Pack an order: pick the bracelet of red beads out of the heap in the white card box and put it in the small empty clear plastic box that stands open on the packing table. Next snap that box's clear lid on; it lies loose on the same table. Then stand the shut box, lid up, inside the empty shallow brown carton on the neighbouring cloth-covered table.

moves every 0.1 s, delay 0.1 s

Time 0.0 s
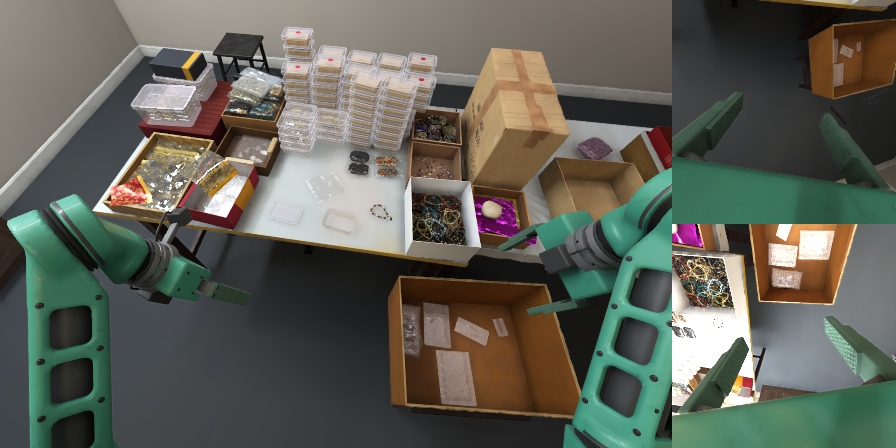C559 R582627297485598509521512403104e563605210 L449633294532594511586476455104e434611200 E509559

hold
B501499497
B505496490
B510491481
B516486470
B521481460
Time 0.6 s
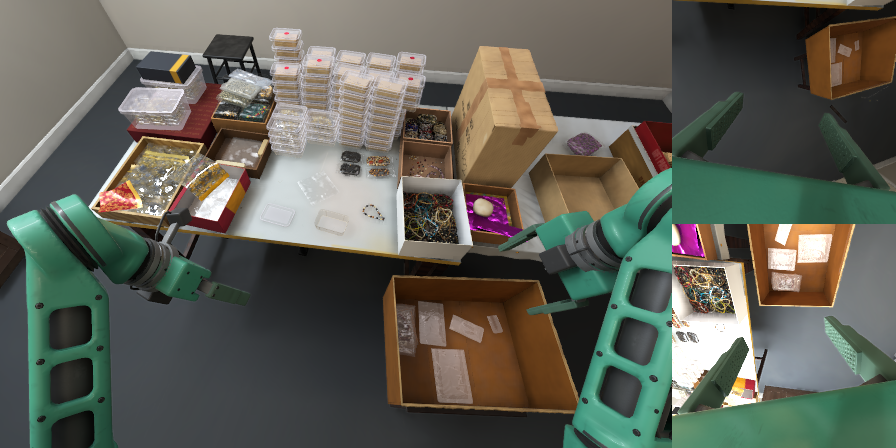C559 R581627297485598509521512403104e562605210 L449633294532594511586476455104e433611199 E509559

B525477452
B528474444
B531470436
B534467429
B537464425
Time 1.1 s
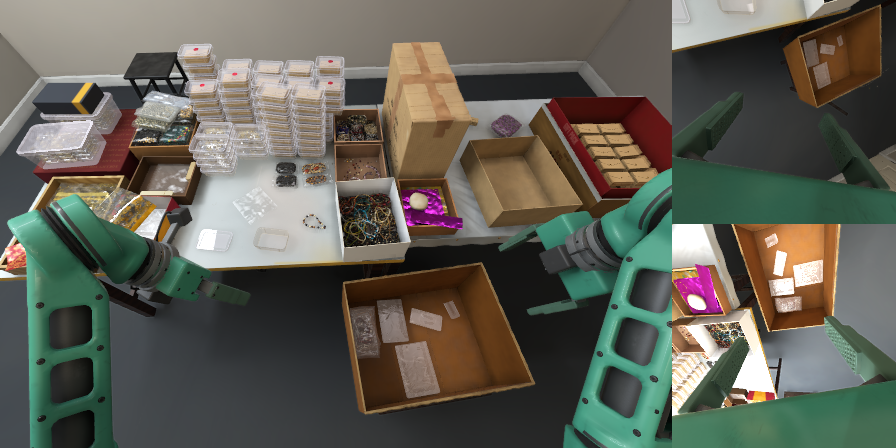C559 R581627297485598509521512403104e561605210 L449633294532594511586476455104e432611197 E509559

B539462421
B541460417
B536456414
B529453415
B526452416
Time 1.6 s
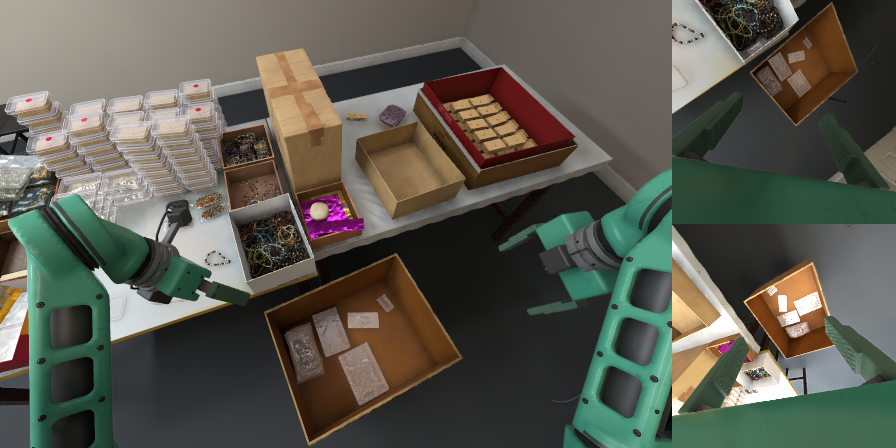C559 R581627297485598510521513403104e560605210 L449633295532594512586476455104e431611197 E509559

B528453418
B530456421
B532460425
B532465431
B530470438
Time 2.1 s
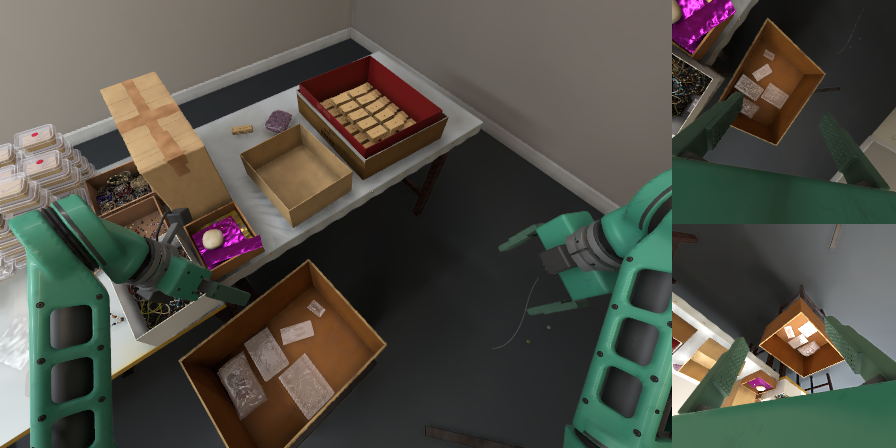C559 R582627297485598509521512403104e561605210 L449633294532594511586476455104e432611197 E509559

B527475446
B523479453
B519483463
B514487472
B509492483
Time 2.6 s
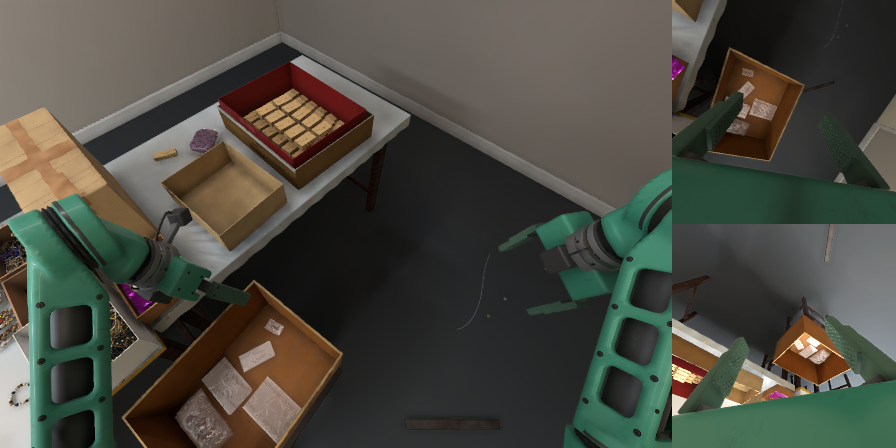C559 R582627297485598509521512403104e562605210 L449633294532594511586476455104e433611199 E509559

B504497493
hold
hold
hold
hold
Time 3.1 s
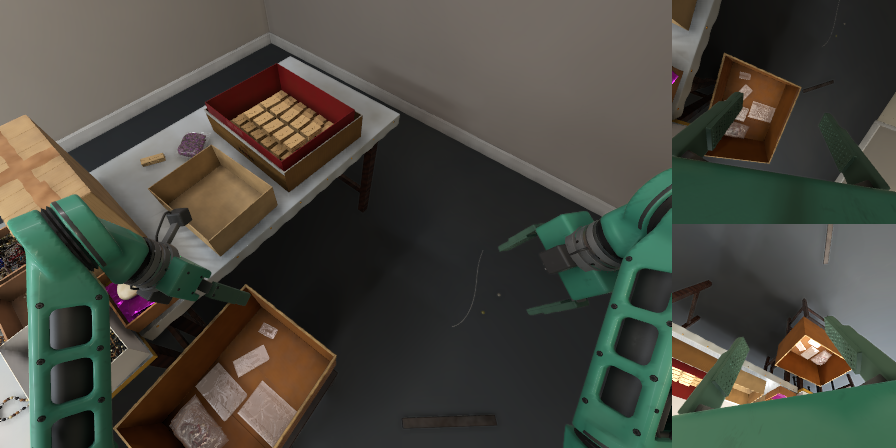C559 R581627297485598509521512403104e563605210 L449633294532594511586476455104e434611200 E509559

hold
hold
E507498
E529493
E560485
E595476
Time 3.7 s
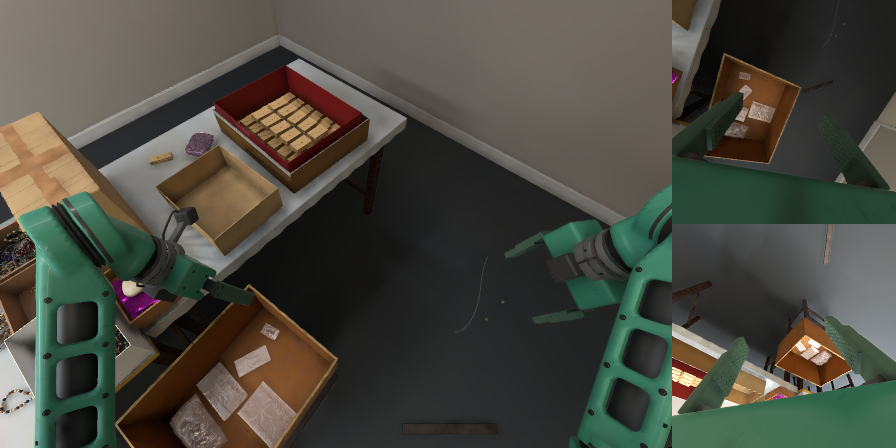C559 R585627292486598510515512402104e562605206 L452633297533594510583476450104e433611204 E512558

E623468
E641463
E645463
E634466
E611472
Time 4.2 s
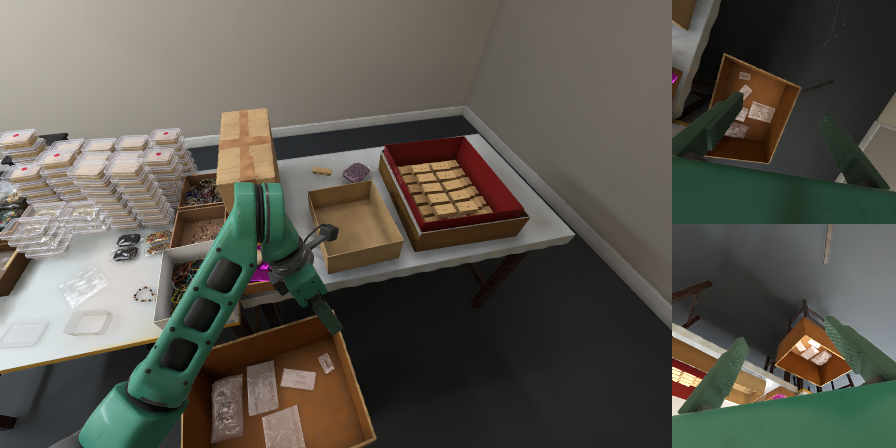C549 R604630227495598517453512413104e533608173 L501636311532594488536476410104e429614249 E549549

E577480
hold
hold
hold
hold
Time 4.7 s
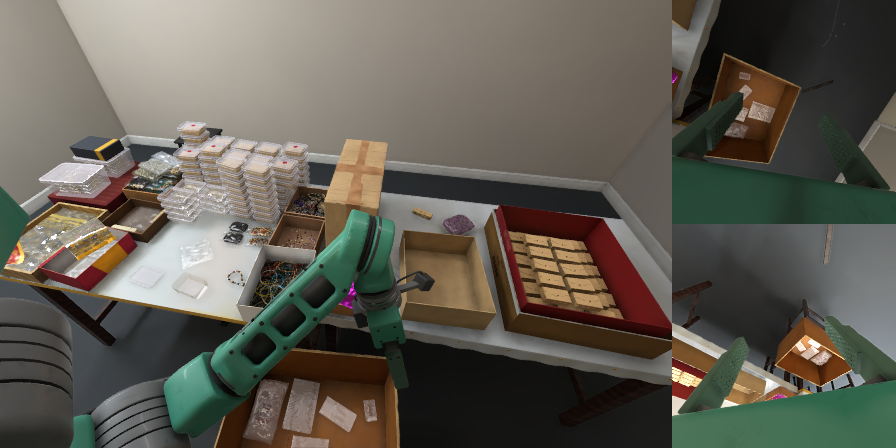C544 R597632193501598517427512433104e513610164 L527638306526594478505476403104e439616271 E569544

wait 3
L496500504500498500460
L491500510501495500460e497504499
L483500519502491501460
L477500526502488501500
L470500533502484501460
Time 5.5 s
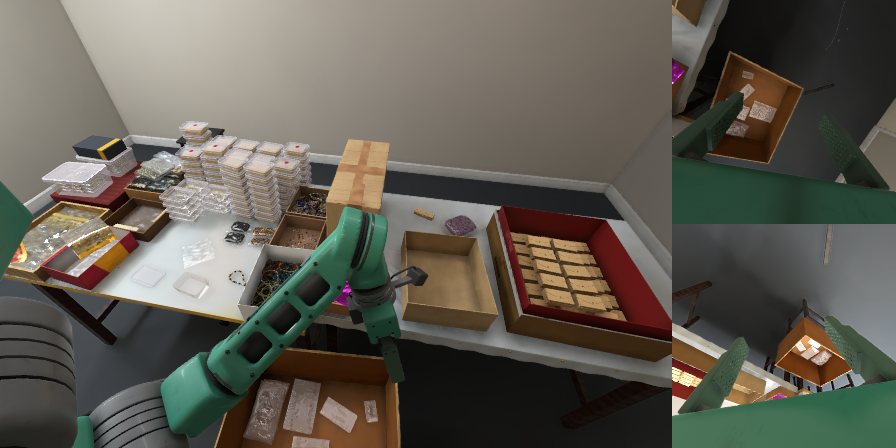C544 R597631193501598517427512433104e512609164 L524637310527594481511478403101e437616270 E569544

L466500538503482502467
L464500541504481502500
L464499541504481502500
L463500542504481502500
L463500542504480502500
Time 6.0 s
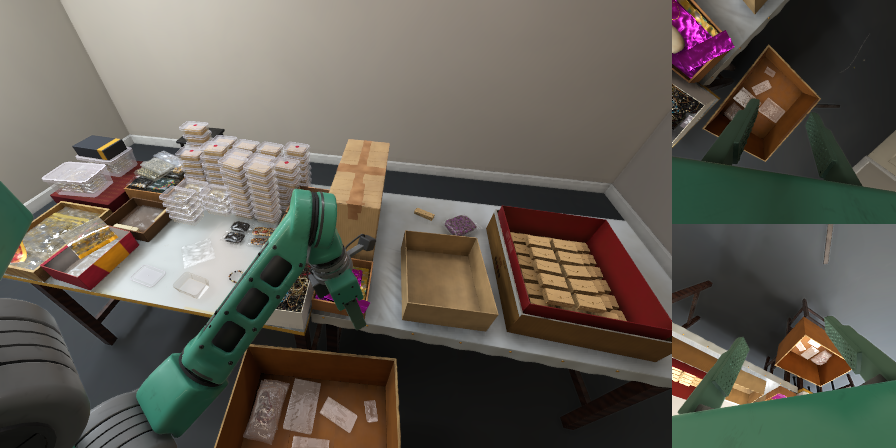C544 R597631193501598517427512433104e512609164 L507637328529596494540483410060e433617267 E569544

L463500541504480502500
L463500540504481502500
L462499541504481502500
L462499541503481502500
L462500541503480502500
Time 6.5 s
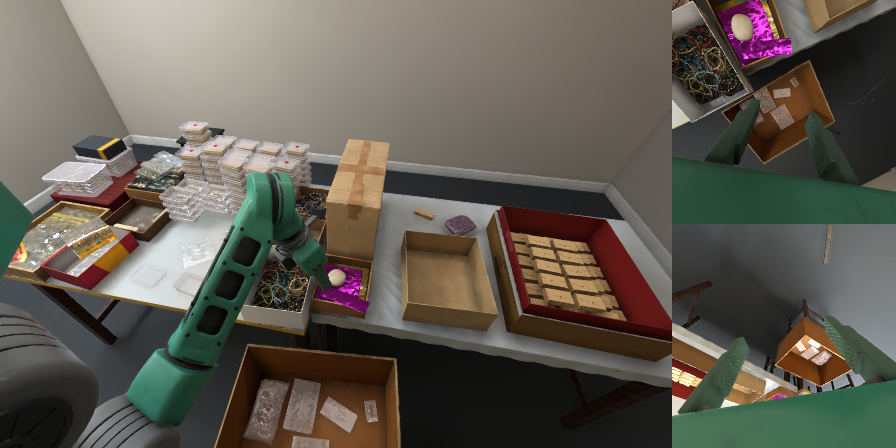C544 R597631193501598517427512433104e512609164 L489637349526596509568489427060e433619268 E569544

L461499542504480502500
L462499540504481502500e502499511
L462499541504481502500e502499513
L462499541504480501500
L461500541504480502500
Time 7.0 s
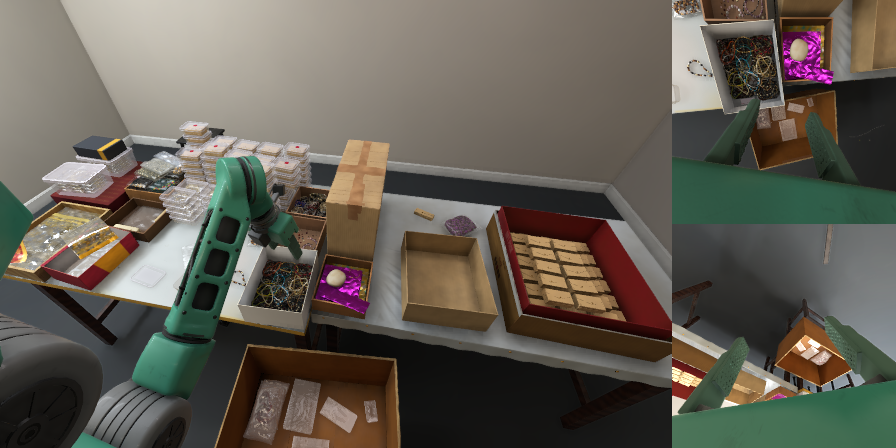C544 R597632193501598517427512433104e512610164 L469637369518596522588494453060e435619274 E569544

L461499540504480502500
L462499539504481502500
L465499535504483501500
L470499530503486501500
L479499522502489501500
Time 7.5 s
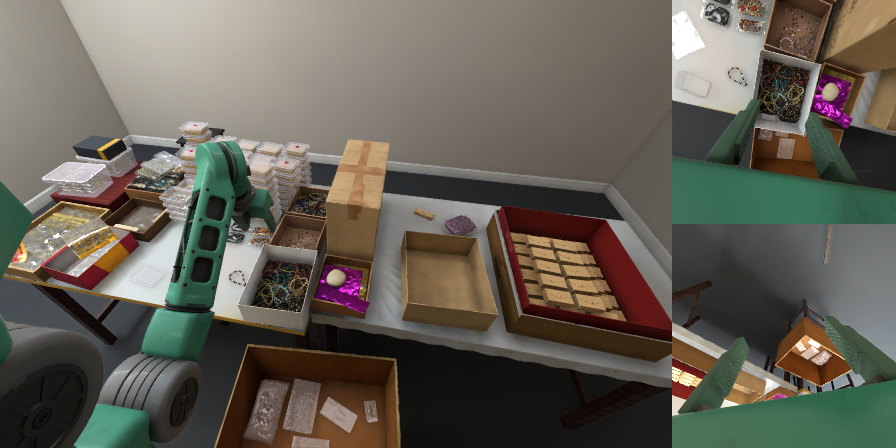C544 R597632193501598517427512433104e512610164 L450636388506595532599498485060e435620285 E569544

L486500515502493501500
L493500507501496501500
L498500502
hold
hold
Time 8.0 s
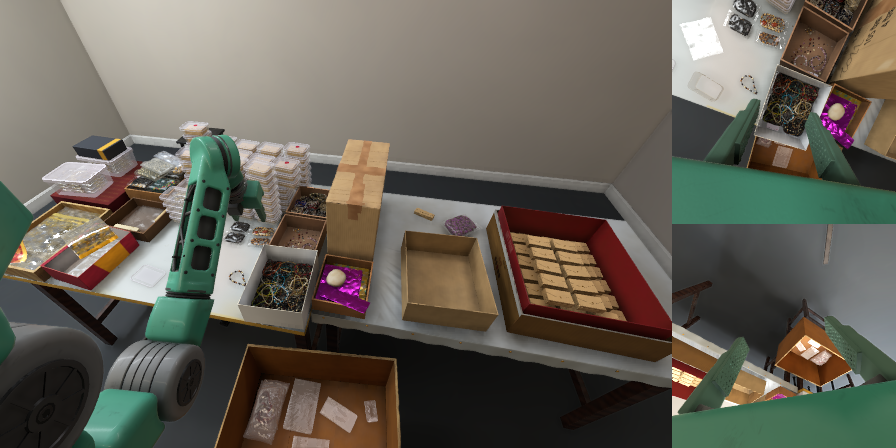C544 R597632193501598517427512433104e512610164 L443636395501594534600500496060e435619290 E569544

hold
R500501500 L500502500
R500506500e500505500 L500506500e500509500
R500512500e500512500 L500512500e500515501
R500519500e500519500 L500519500e500521500
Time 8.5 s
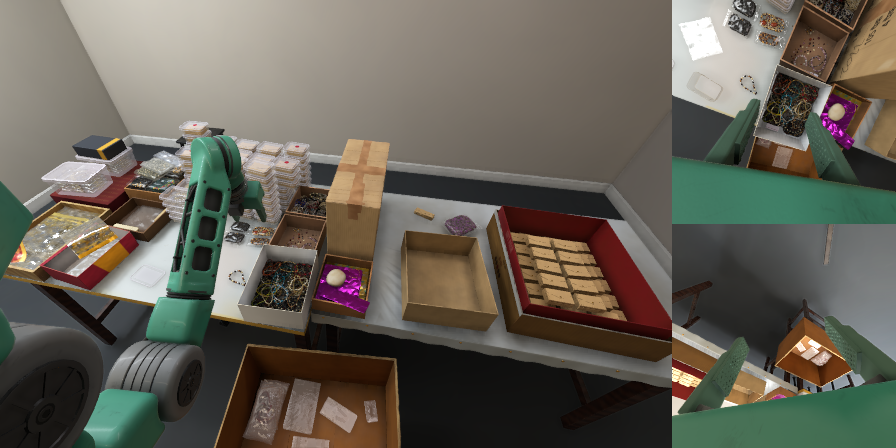C544 R597632193501599517427512433104e512609164 L443636395501594534600500496060e435619290 E569544

R500523500e500524500 L500523500e500524500
R500529500e500529500 L500529500e500528499
R500531500e499530500 L500530500e500528498
R500530500e499528500 L500529500e500527498
R500526500e500525500 L500525500e500525499
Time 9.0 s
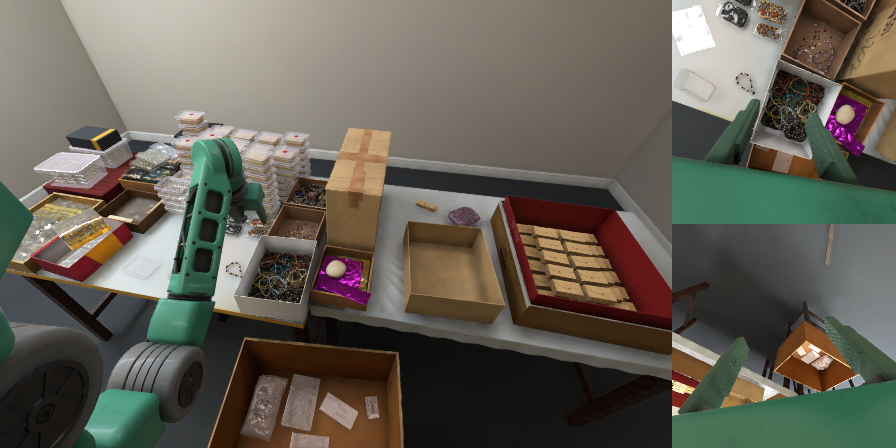C544 R597633193501598517427512433104e512609164 L443638395501594534600500496060e435620289 E569544

R500523500e500524500 L500523500e500525500
R500524500e500525500 L500524500e500525500
R500525500e500525500 L500525500e500525499
R500525500e500524500 L500525500e500525499
R500523500e500523500 L500523500e500524500
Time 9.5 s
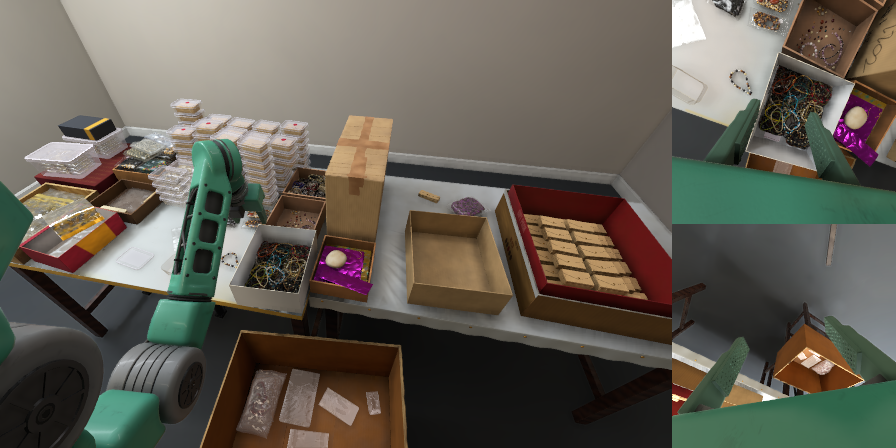C544 R597634193501598517427512433104e512610164 L443638395501594534600500496060e435620289 E569544

R500523500e500524500 L500523501e500524500
R500524500e500524500 L500523500e500524500
R500523500e500523500 L500523500e500524500
R500519500e500520500 L500519500e500522500
R500513500e501515500 L500513500e500517501
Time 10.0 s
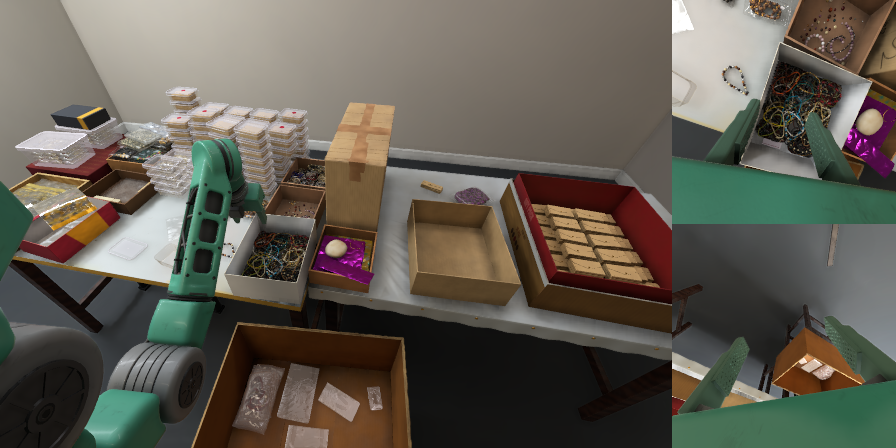C544 R597633193501598517427512433104e512610164 L443638395501594534600500496060e435620289 E569544

R500506500 L500506500
hold
hold
hold
Re500500500 L500501500e500502500
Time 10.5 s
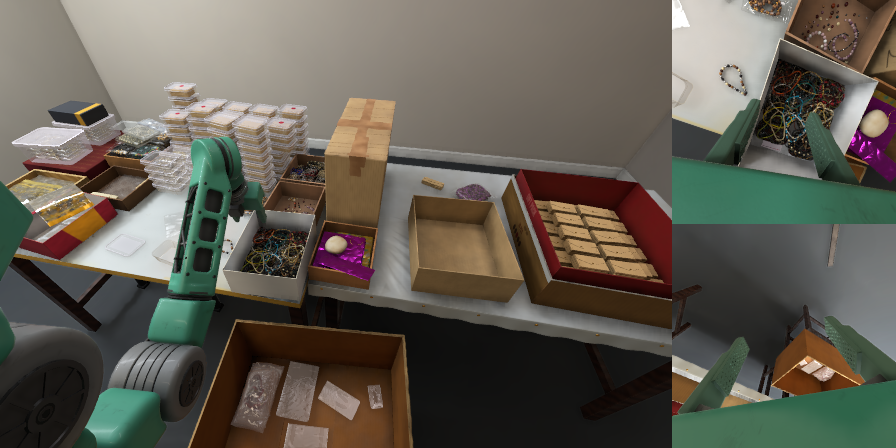C544 R597633193501598517427512433104e512611164 L443637395501594534600500496060e435621290 E569544

Le500502501
hold
hold
L504504502500500500460
L509509504500500500460
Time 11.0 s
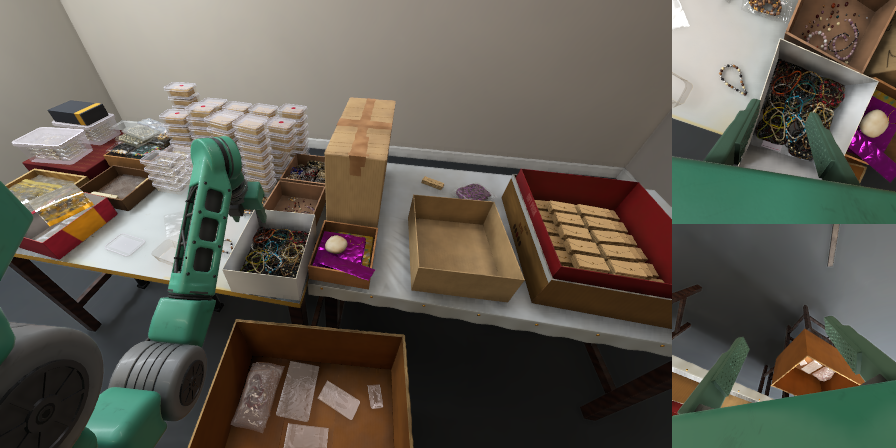C544 R597632193501598517427512433104e512610164 L443637395501594534600500496060e435621290 E569544

L517517506500500500460
L523522509
L529527511
L530528512501501500460
L530529511501501500464
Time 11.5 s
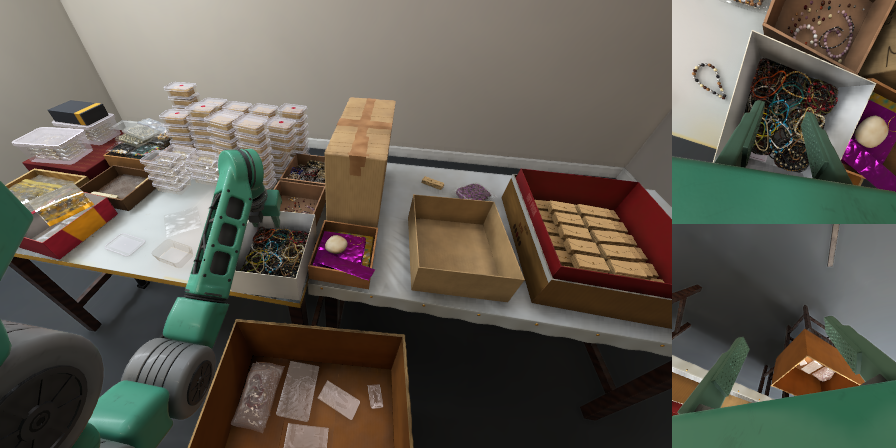C544 R597632193501598517427512433104e512610164 L454647399501594534600500496045e437623292 E569544

L527526510
L520519508
L513512506
L507506503
hold
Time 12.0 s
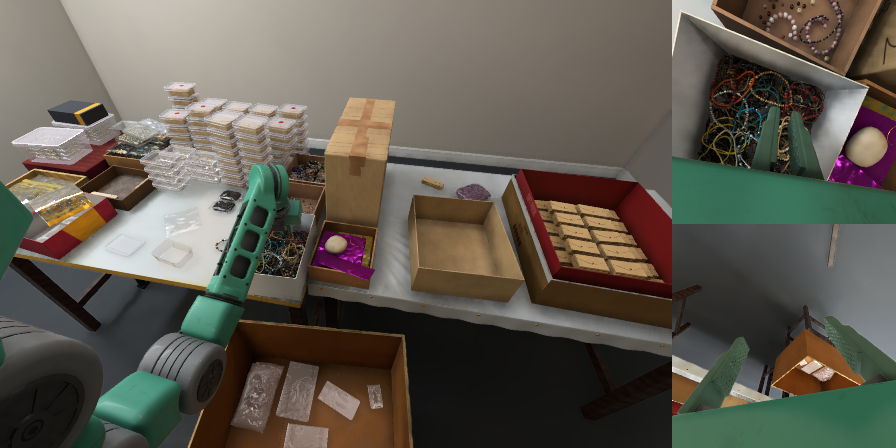C544 R597632193501598517427512433104e512610164 L464657403501594534600500496013e440626294 E569544

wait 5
L499500500
hold
hold
hold
L500503504
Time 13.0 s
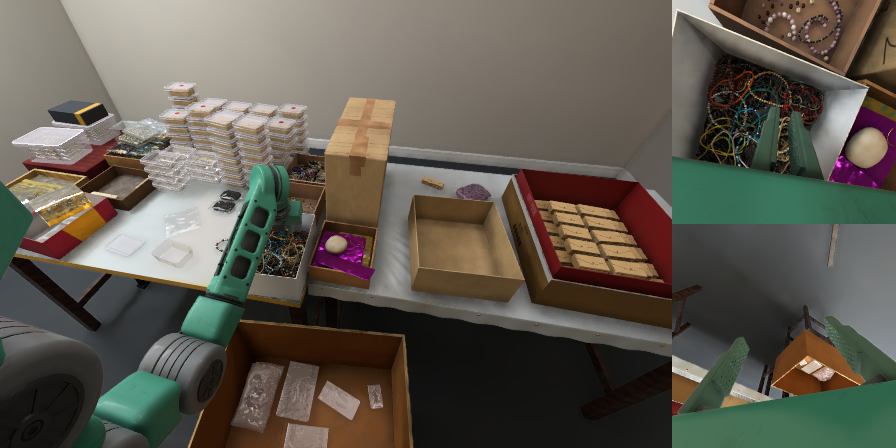C544 R597632193501598517427512433104e512610164 L464657403501594535600500496013e440626294 E569544

L500507509
L500511515
L500513519
L500513516
L500512511
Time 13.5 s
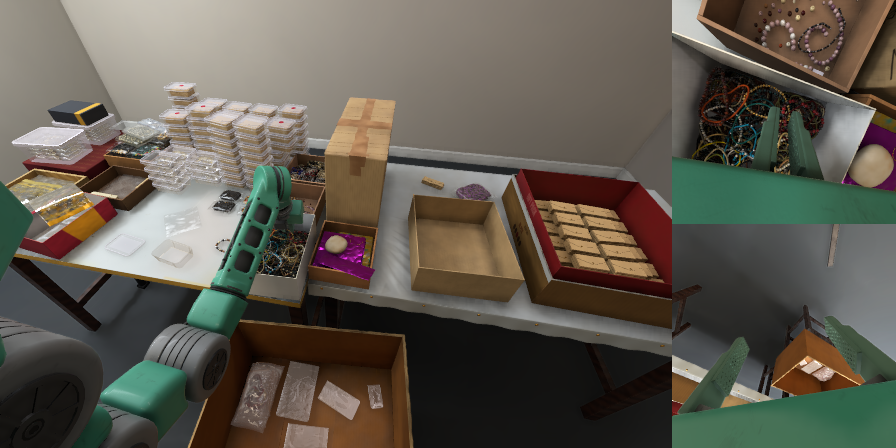C544 R597632193501598517427512433104e512610164 L464662410501594534600500496013e441625298 E569544

L500512505
L500511503
L500510501
L500508500
L500506499
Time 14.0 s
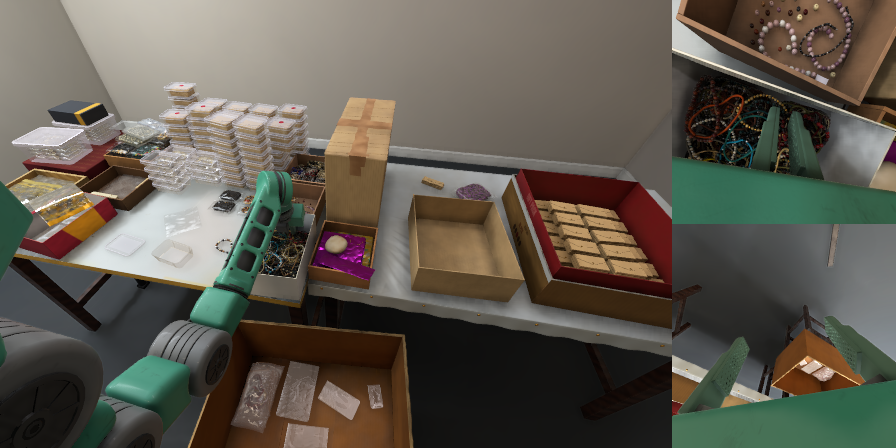C544 R597632193501598517427512433104e512610164 L464667412501594535600500496013e441626300 E569544

hold
hold
L500502500500500500487
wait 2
L500501499
hold
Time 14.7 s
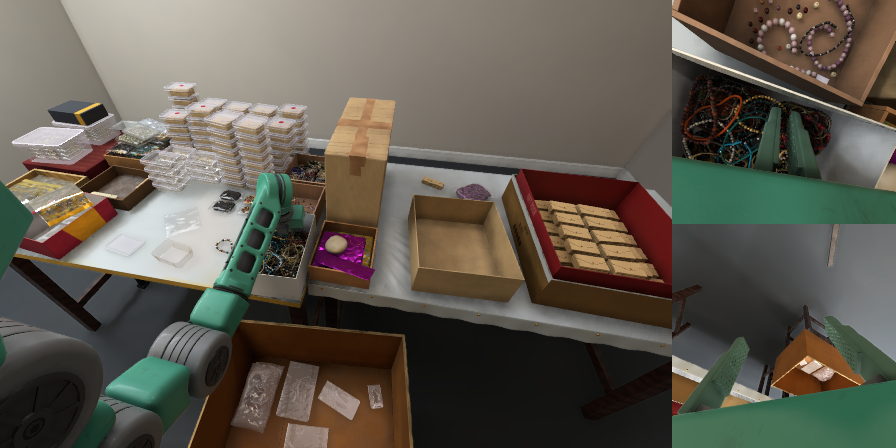C544 R597632193501598517427512433104e512610164 L464668412502594535600500495007e441626300 E569544

hold
hold
hold
L500498500
L500493500
L500485500
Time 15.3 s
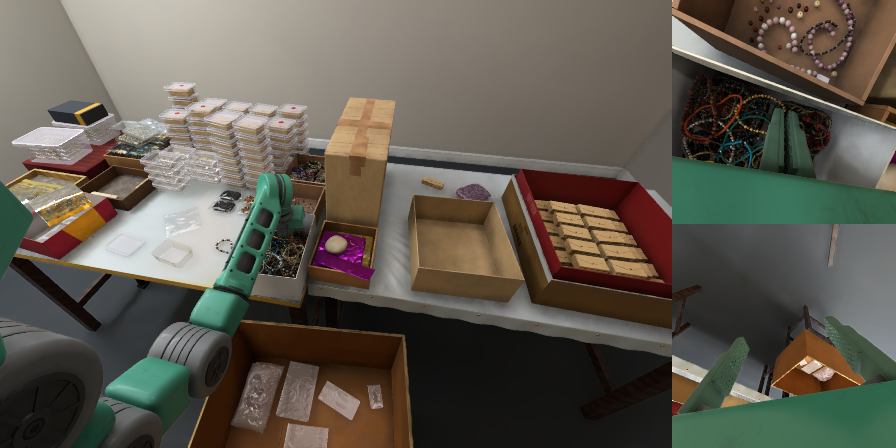C544 R597632193501598517427512433104e512610164 L464668412501594535600500496003e441626300 E569544

L500479500
L500475500
L500475499
L500469498
L500463496
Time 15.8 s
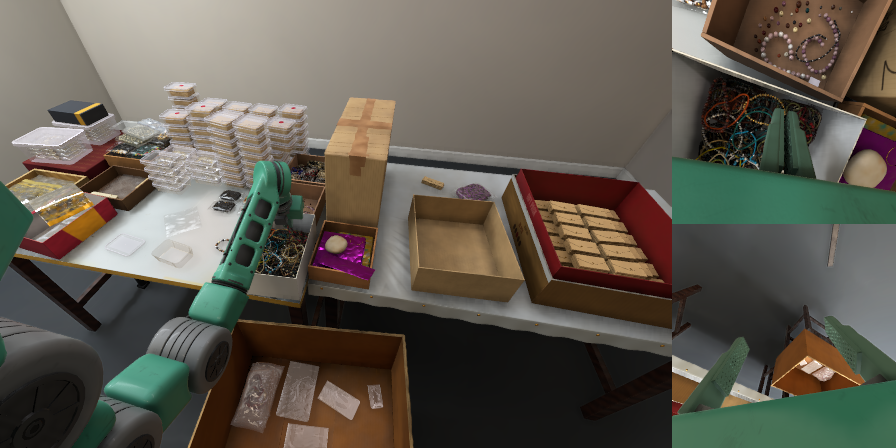C544 R597632193501598517427512433104e512610164 L464658412502594535600500496003e441624301 E569544

L500456495
L500454495
L500456495
L500460495
L500468496
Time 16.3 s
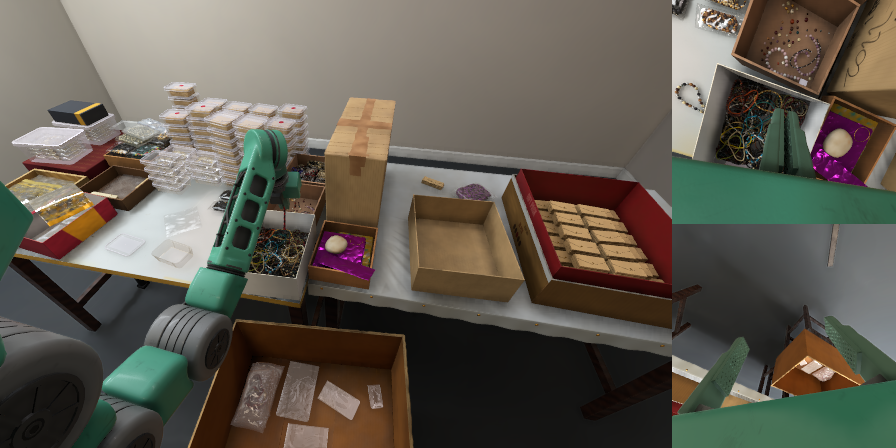C544 R597632193501598517427512433104e512610164 L464637409502594535600500496003e442618304 E569544

L499478497
L499488498
L500495499
L500499500
hold
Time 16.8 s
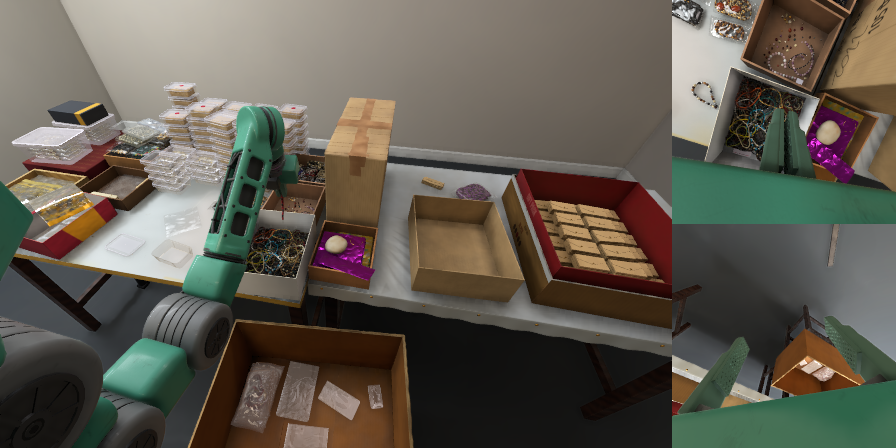C544 R597632193501598517427512433104e512610164 L464627408502594535600500496003e443614306 E569544

hold
Le500495499
hold
hold
hold
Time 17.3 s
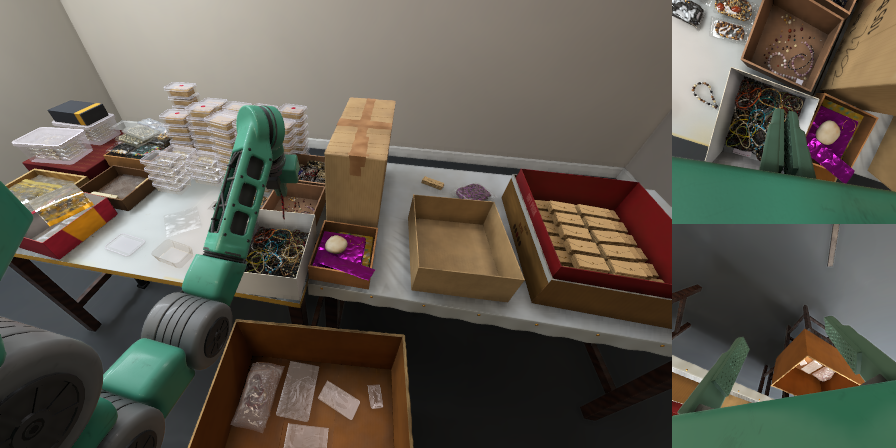C544 R597632193501598517427512433104e512610164 L464627408501594535600500496003e443613306 E569544

hold
hold
hold
hold
hold
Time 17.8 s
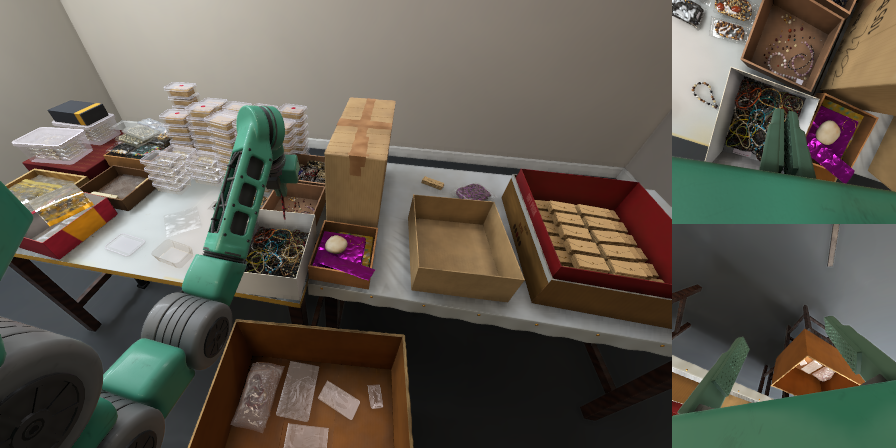C544 R597632193501598517427512433104e512610164 L464627408501594535600500496003e443613306 E569544

hold
hold
hold
hold
hold
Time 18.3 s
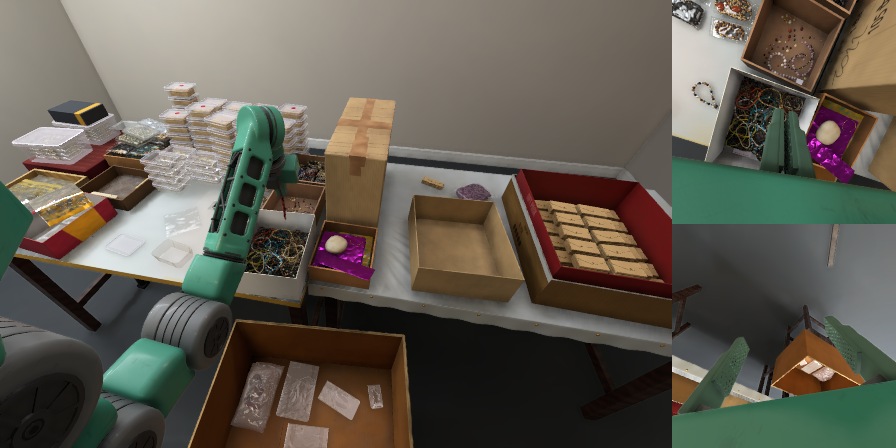C544 R597632193501598517427512433104e512610164 L464627408501594535600500496003e443613306 E569544

hold
hold
hold
hold
hold
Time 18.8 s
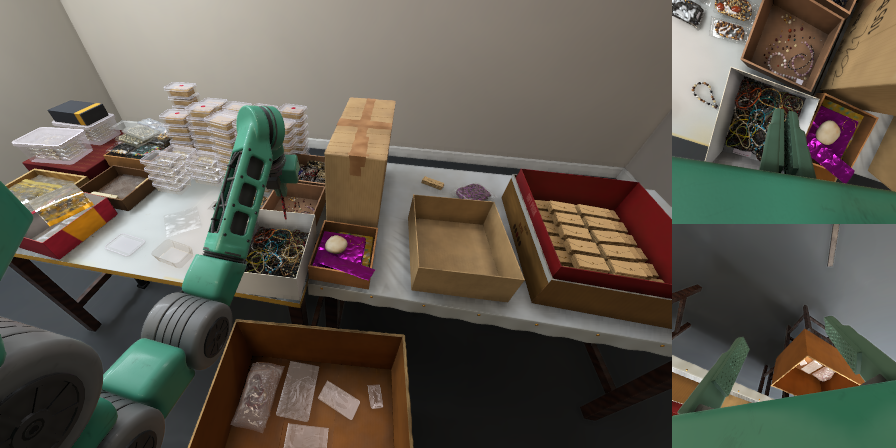C544 R597632193501598517427512433104e512610164 L464627408501594535600500496003e443613306 E569544

hold
hold
hold
hold
hold
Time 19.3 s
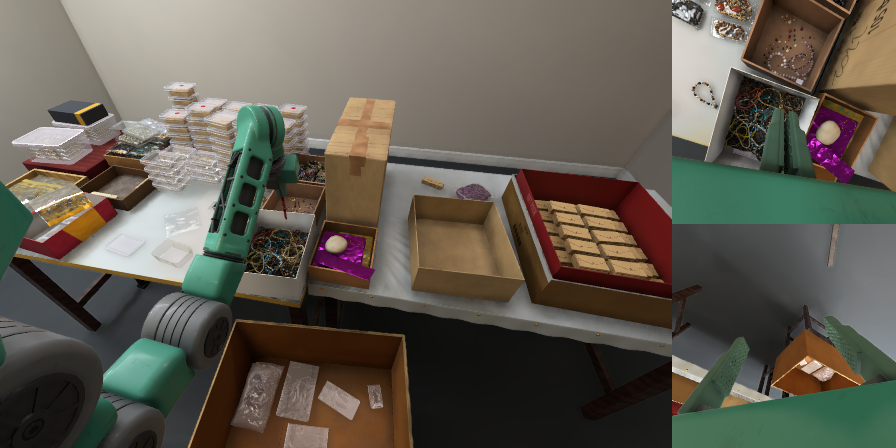C544 R597632193501598517427512433104e512610164 L464627408501594535600500496003e443613306 E569544

hold
hold
L493500499500498500500
L485500498500495500500
L472499496500492500500
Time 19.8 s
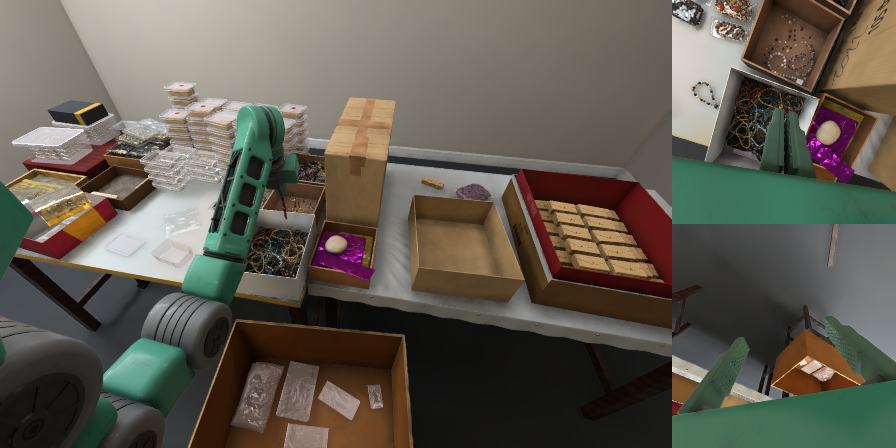C544 R597632193501598517427512433104e512610164 L463627408501594535600500496003e442613305 E569544

L461499495500489500500
L451498494500487500500
L447500493499486500500
L445499492499485500500
L445499492500484500500
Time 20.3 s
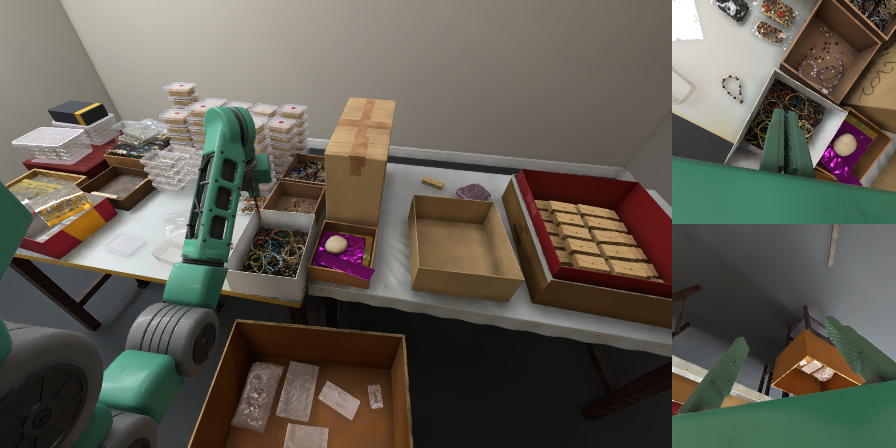C544 R597632193501598517427512433104e512610164 L444626405495594534599500515003e437615302 E569544

L445499492500484501500
L445502492500485501500
L445504492500485500500
L446508492500484500500
L446512492500484500500e488502497
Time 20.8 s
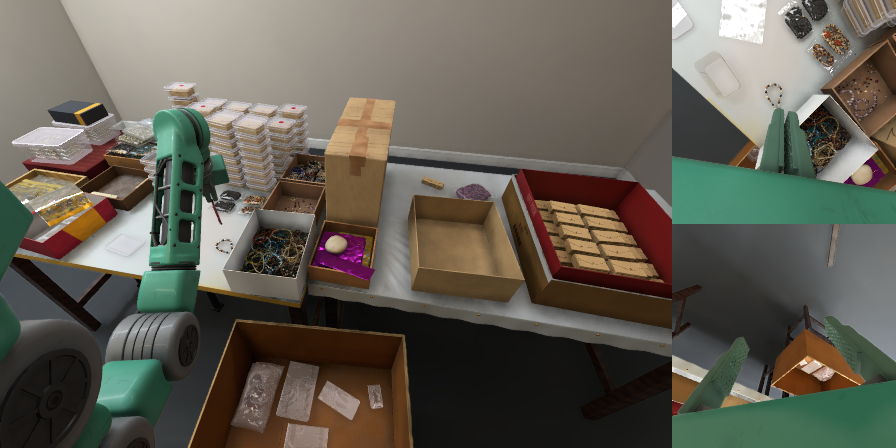C544 R597632193501598517427512433104e512610164 L416627401486594532591499541003e430616300 E569544

L447515492500484501500e489503497
L449517492500485501500e489505498
L450519492500485501500e489506499
L454518493500486500500
L458516494500487500500
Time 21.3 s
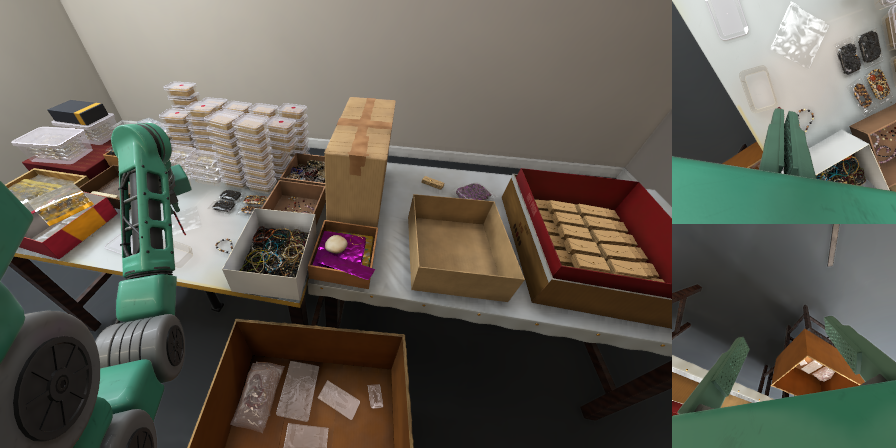C544 R597632193501598517427512433104e512610164 L390634397478594527577500564003e424618299 E569544

L468513495500490500500
L479509497500494500500
L490505498500497501500
hold
hold
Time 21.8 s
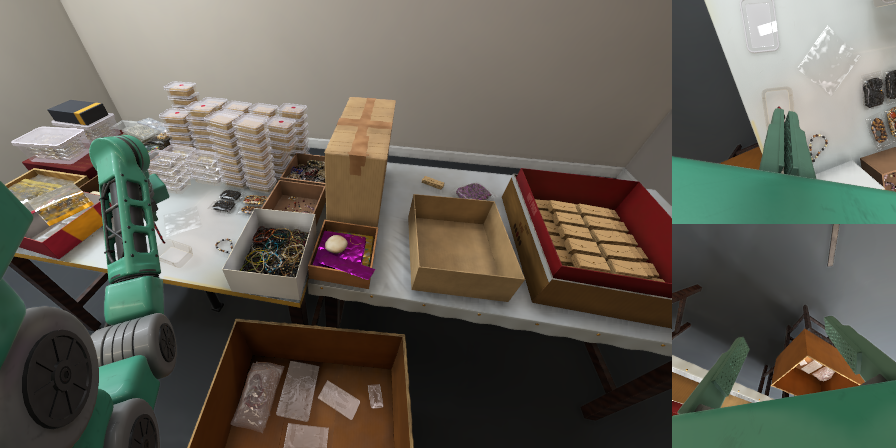C544 R597632193501598517427512433104e512610164 L375640395474594523566500575003e421619299 E569544

hold
hold
hold
hold
hold
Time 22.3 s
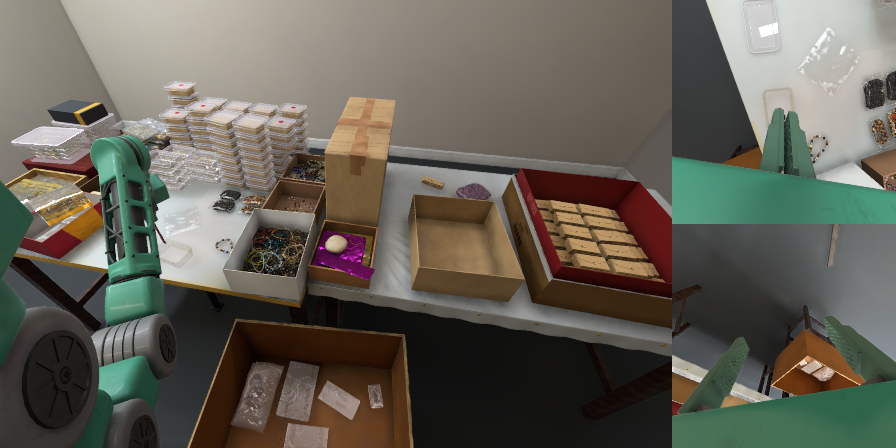C544 R597632193501598517427512433104e512610164 L375640395474594523566500575003e421619299 E569544

hold
hold
hold
hold
L498504502
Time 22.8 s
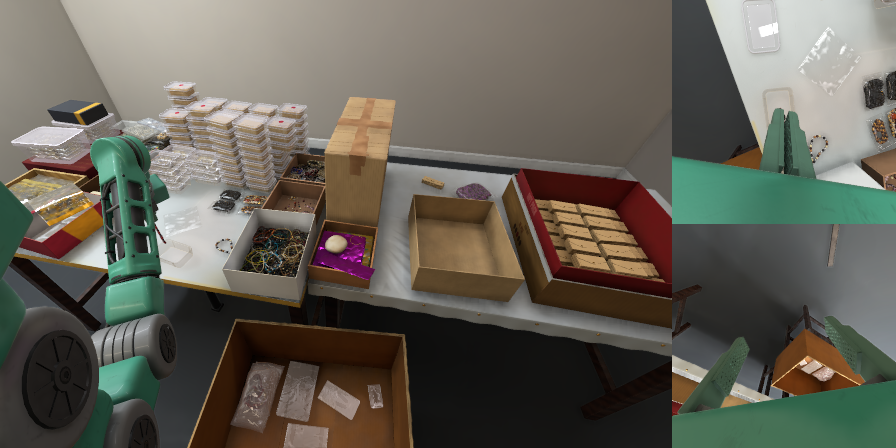C544 R597632193501598517427512433104e512610164 L375640395474594523566500575003e421619299 E569544

L495510504
L493518506
L492524506
L495529504
L498530502
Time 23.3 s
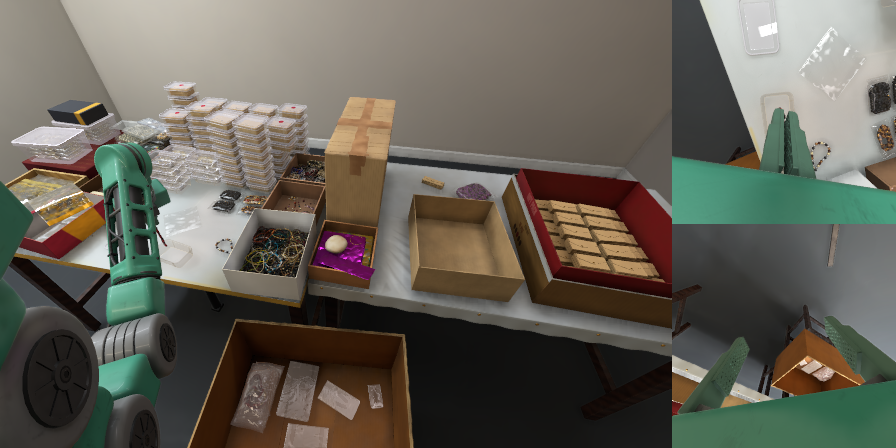C544 R597632193501598517427512433104e512610164 L373646397474594523566500575003e420621300 E569544

L501528499
L504526498
L507522497
L509520496
L510519495
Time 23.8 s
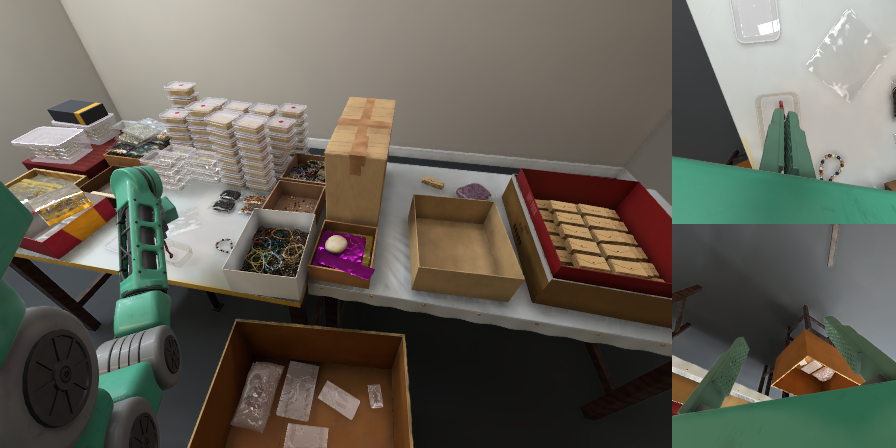C544 R597632193501598517427512433104e512610164 L374660396474594523566500575003e422625296 E569544

L510519495
L510519495
L510519495
L509516495
L507512497500500500514
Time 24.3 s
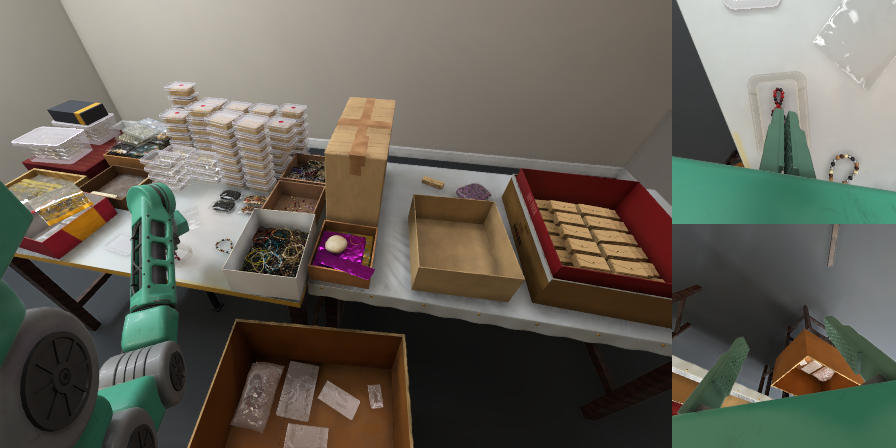C544 R597632193501598517427512433104e512610164 L379669394474594523566500575003e424629291 E569544

L504507498
L501503499
hold
hold
hold
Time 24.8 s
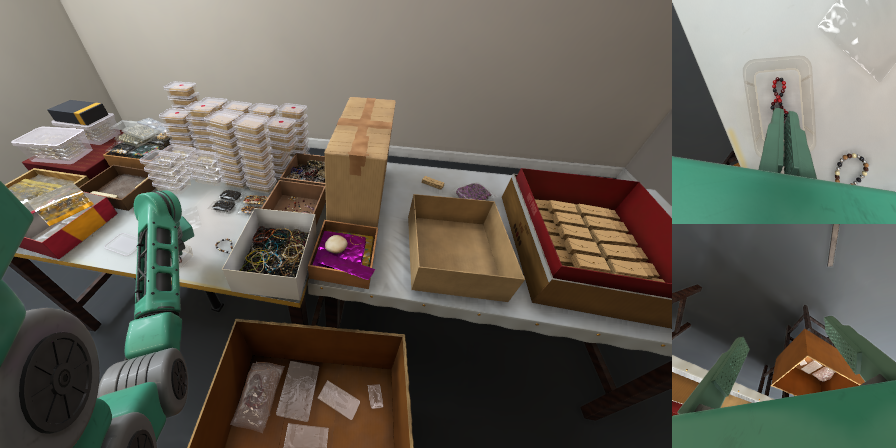C544 R597632193501598517427512433104e512610164 L381673393474594523566500575006e425630290 E569544

hold
hold
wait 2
L500495500
L500488501
L497479501500499500500
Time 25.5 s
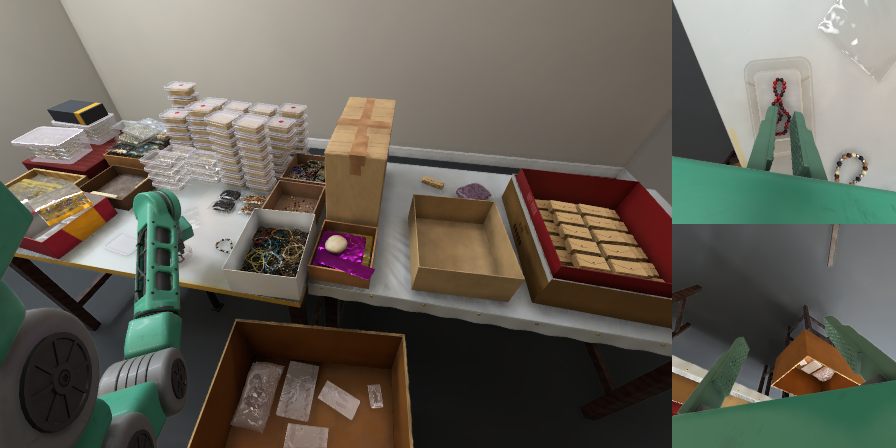C544 R597632193501598517427512433104e512610164 L381671393474594523566500575018e425630290 E569544

L493473502500498500500
L484467504500494500500
L475468507500491499540
L465477511500489500540
L457489512500489500540
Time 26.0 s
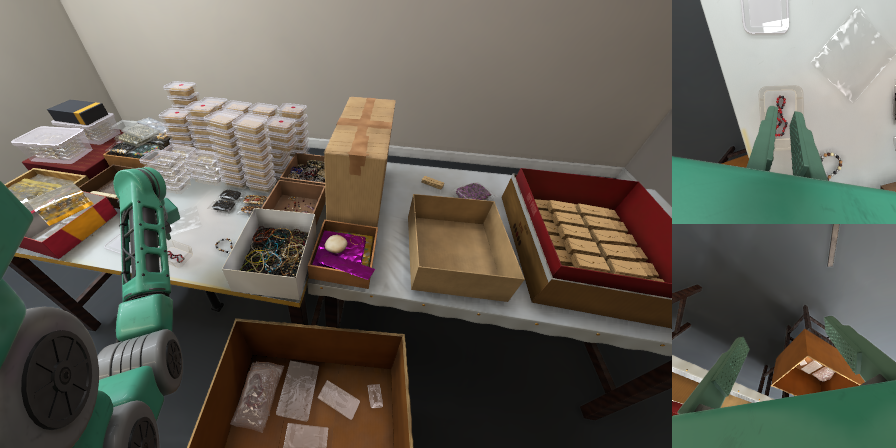C544 R597632193501598517427512433104e512610164 L373657395472594521559499581018e422626295 E569544

L455500512500489500540
L453503513500490500540
L453505514500490500540
L454504514501490500540
L458504512501490501540
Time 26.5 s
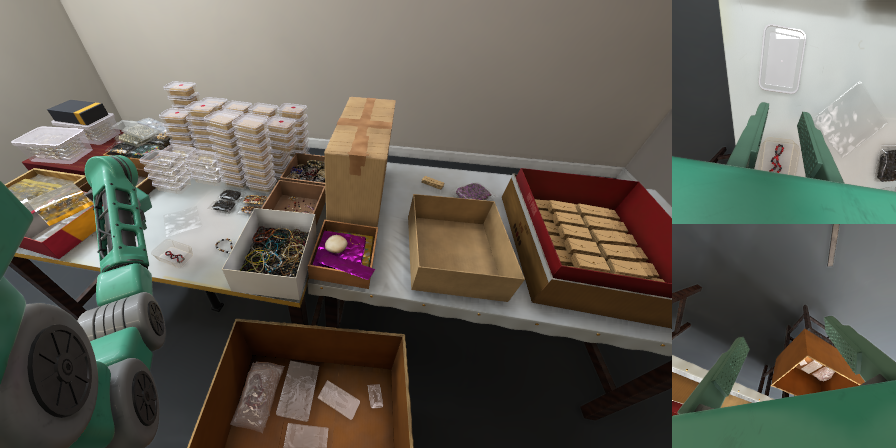C544 R597632193501598517427512433104e512610164 L350657401470594515543500590042e412619308 E569544

L465504510500492501537
L475503507500494500500
L483501505501496500500
L492501503
L497501501
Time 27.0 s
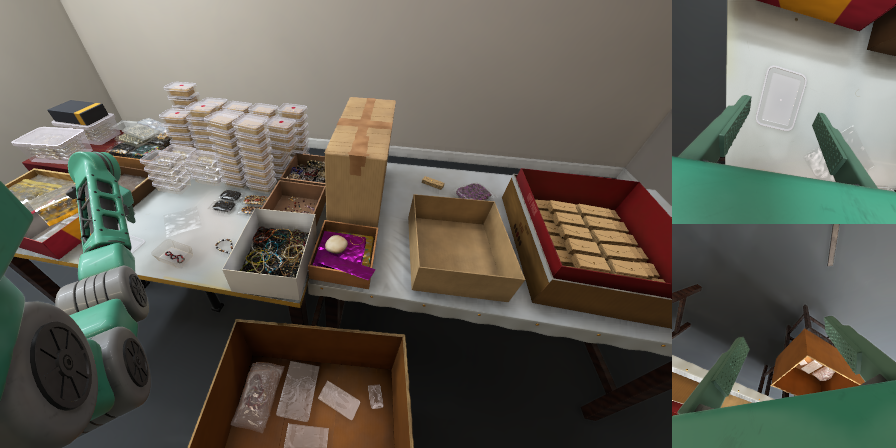C544 R597632193501598517427512433104e512610164 L336658405468594512532499595084e404612317 E569544

hold
hold
hold
L498506501500501500500
L495513502500501500497
L491522502500502500500
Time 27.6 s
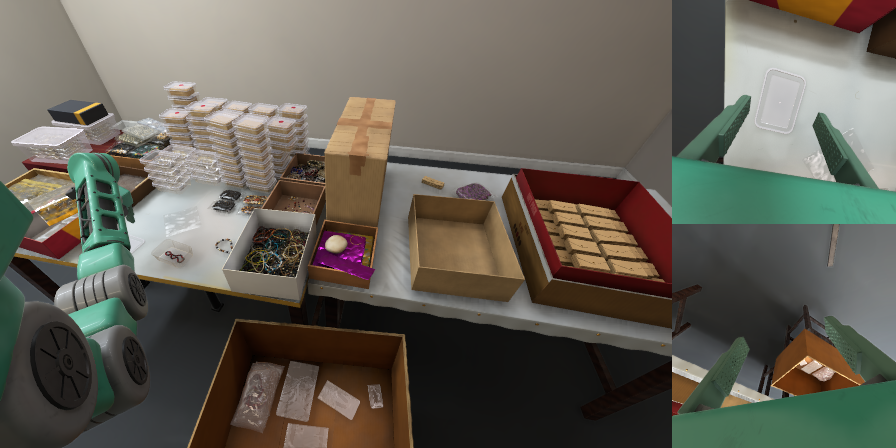C544 R597632193501598517427512433104e512610164 L335660406468594512533499594084e403611317 E569544

L489525503500503500500
L492525503
L495519502
L498515501
L500513500
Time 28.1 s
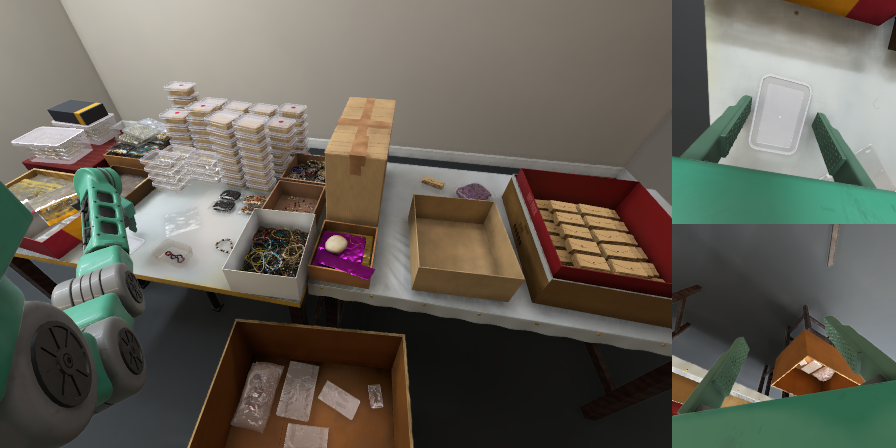C544 R597632193501598517427512433104e512610164 L332671407468594513536500593081e401612318 E569544

L501508500
hold
hold
L500503500500501500483
hold
hold
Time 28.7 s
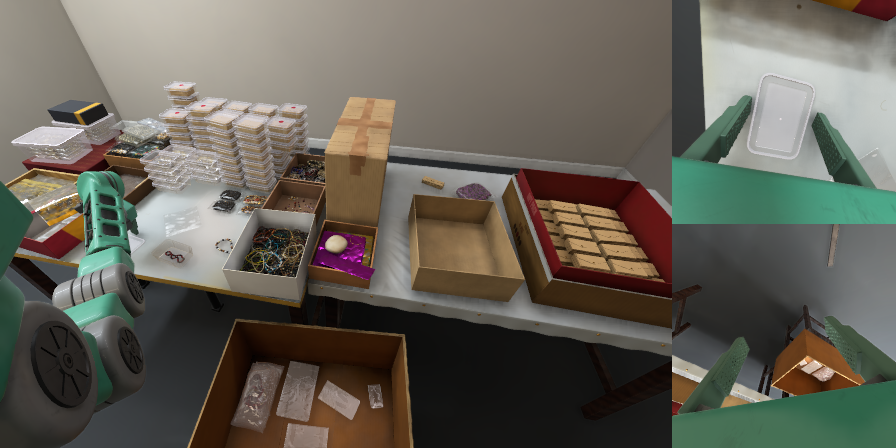C544 R597632193501598517427512433104e512610164 L332673407468594512536500593081e401612318 E569544

hold
hold
hold
hold
L500502500500500500492
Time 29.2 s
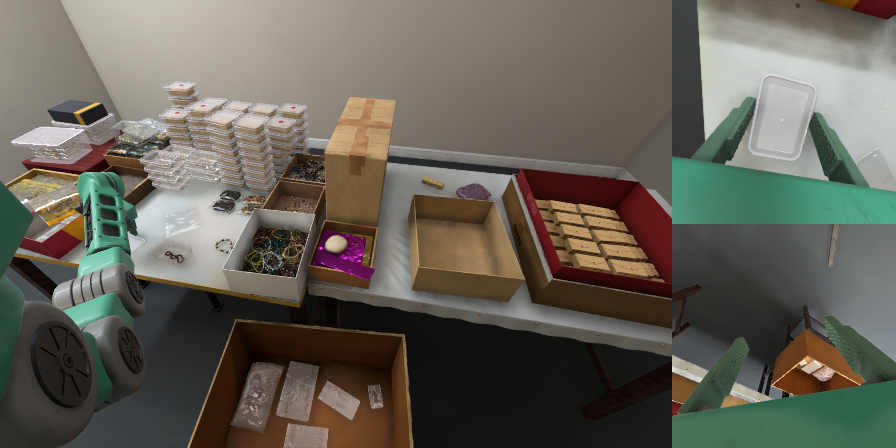C544 R597632193501598517427512433104e512610164 L332673407468594512536500593072e401612318 E569544

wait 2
L500496499
L501490499
L505479499
L510471498
L518466495
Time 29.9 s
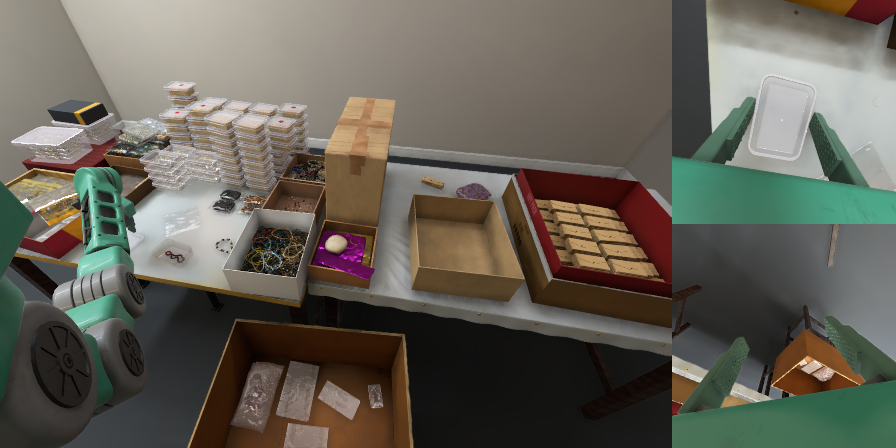C544 R597632193501598517427512433104e512610164 L333668407468594513536500593072e402612318 E569544

L524465492500500500500
L533472490
L540481488
L545494487499501500500
L546501486e523513481
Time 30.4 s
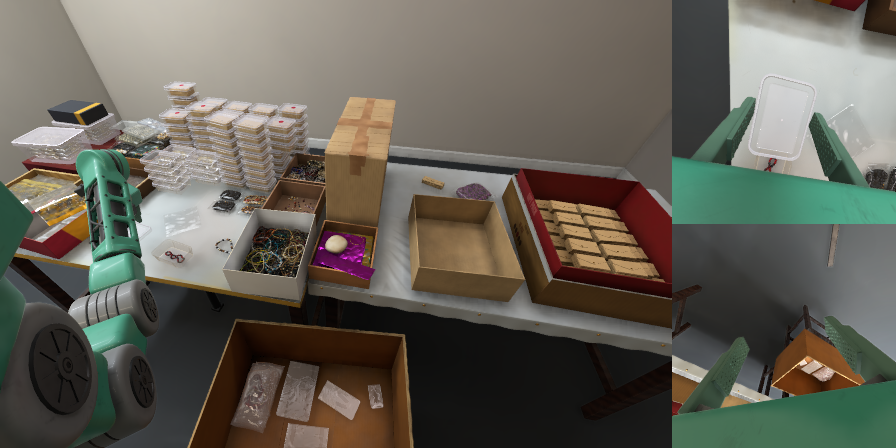C544 R597632193501599517427512433104e512610164 L348654402468594513537499593072e409616312 E569544

Re500500500 L546506486e522512479
L545505487
L542506488
L536505490500501499500
L526504492
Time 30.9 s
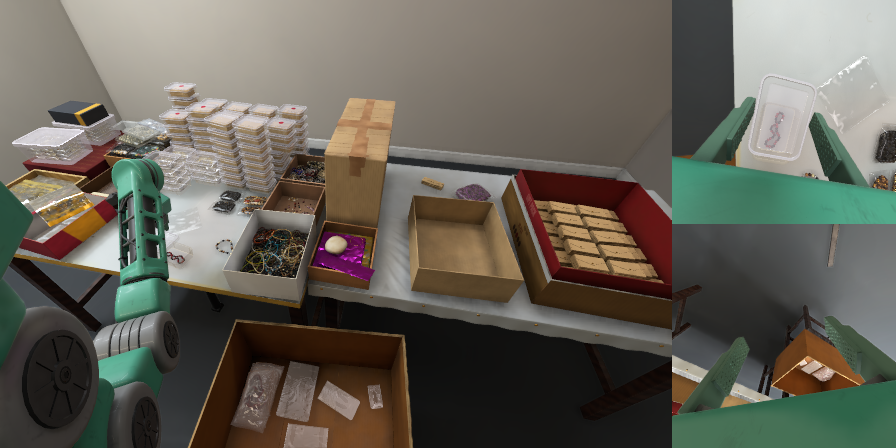C544 R597633193501599517427512433104e512611164 L370657396468594513537500593072e420623302 E569544

L517501495
L508501498
hold
L500500500
hold
hold
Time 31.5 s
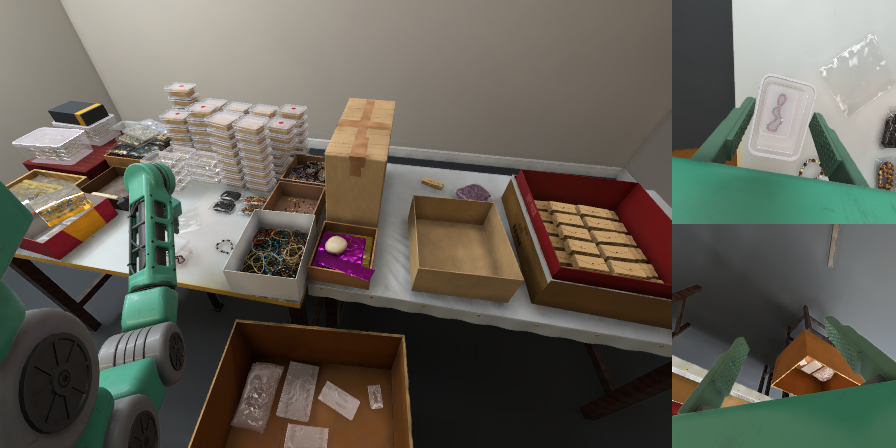C544 R597633193501598517427512433104e512611164 L376658394468594514538499592072e423625299 E569544

hold
L500507500500499500500
L500513500
L501517499
L501514499500499500500
L500513500
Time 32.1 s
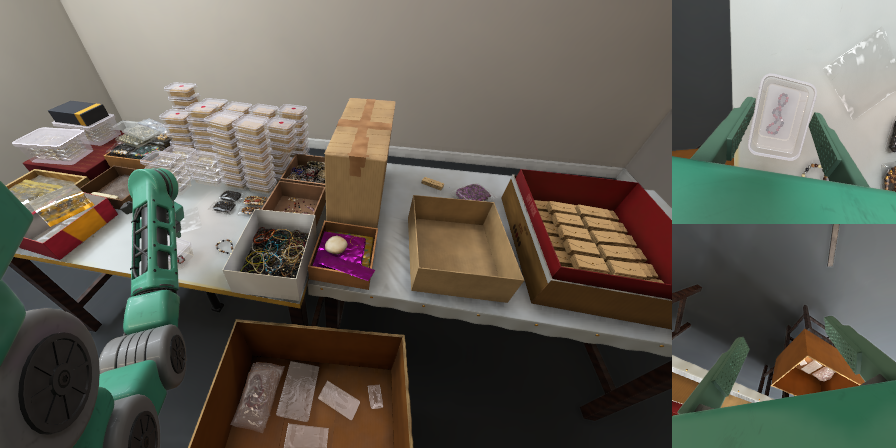C544 R597633193501598517427512433104e512611164 L376663394468594513537499593072e423626298 E569544

L500511500
L500510500
L501512498
L502516497
L503519495
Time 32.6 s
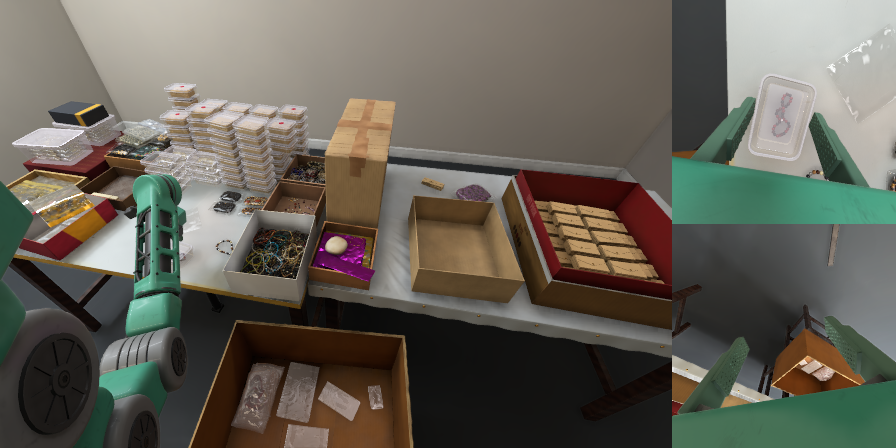C544 R596633193501598517427512433104e512611164 L376666394467594513536499593072e423627297 E569544

L503520494
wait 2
L502513494
L502507495
L501498497
L500489499
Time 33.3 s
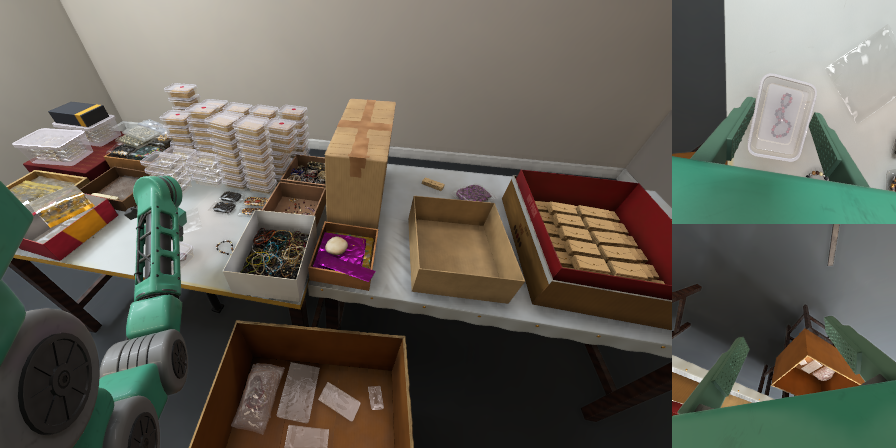C544 R596633193501598517427512433104e512611164 L376666394467593514537499593072e424628296 E569544

L498483502
L498481504
L499489502
hold
hold
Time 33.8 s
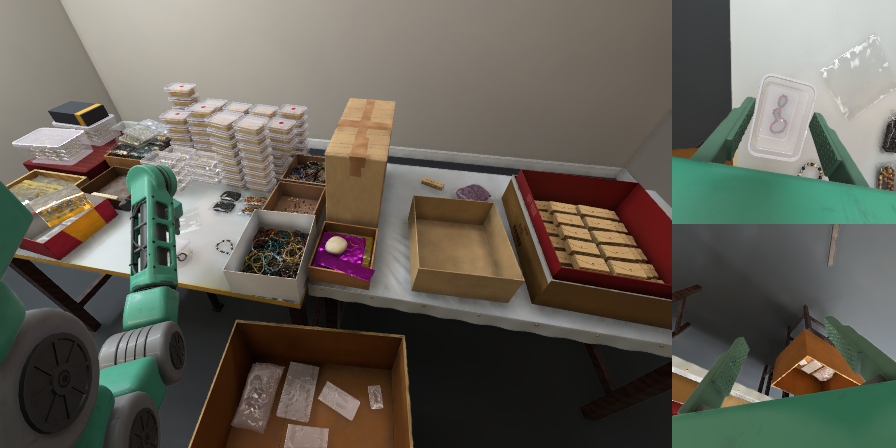C544 R597633193501598517427512433104e512611164 L376660395468594513537499593072e423625299 E569544

hold
hold
L501505499500501500500
L502510498
L502513497500501500500
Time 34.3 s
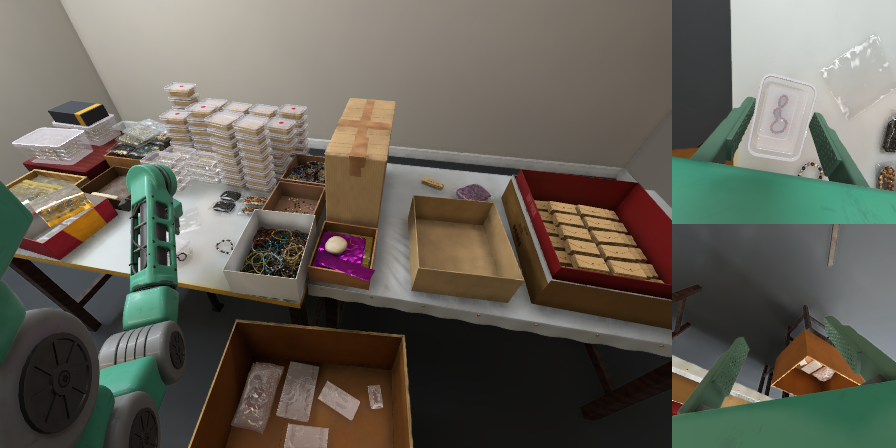C544 R597633193501598517427512433104e512611164 L376660395468594513537499593072e423625299 E569544

L501512498
L501511499
L500510499
L501510498
L501512497
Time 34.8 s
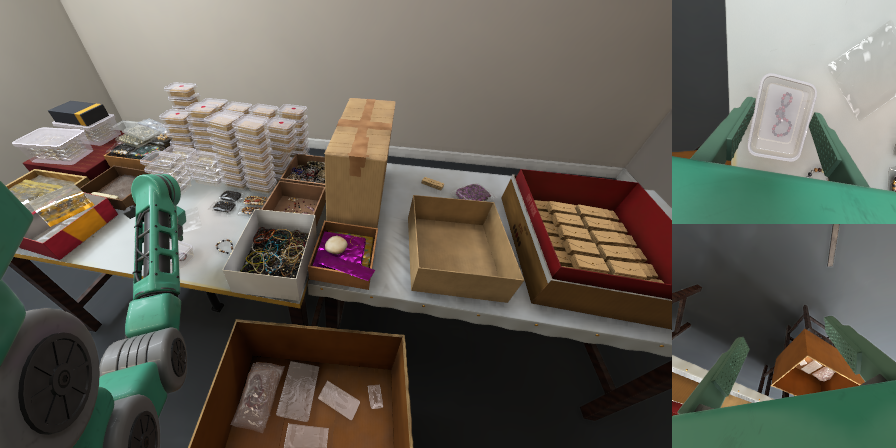C544 R597633193501598517427512433104e512611164 L376666394468594514538499593072e423627297 E569544

L502517495
L503522493
L503527491
L504530490
L504530490
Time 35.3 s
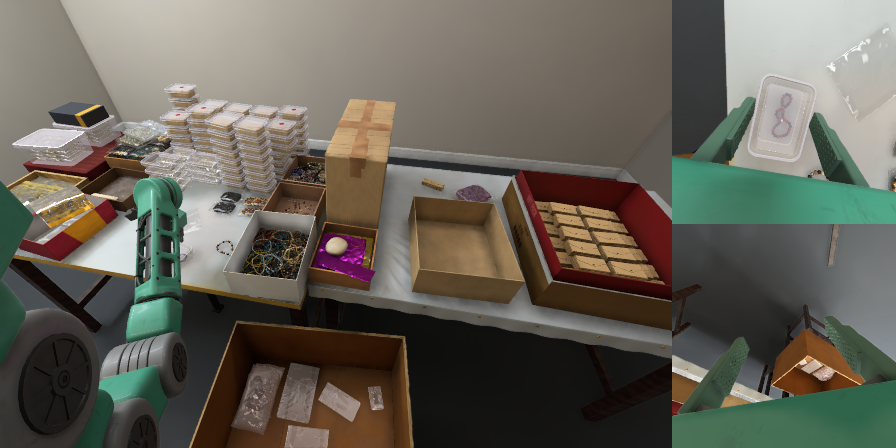C544 R596633193501598517427512433104e512611164 L376667394467593515538498593072e424629295 E569544

hold
hold
hold
L504523490
L503518491
L503510493
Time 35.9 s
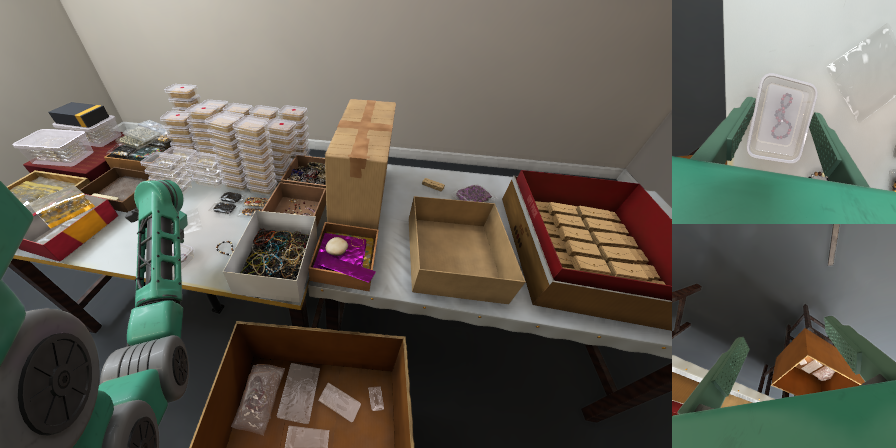C544 R596633193500598518427512433104e513611164 L376667394466593516538498593072e425629294 E569544

L502502495
L501494497
L499486501
L498482505
L498484504
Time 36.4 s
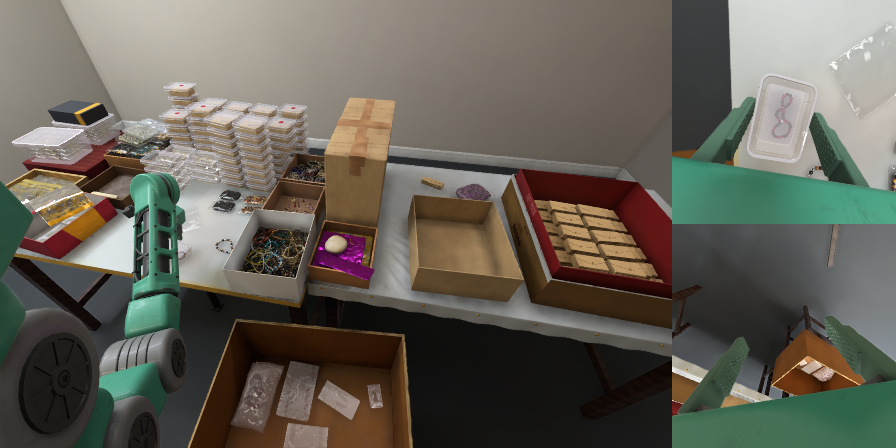C544 R597633193501598517427512433104e512611164 L376664394468594513538499593072e423627297 E569544

hold
L500498500
hold
hold
hold
L500500500
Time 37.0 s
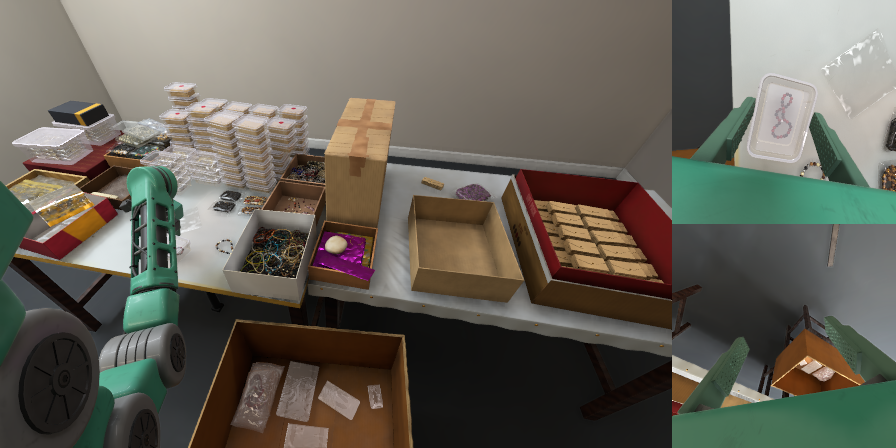C544 R597633193501598517427512433104e512611164 L376661394468594514538499593072e423626298 E569544

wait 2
L503494500500502500500
L506488500500504500500
L512477500500507500500
L517468501500510500500
L522460501500513500500
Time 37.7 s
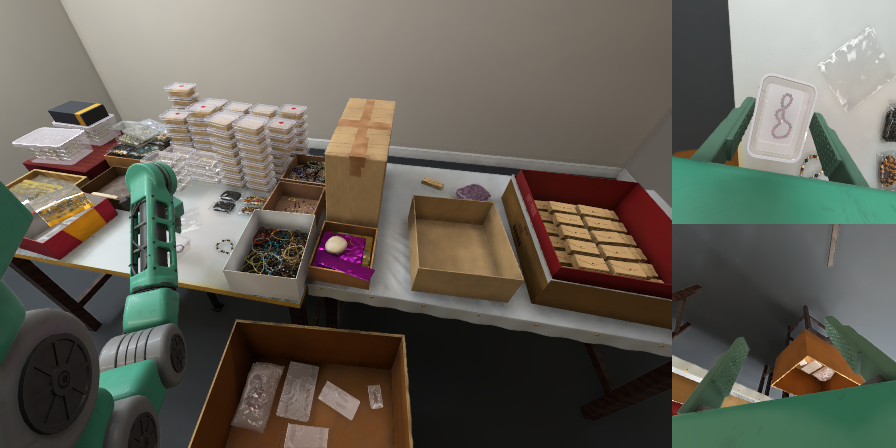C544 R597633193501598517427512433104e512611164 L378656394469594515542500591072e423625298 E569544

L526458500499514500500
L532459500500515500500
L538465500500516500500
L545474500500516500500
L549482499499516500500
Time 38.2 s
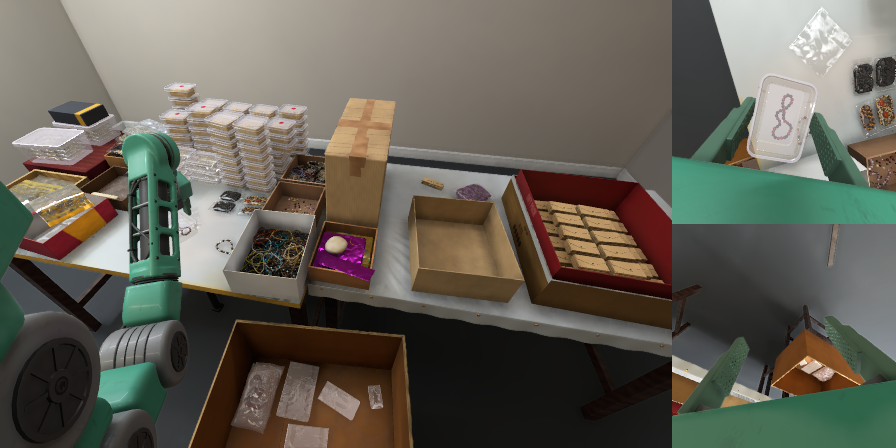C544 R597633193501598517427512433104e512611164 L393636394473594523563499577072e426620298 E569544

L551490499499515500500
L552496499500515500500
L554500499500515499500
L554500499500515499500
L553500499500514500500
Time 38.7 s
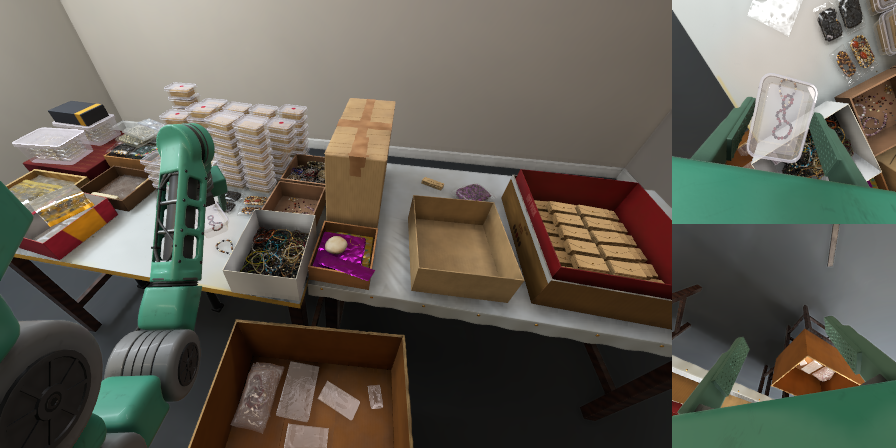C544 R597633193501599517427512433104e512611164 L418631394480594529582500558072e432620294 E569544

L553500499500514500500
L553500499500514500500
L554500499500515499500
L555500499500515500500
L554501498500515500500
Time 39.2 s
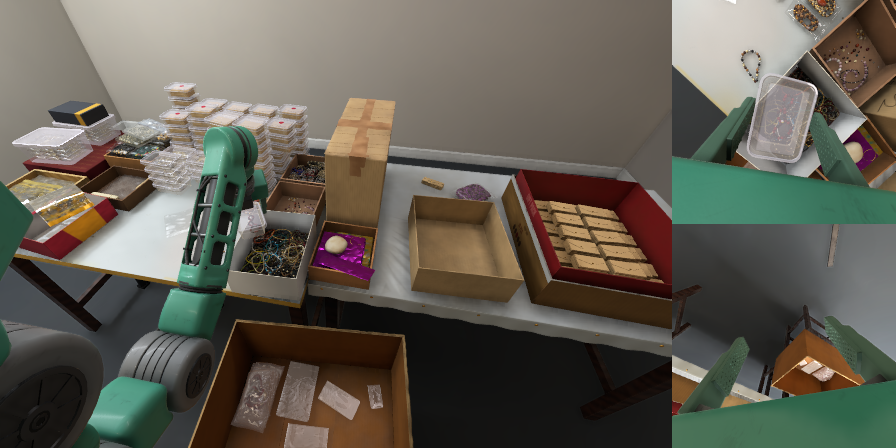C544 R597633193501599517427512433104e512611164 L445631394487594533593500536072e438620293 E569544

L553501498500514500500
L554500498500514499500
L554500498500514499500
L554500498500514499500
L554501498500515500500
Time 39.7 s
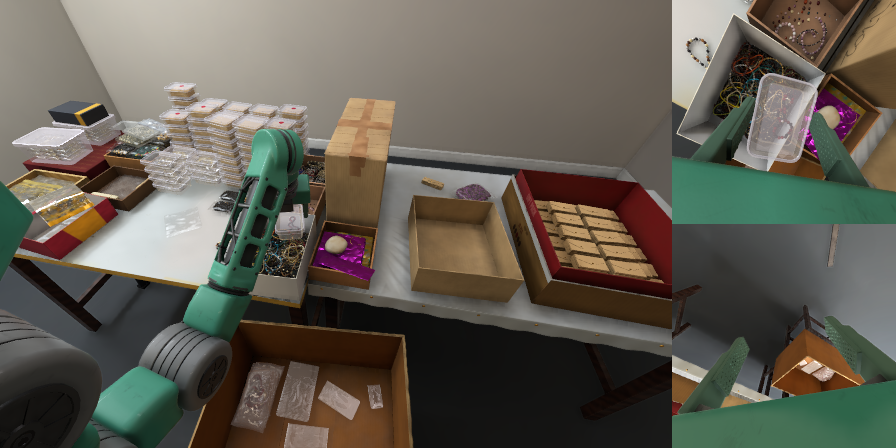C544 R597633193501599517427512433104e512611164 L472631393496594535599500511072e444619295 E569544

L554501498500515500500
L553500498500514500500
L554501498500514499500
L554501498500515499500
L554501498500515499500
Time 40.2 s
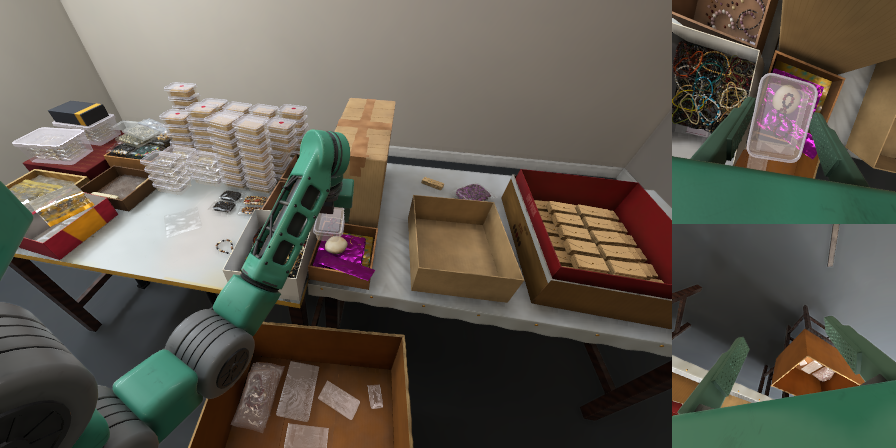C544 R597633193501599517427512433104e512611164 L500632392504594534599501486072e453617299 E569544

L554501498500514500500
L554501497500514500500
L554501497500515499500
L554501497501515499500
L553501498501514499500
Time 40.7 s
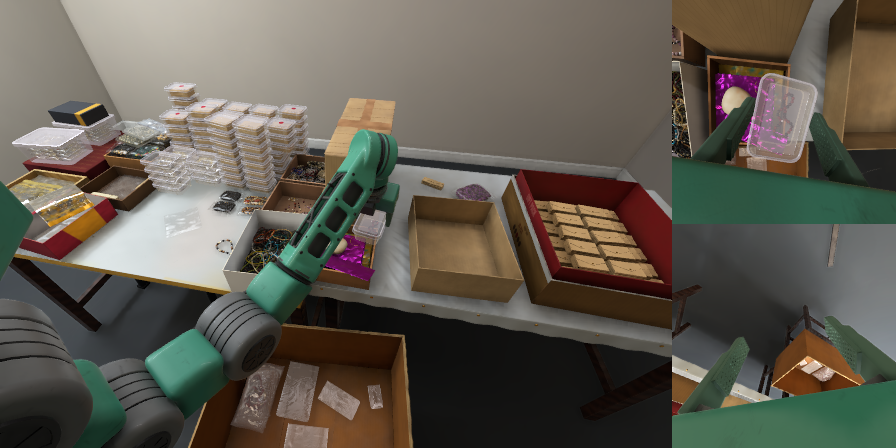C544 R597633193501599517427512433104e512611164 L527633391513594531592500462072e464612304 E569544

L553501497500514500500
L554501497500514500500
L554501497500515499500
L554501497500515499500
L551501498501514499500
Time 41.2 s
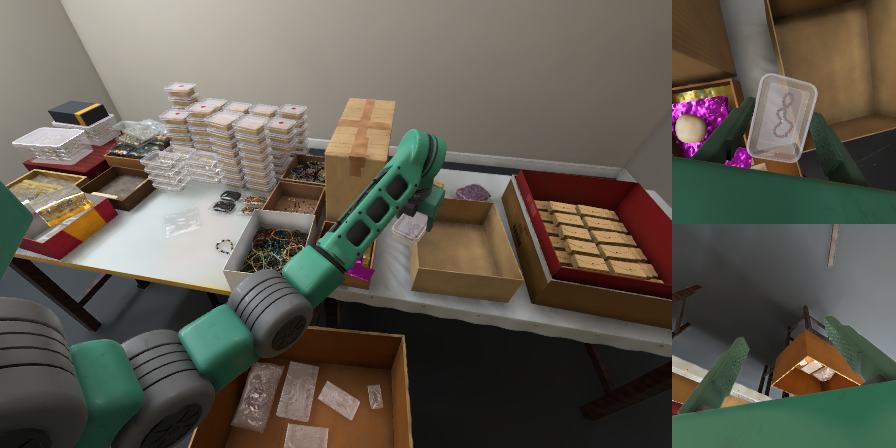C544 R597633193501598517427512433104e512611164 L554633389520594527580500440072e477603309 E569544

L549501498501513500500
L542501498500511499500
L532500499500509499500
L521500500500506499500
L510500500
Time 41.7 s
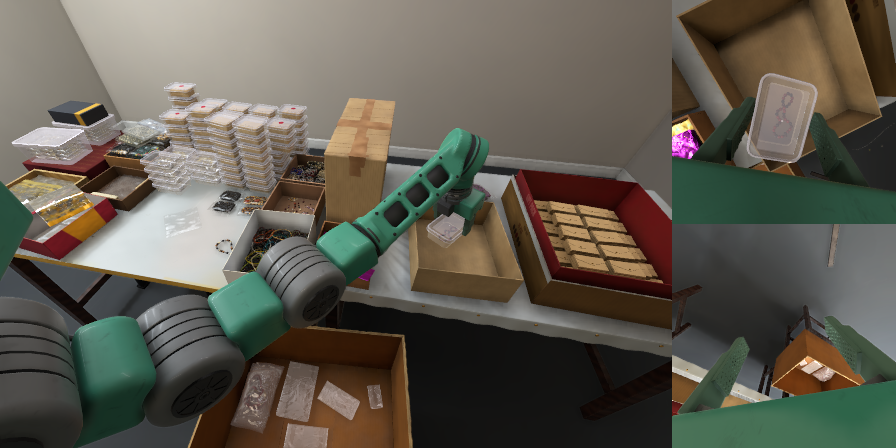C544 R597633193501598517427512433104e512611164 L576634388526594522565500424072e488590314 E569544

hold
hold
hold
hold
L501506501
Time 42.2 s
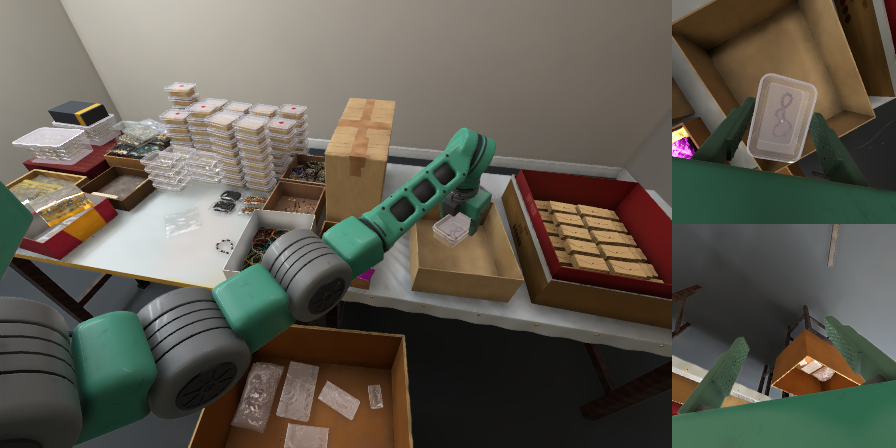C544 R597633193501598517427512433104e512611164 L579634388527594522564500423072e490588314 E569544

L503512500
L504523499
L506528499
L505538499
L504540500
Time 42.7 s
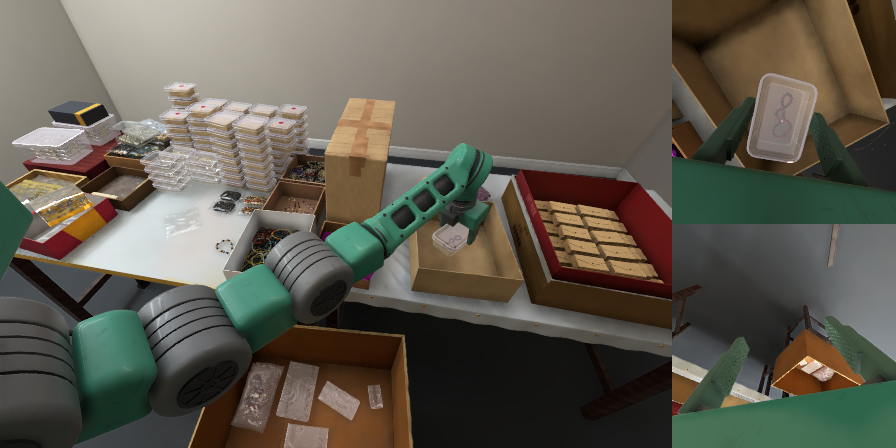C544 R597633193501598517427512433104e512611164 L581643387526594522564500423072e491589314 E569544

L501541500
L500534501
L500527500
L500519500
L501513500
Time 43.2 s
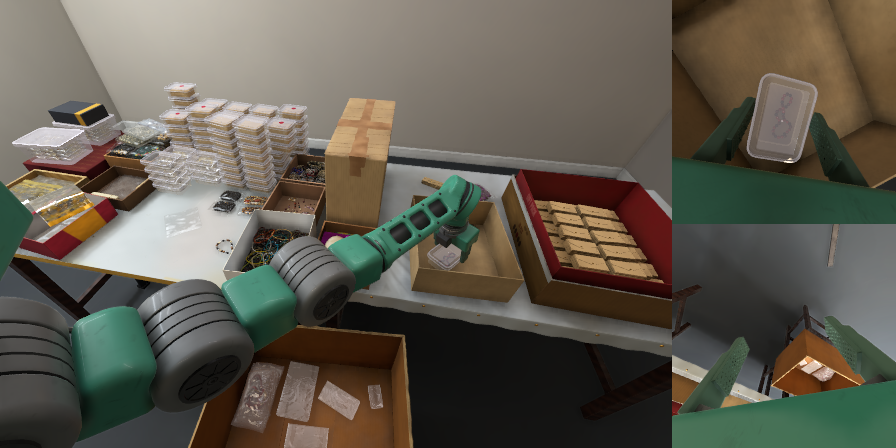C544 R597633193501598517427512433104e512611164 L581661387527594522564500423072e491592314 E569544

L500511500
L500509501
L500509500
hold
L498506499500500501500
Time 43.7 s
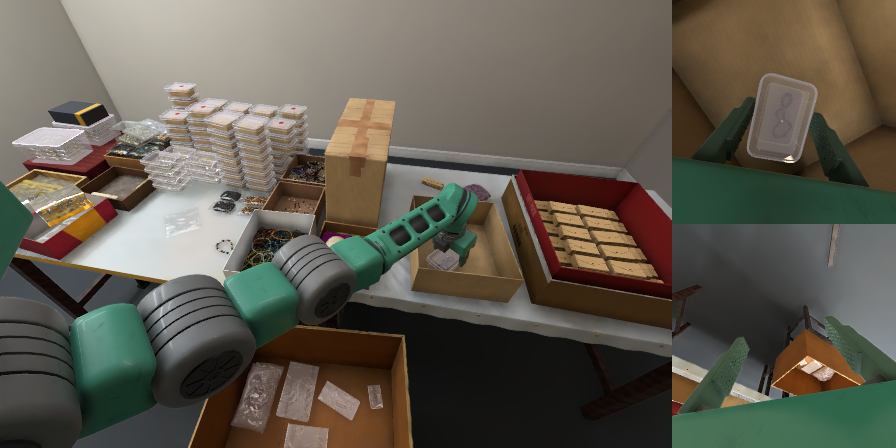C544 R597633193501598517427512433104e512611164 L582665388527594522564499423072e492592315 E569544

hold
hold
hold
L498506498500500501515
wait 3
L499501500
hold
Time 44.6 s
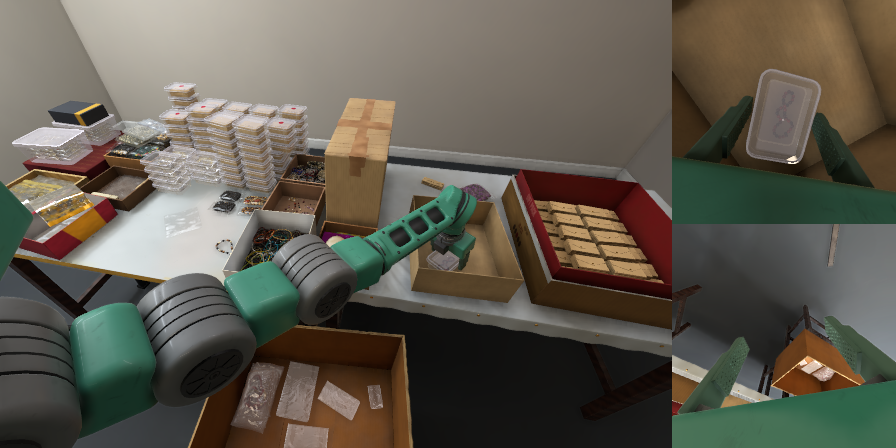C544 R597633193501598517427512433104e512611164 L581667387527594521564499423083e492591315 E569544

L500495501
L499489500
L498480498
L496473497
L494466495
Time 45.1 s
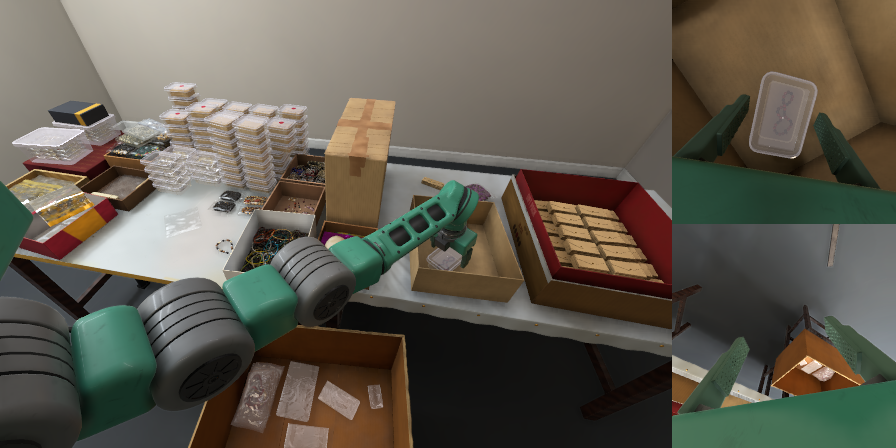C544 R597633193501598517427512433104e512611164 L581662387527594522564500423087e491593314 E569544

L492460493
L489456491
L486456489
L483459487
L480460484500500501500
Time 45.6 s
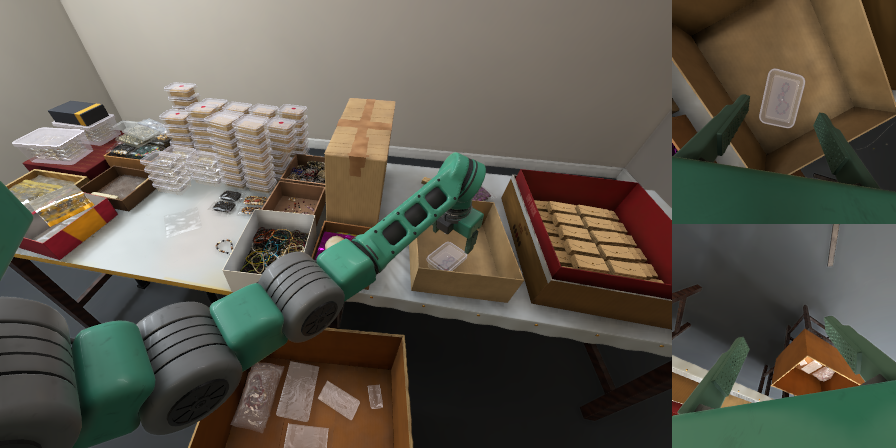C544 R597633193501598517427512433104e512611164 L577642384527594522564500423087e487597311 E569544

L480464484
L482468485
L486476488
L490483492
L494491495
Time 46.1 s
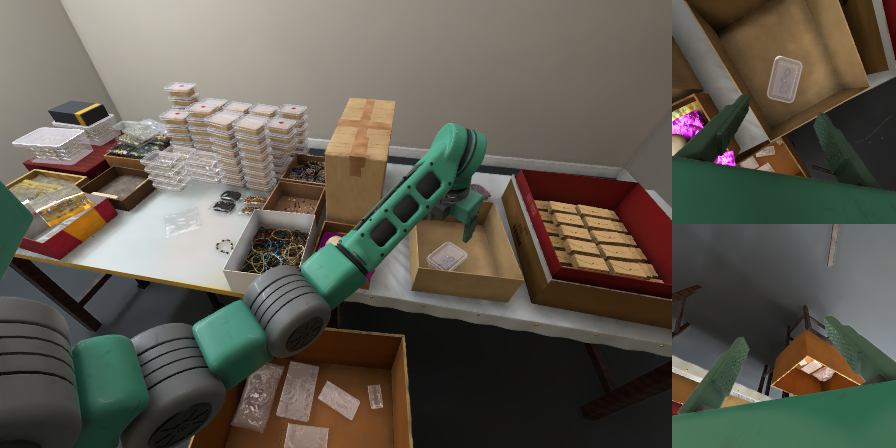C544 R597633193501598517427512433104e512611164 L568625376527594523564500423087e482600307 E569544

L497496498
hold
hold
hold
hold
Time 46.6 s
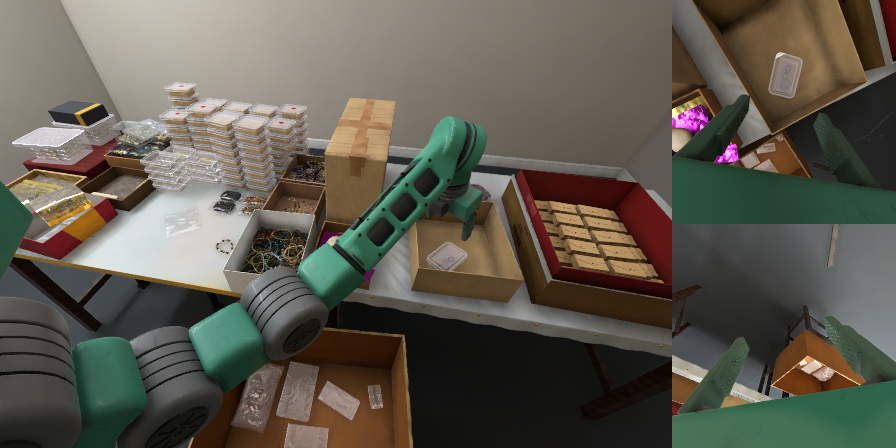C544 R597633193501598517427512433104e512611164 L566623375526594522564500423087e481600306 E569544

hold
hold
hold
hold
hold
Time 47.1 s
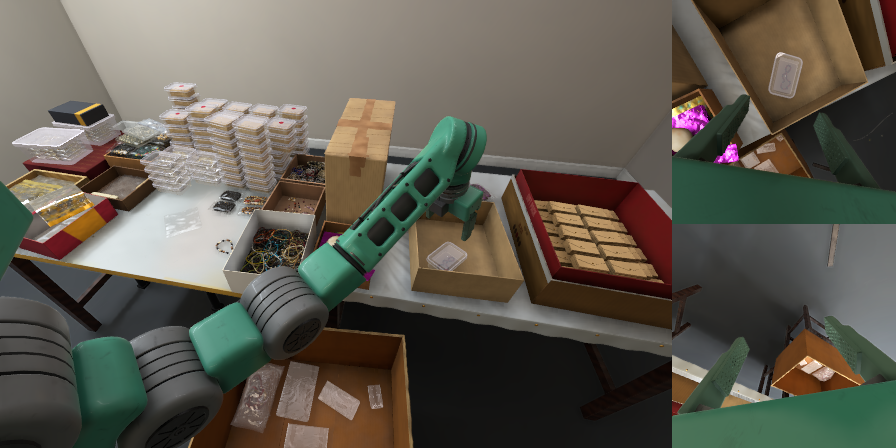C544 R597633193501598517427512433104e512611164 L566623375526594522564500423087e482600306 E569544

done
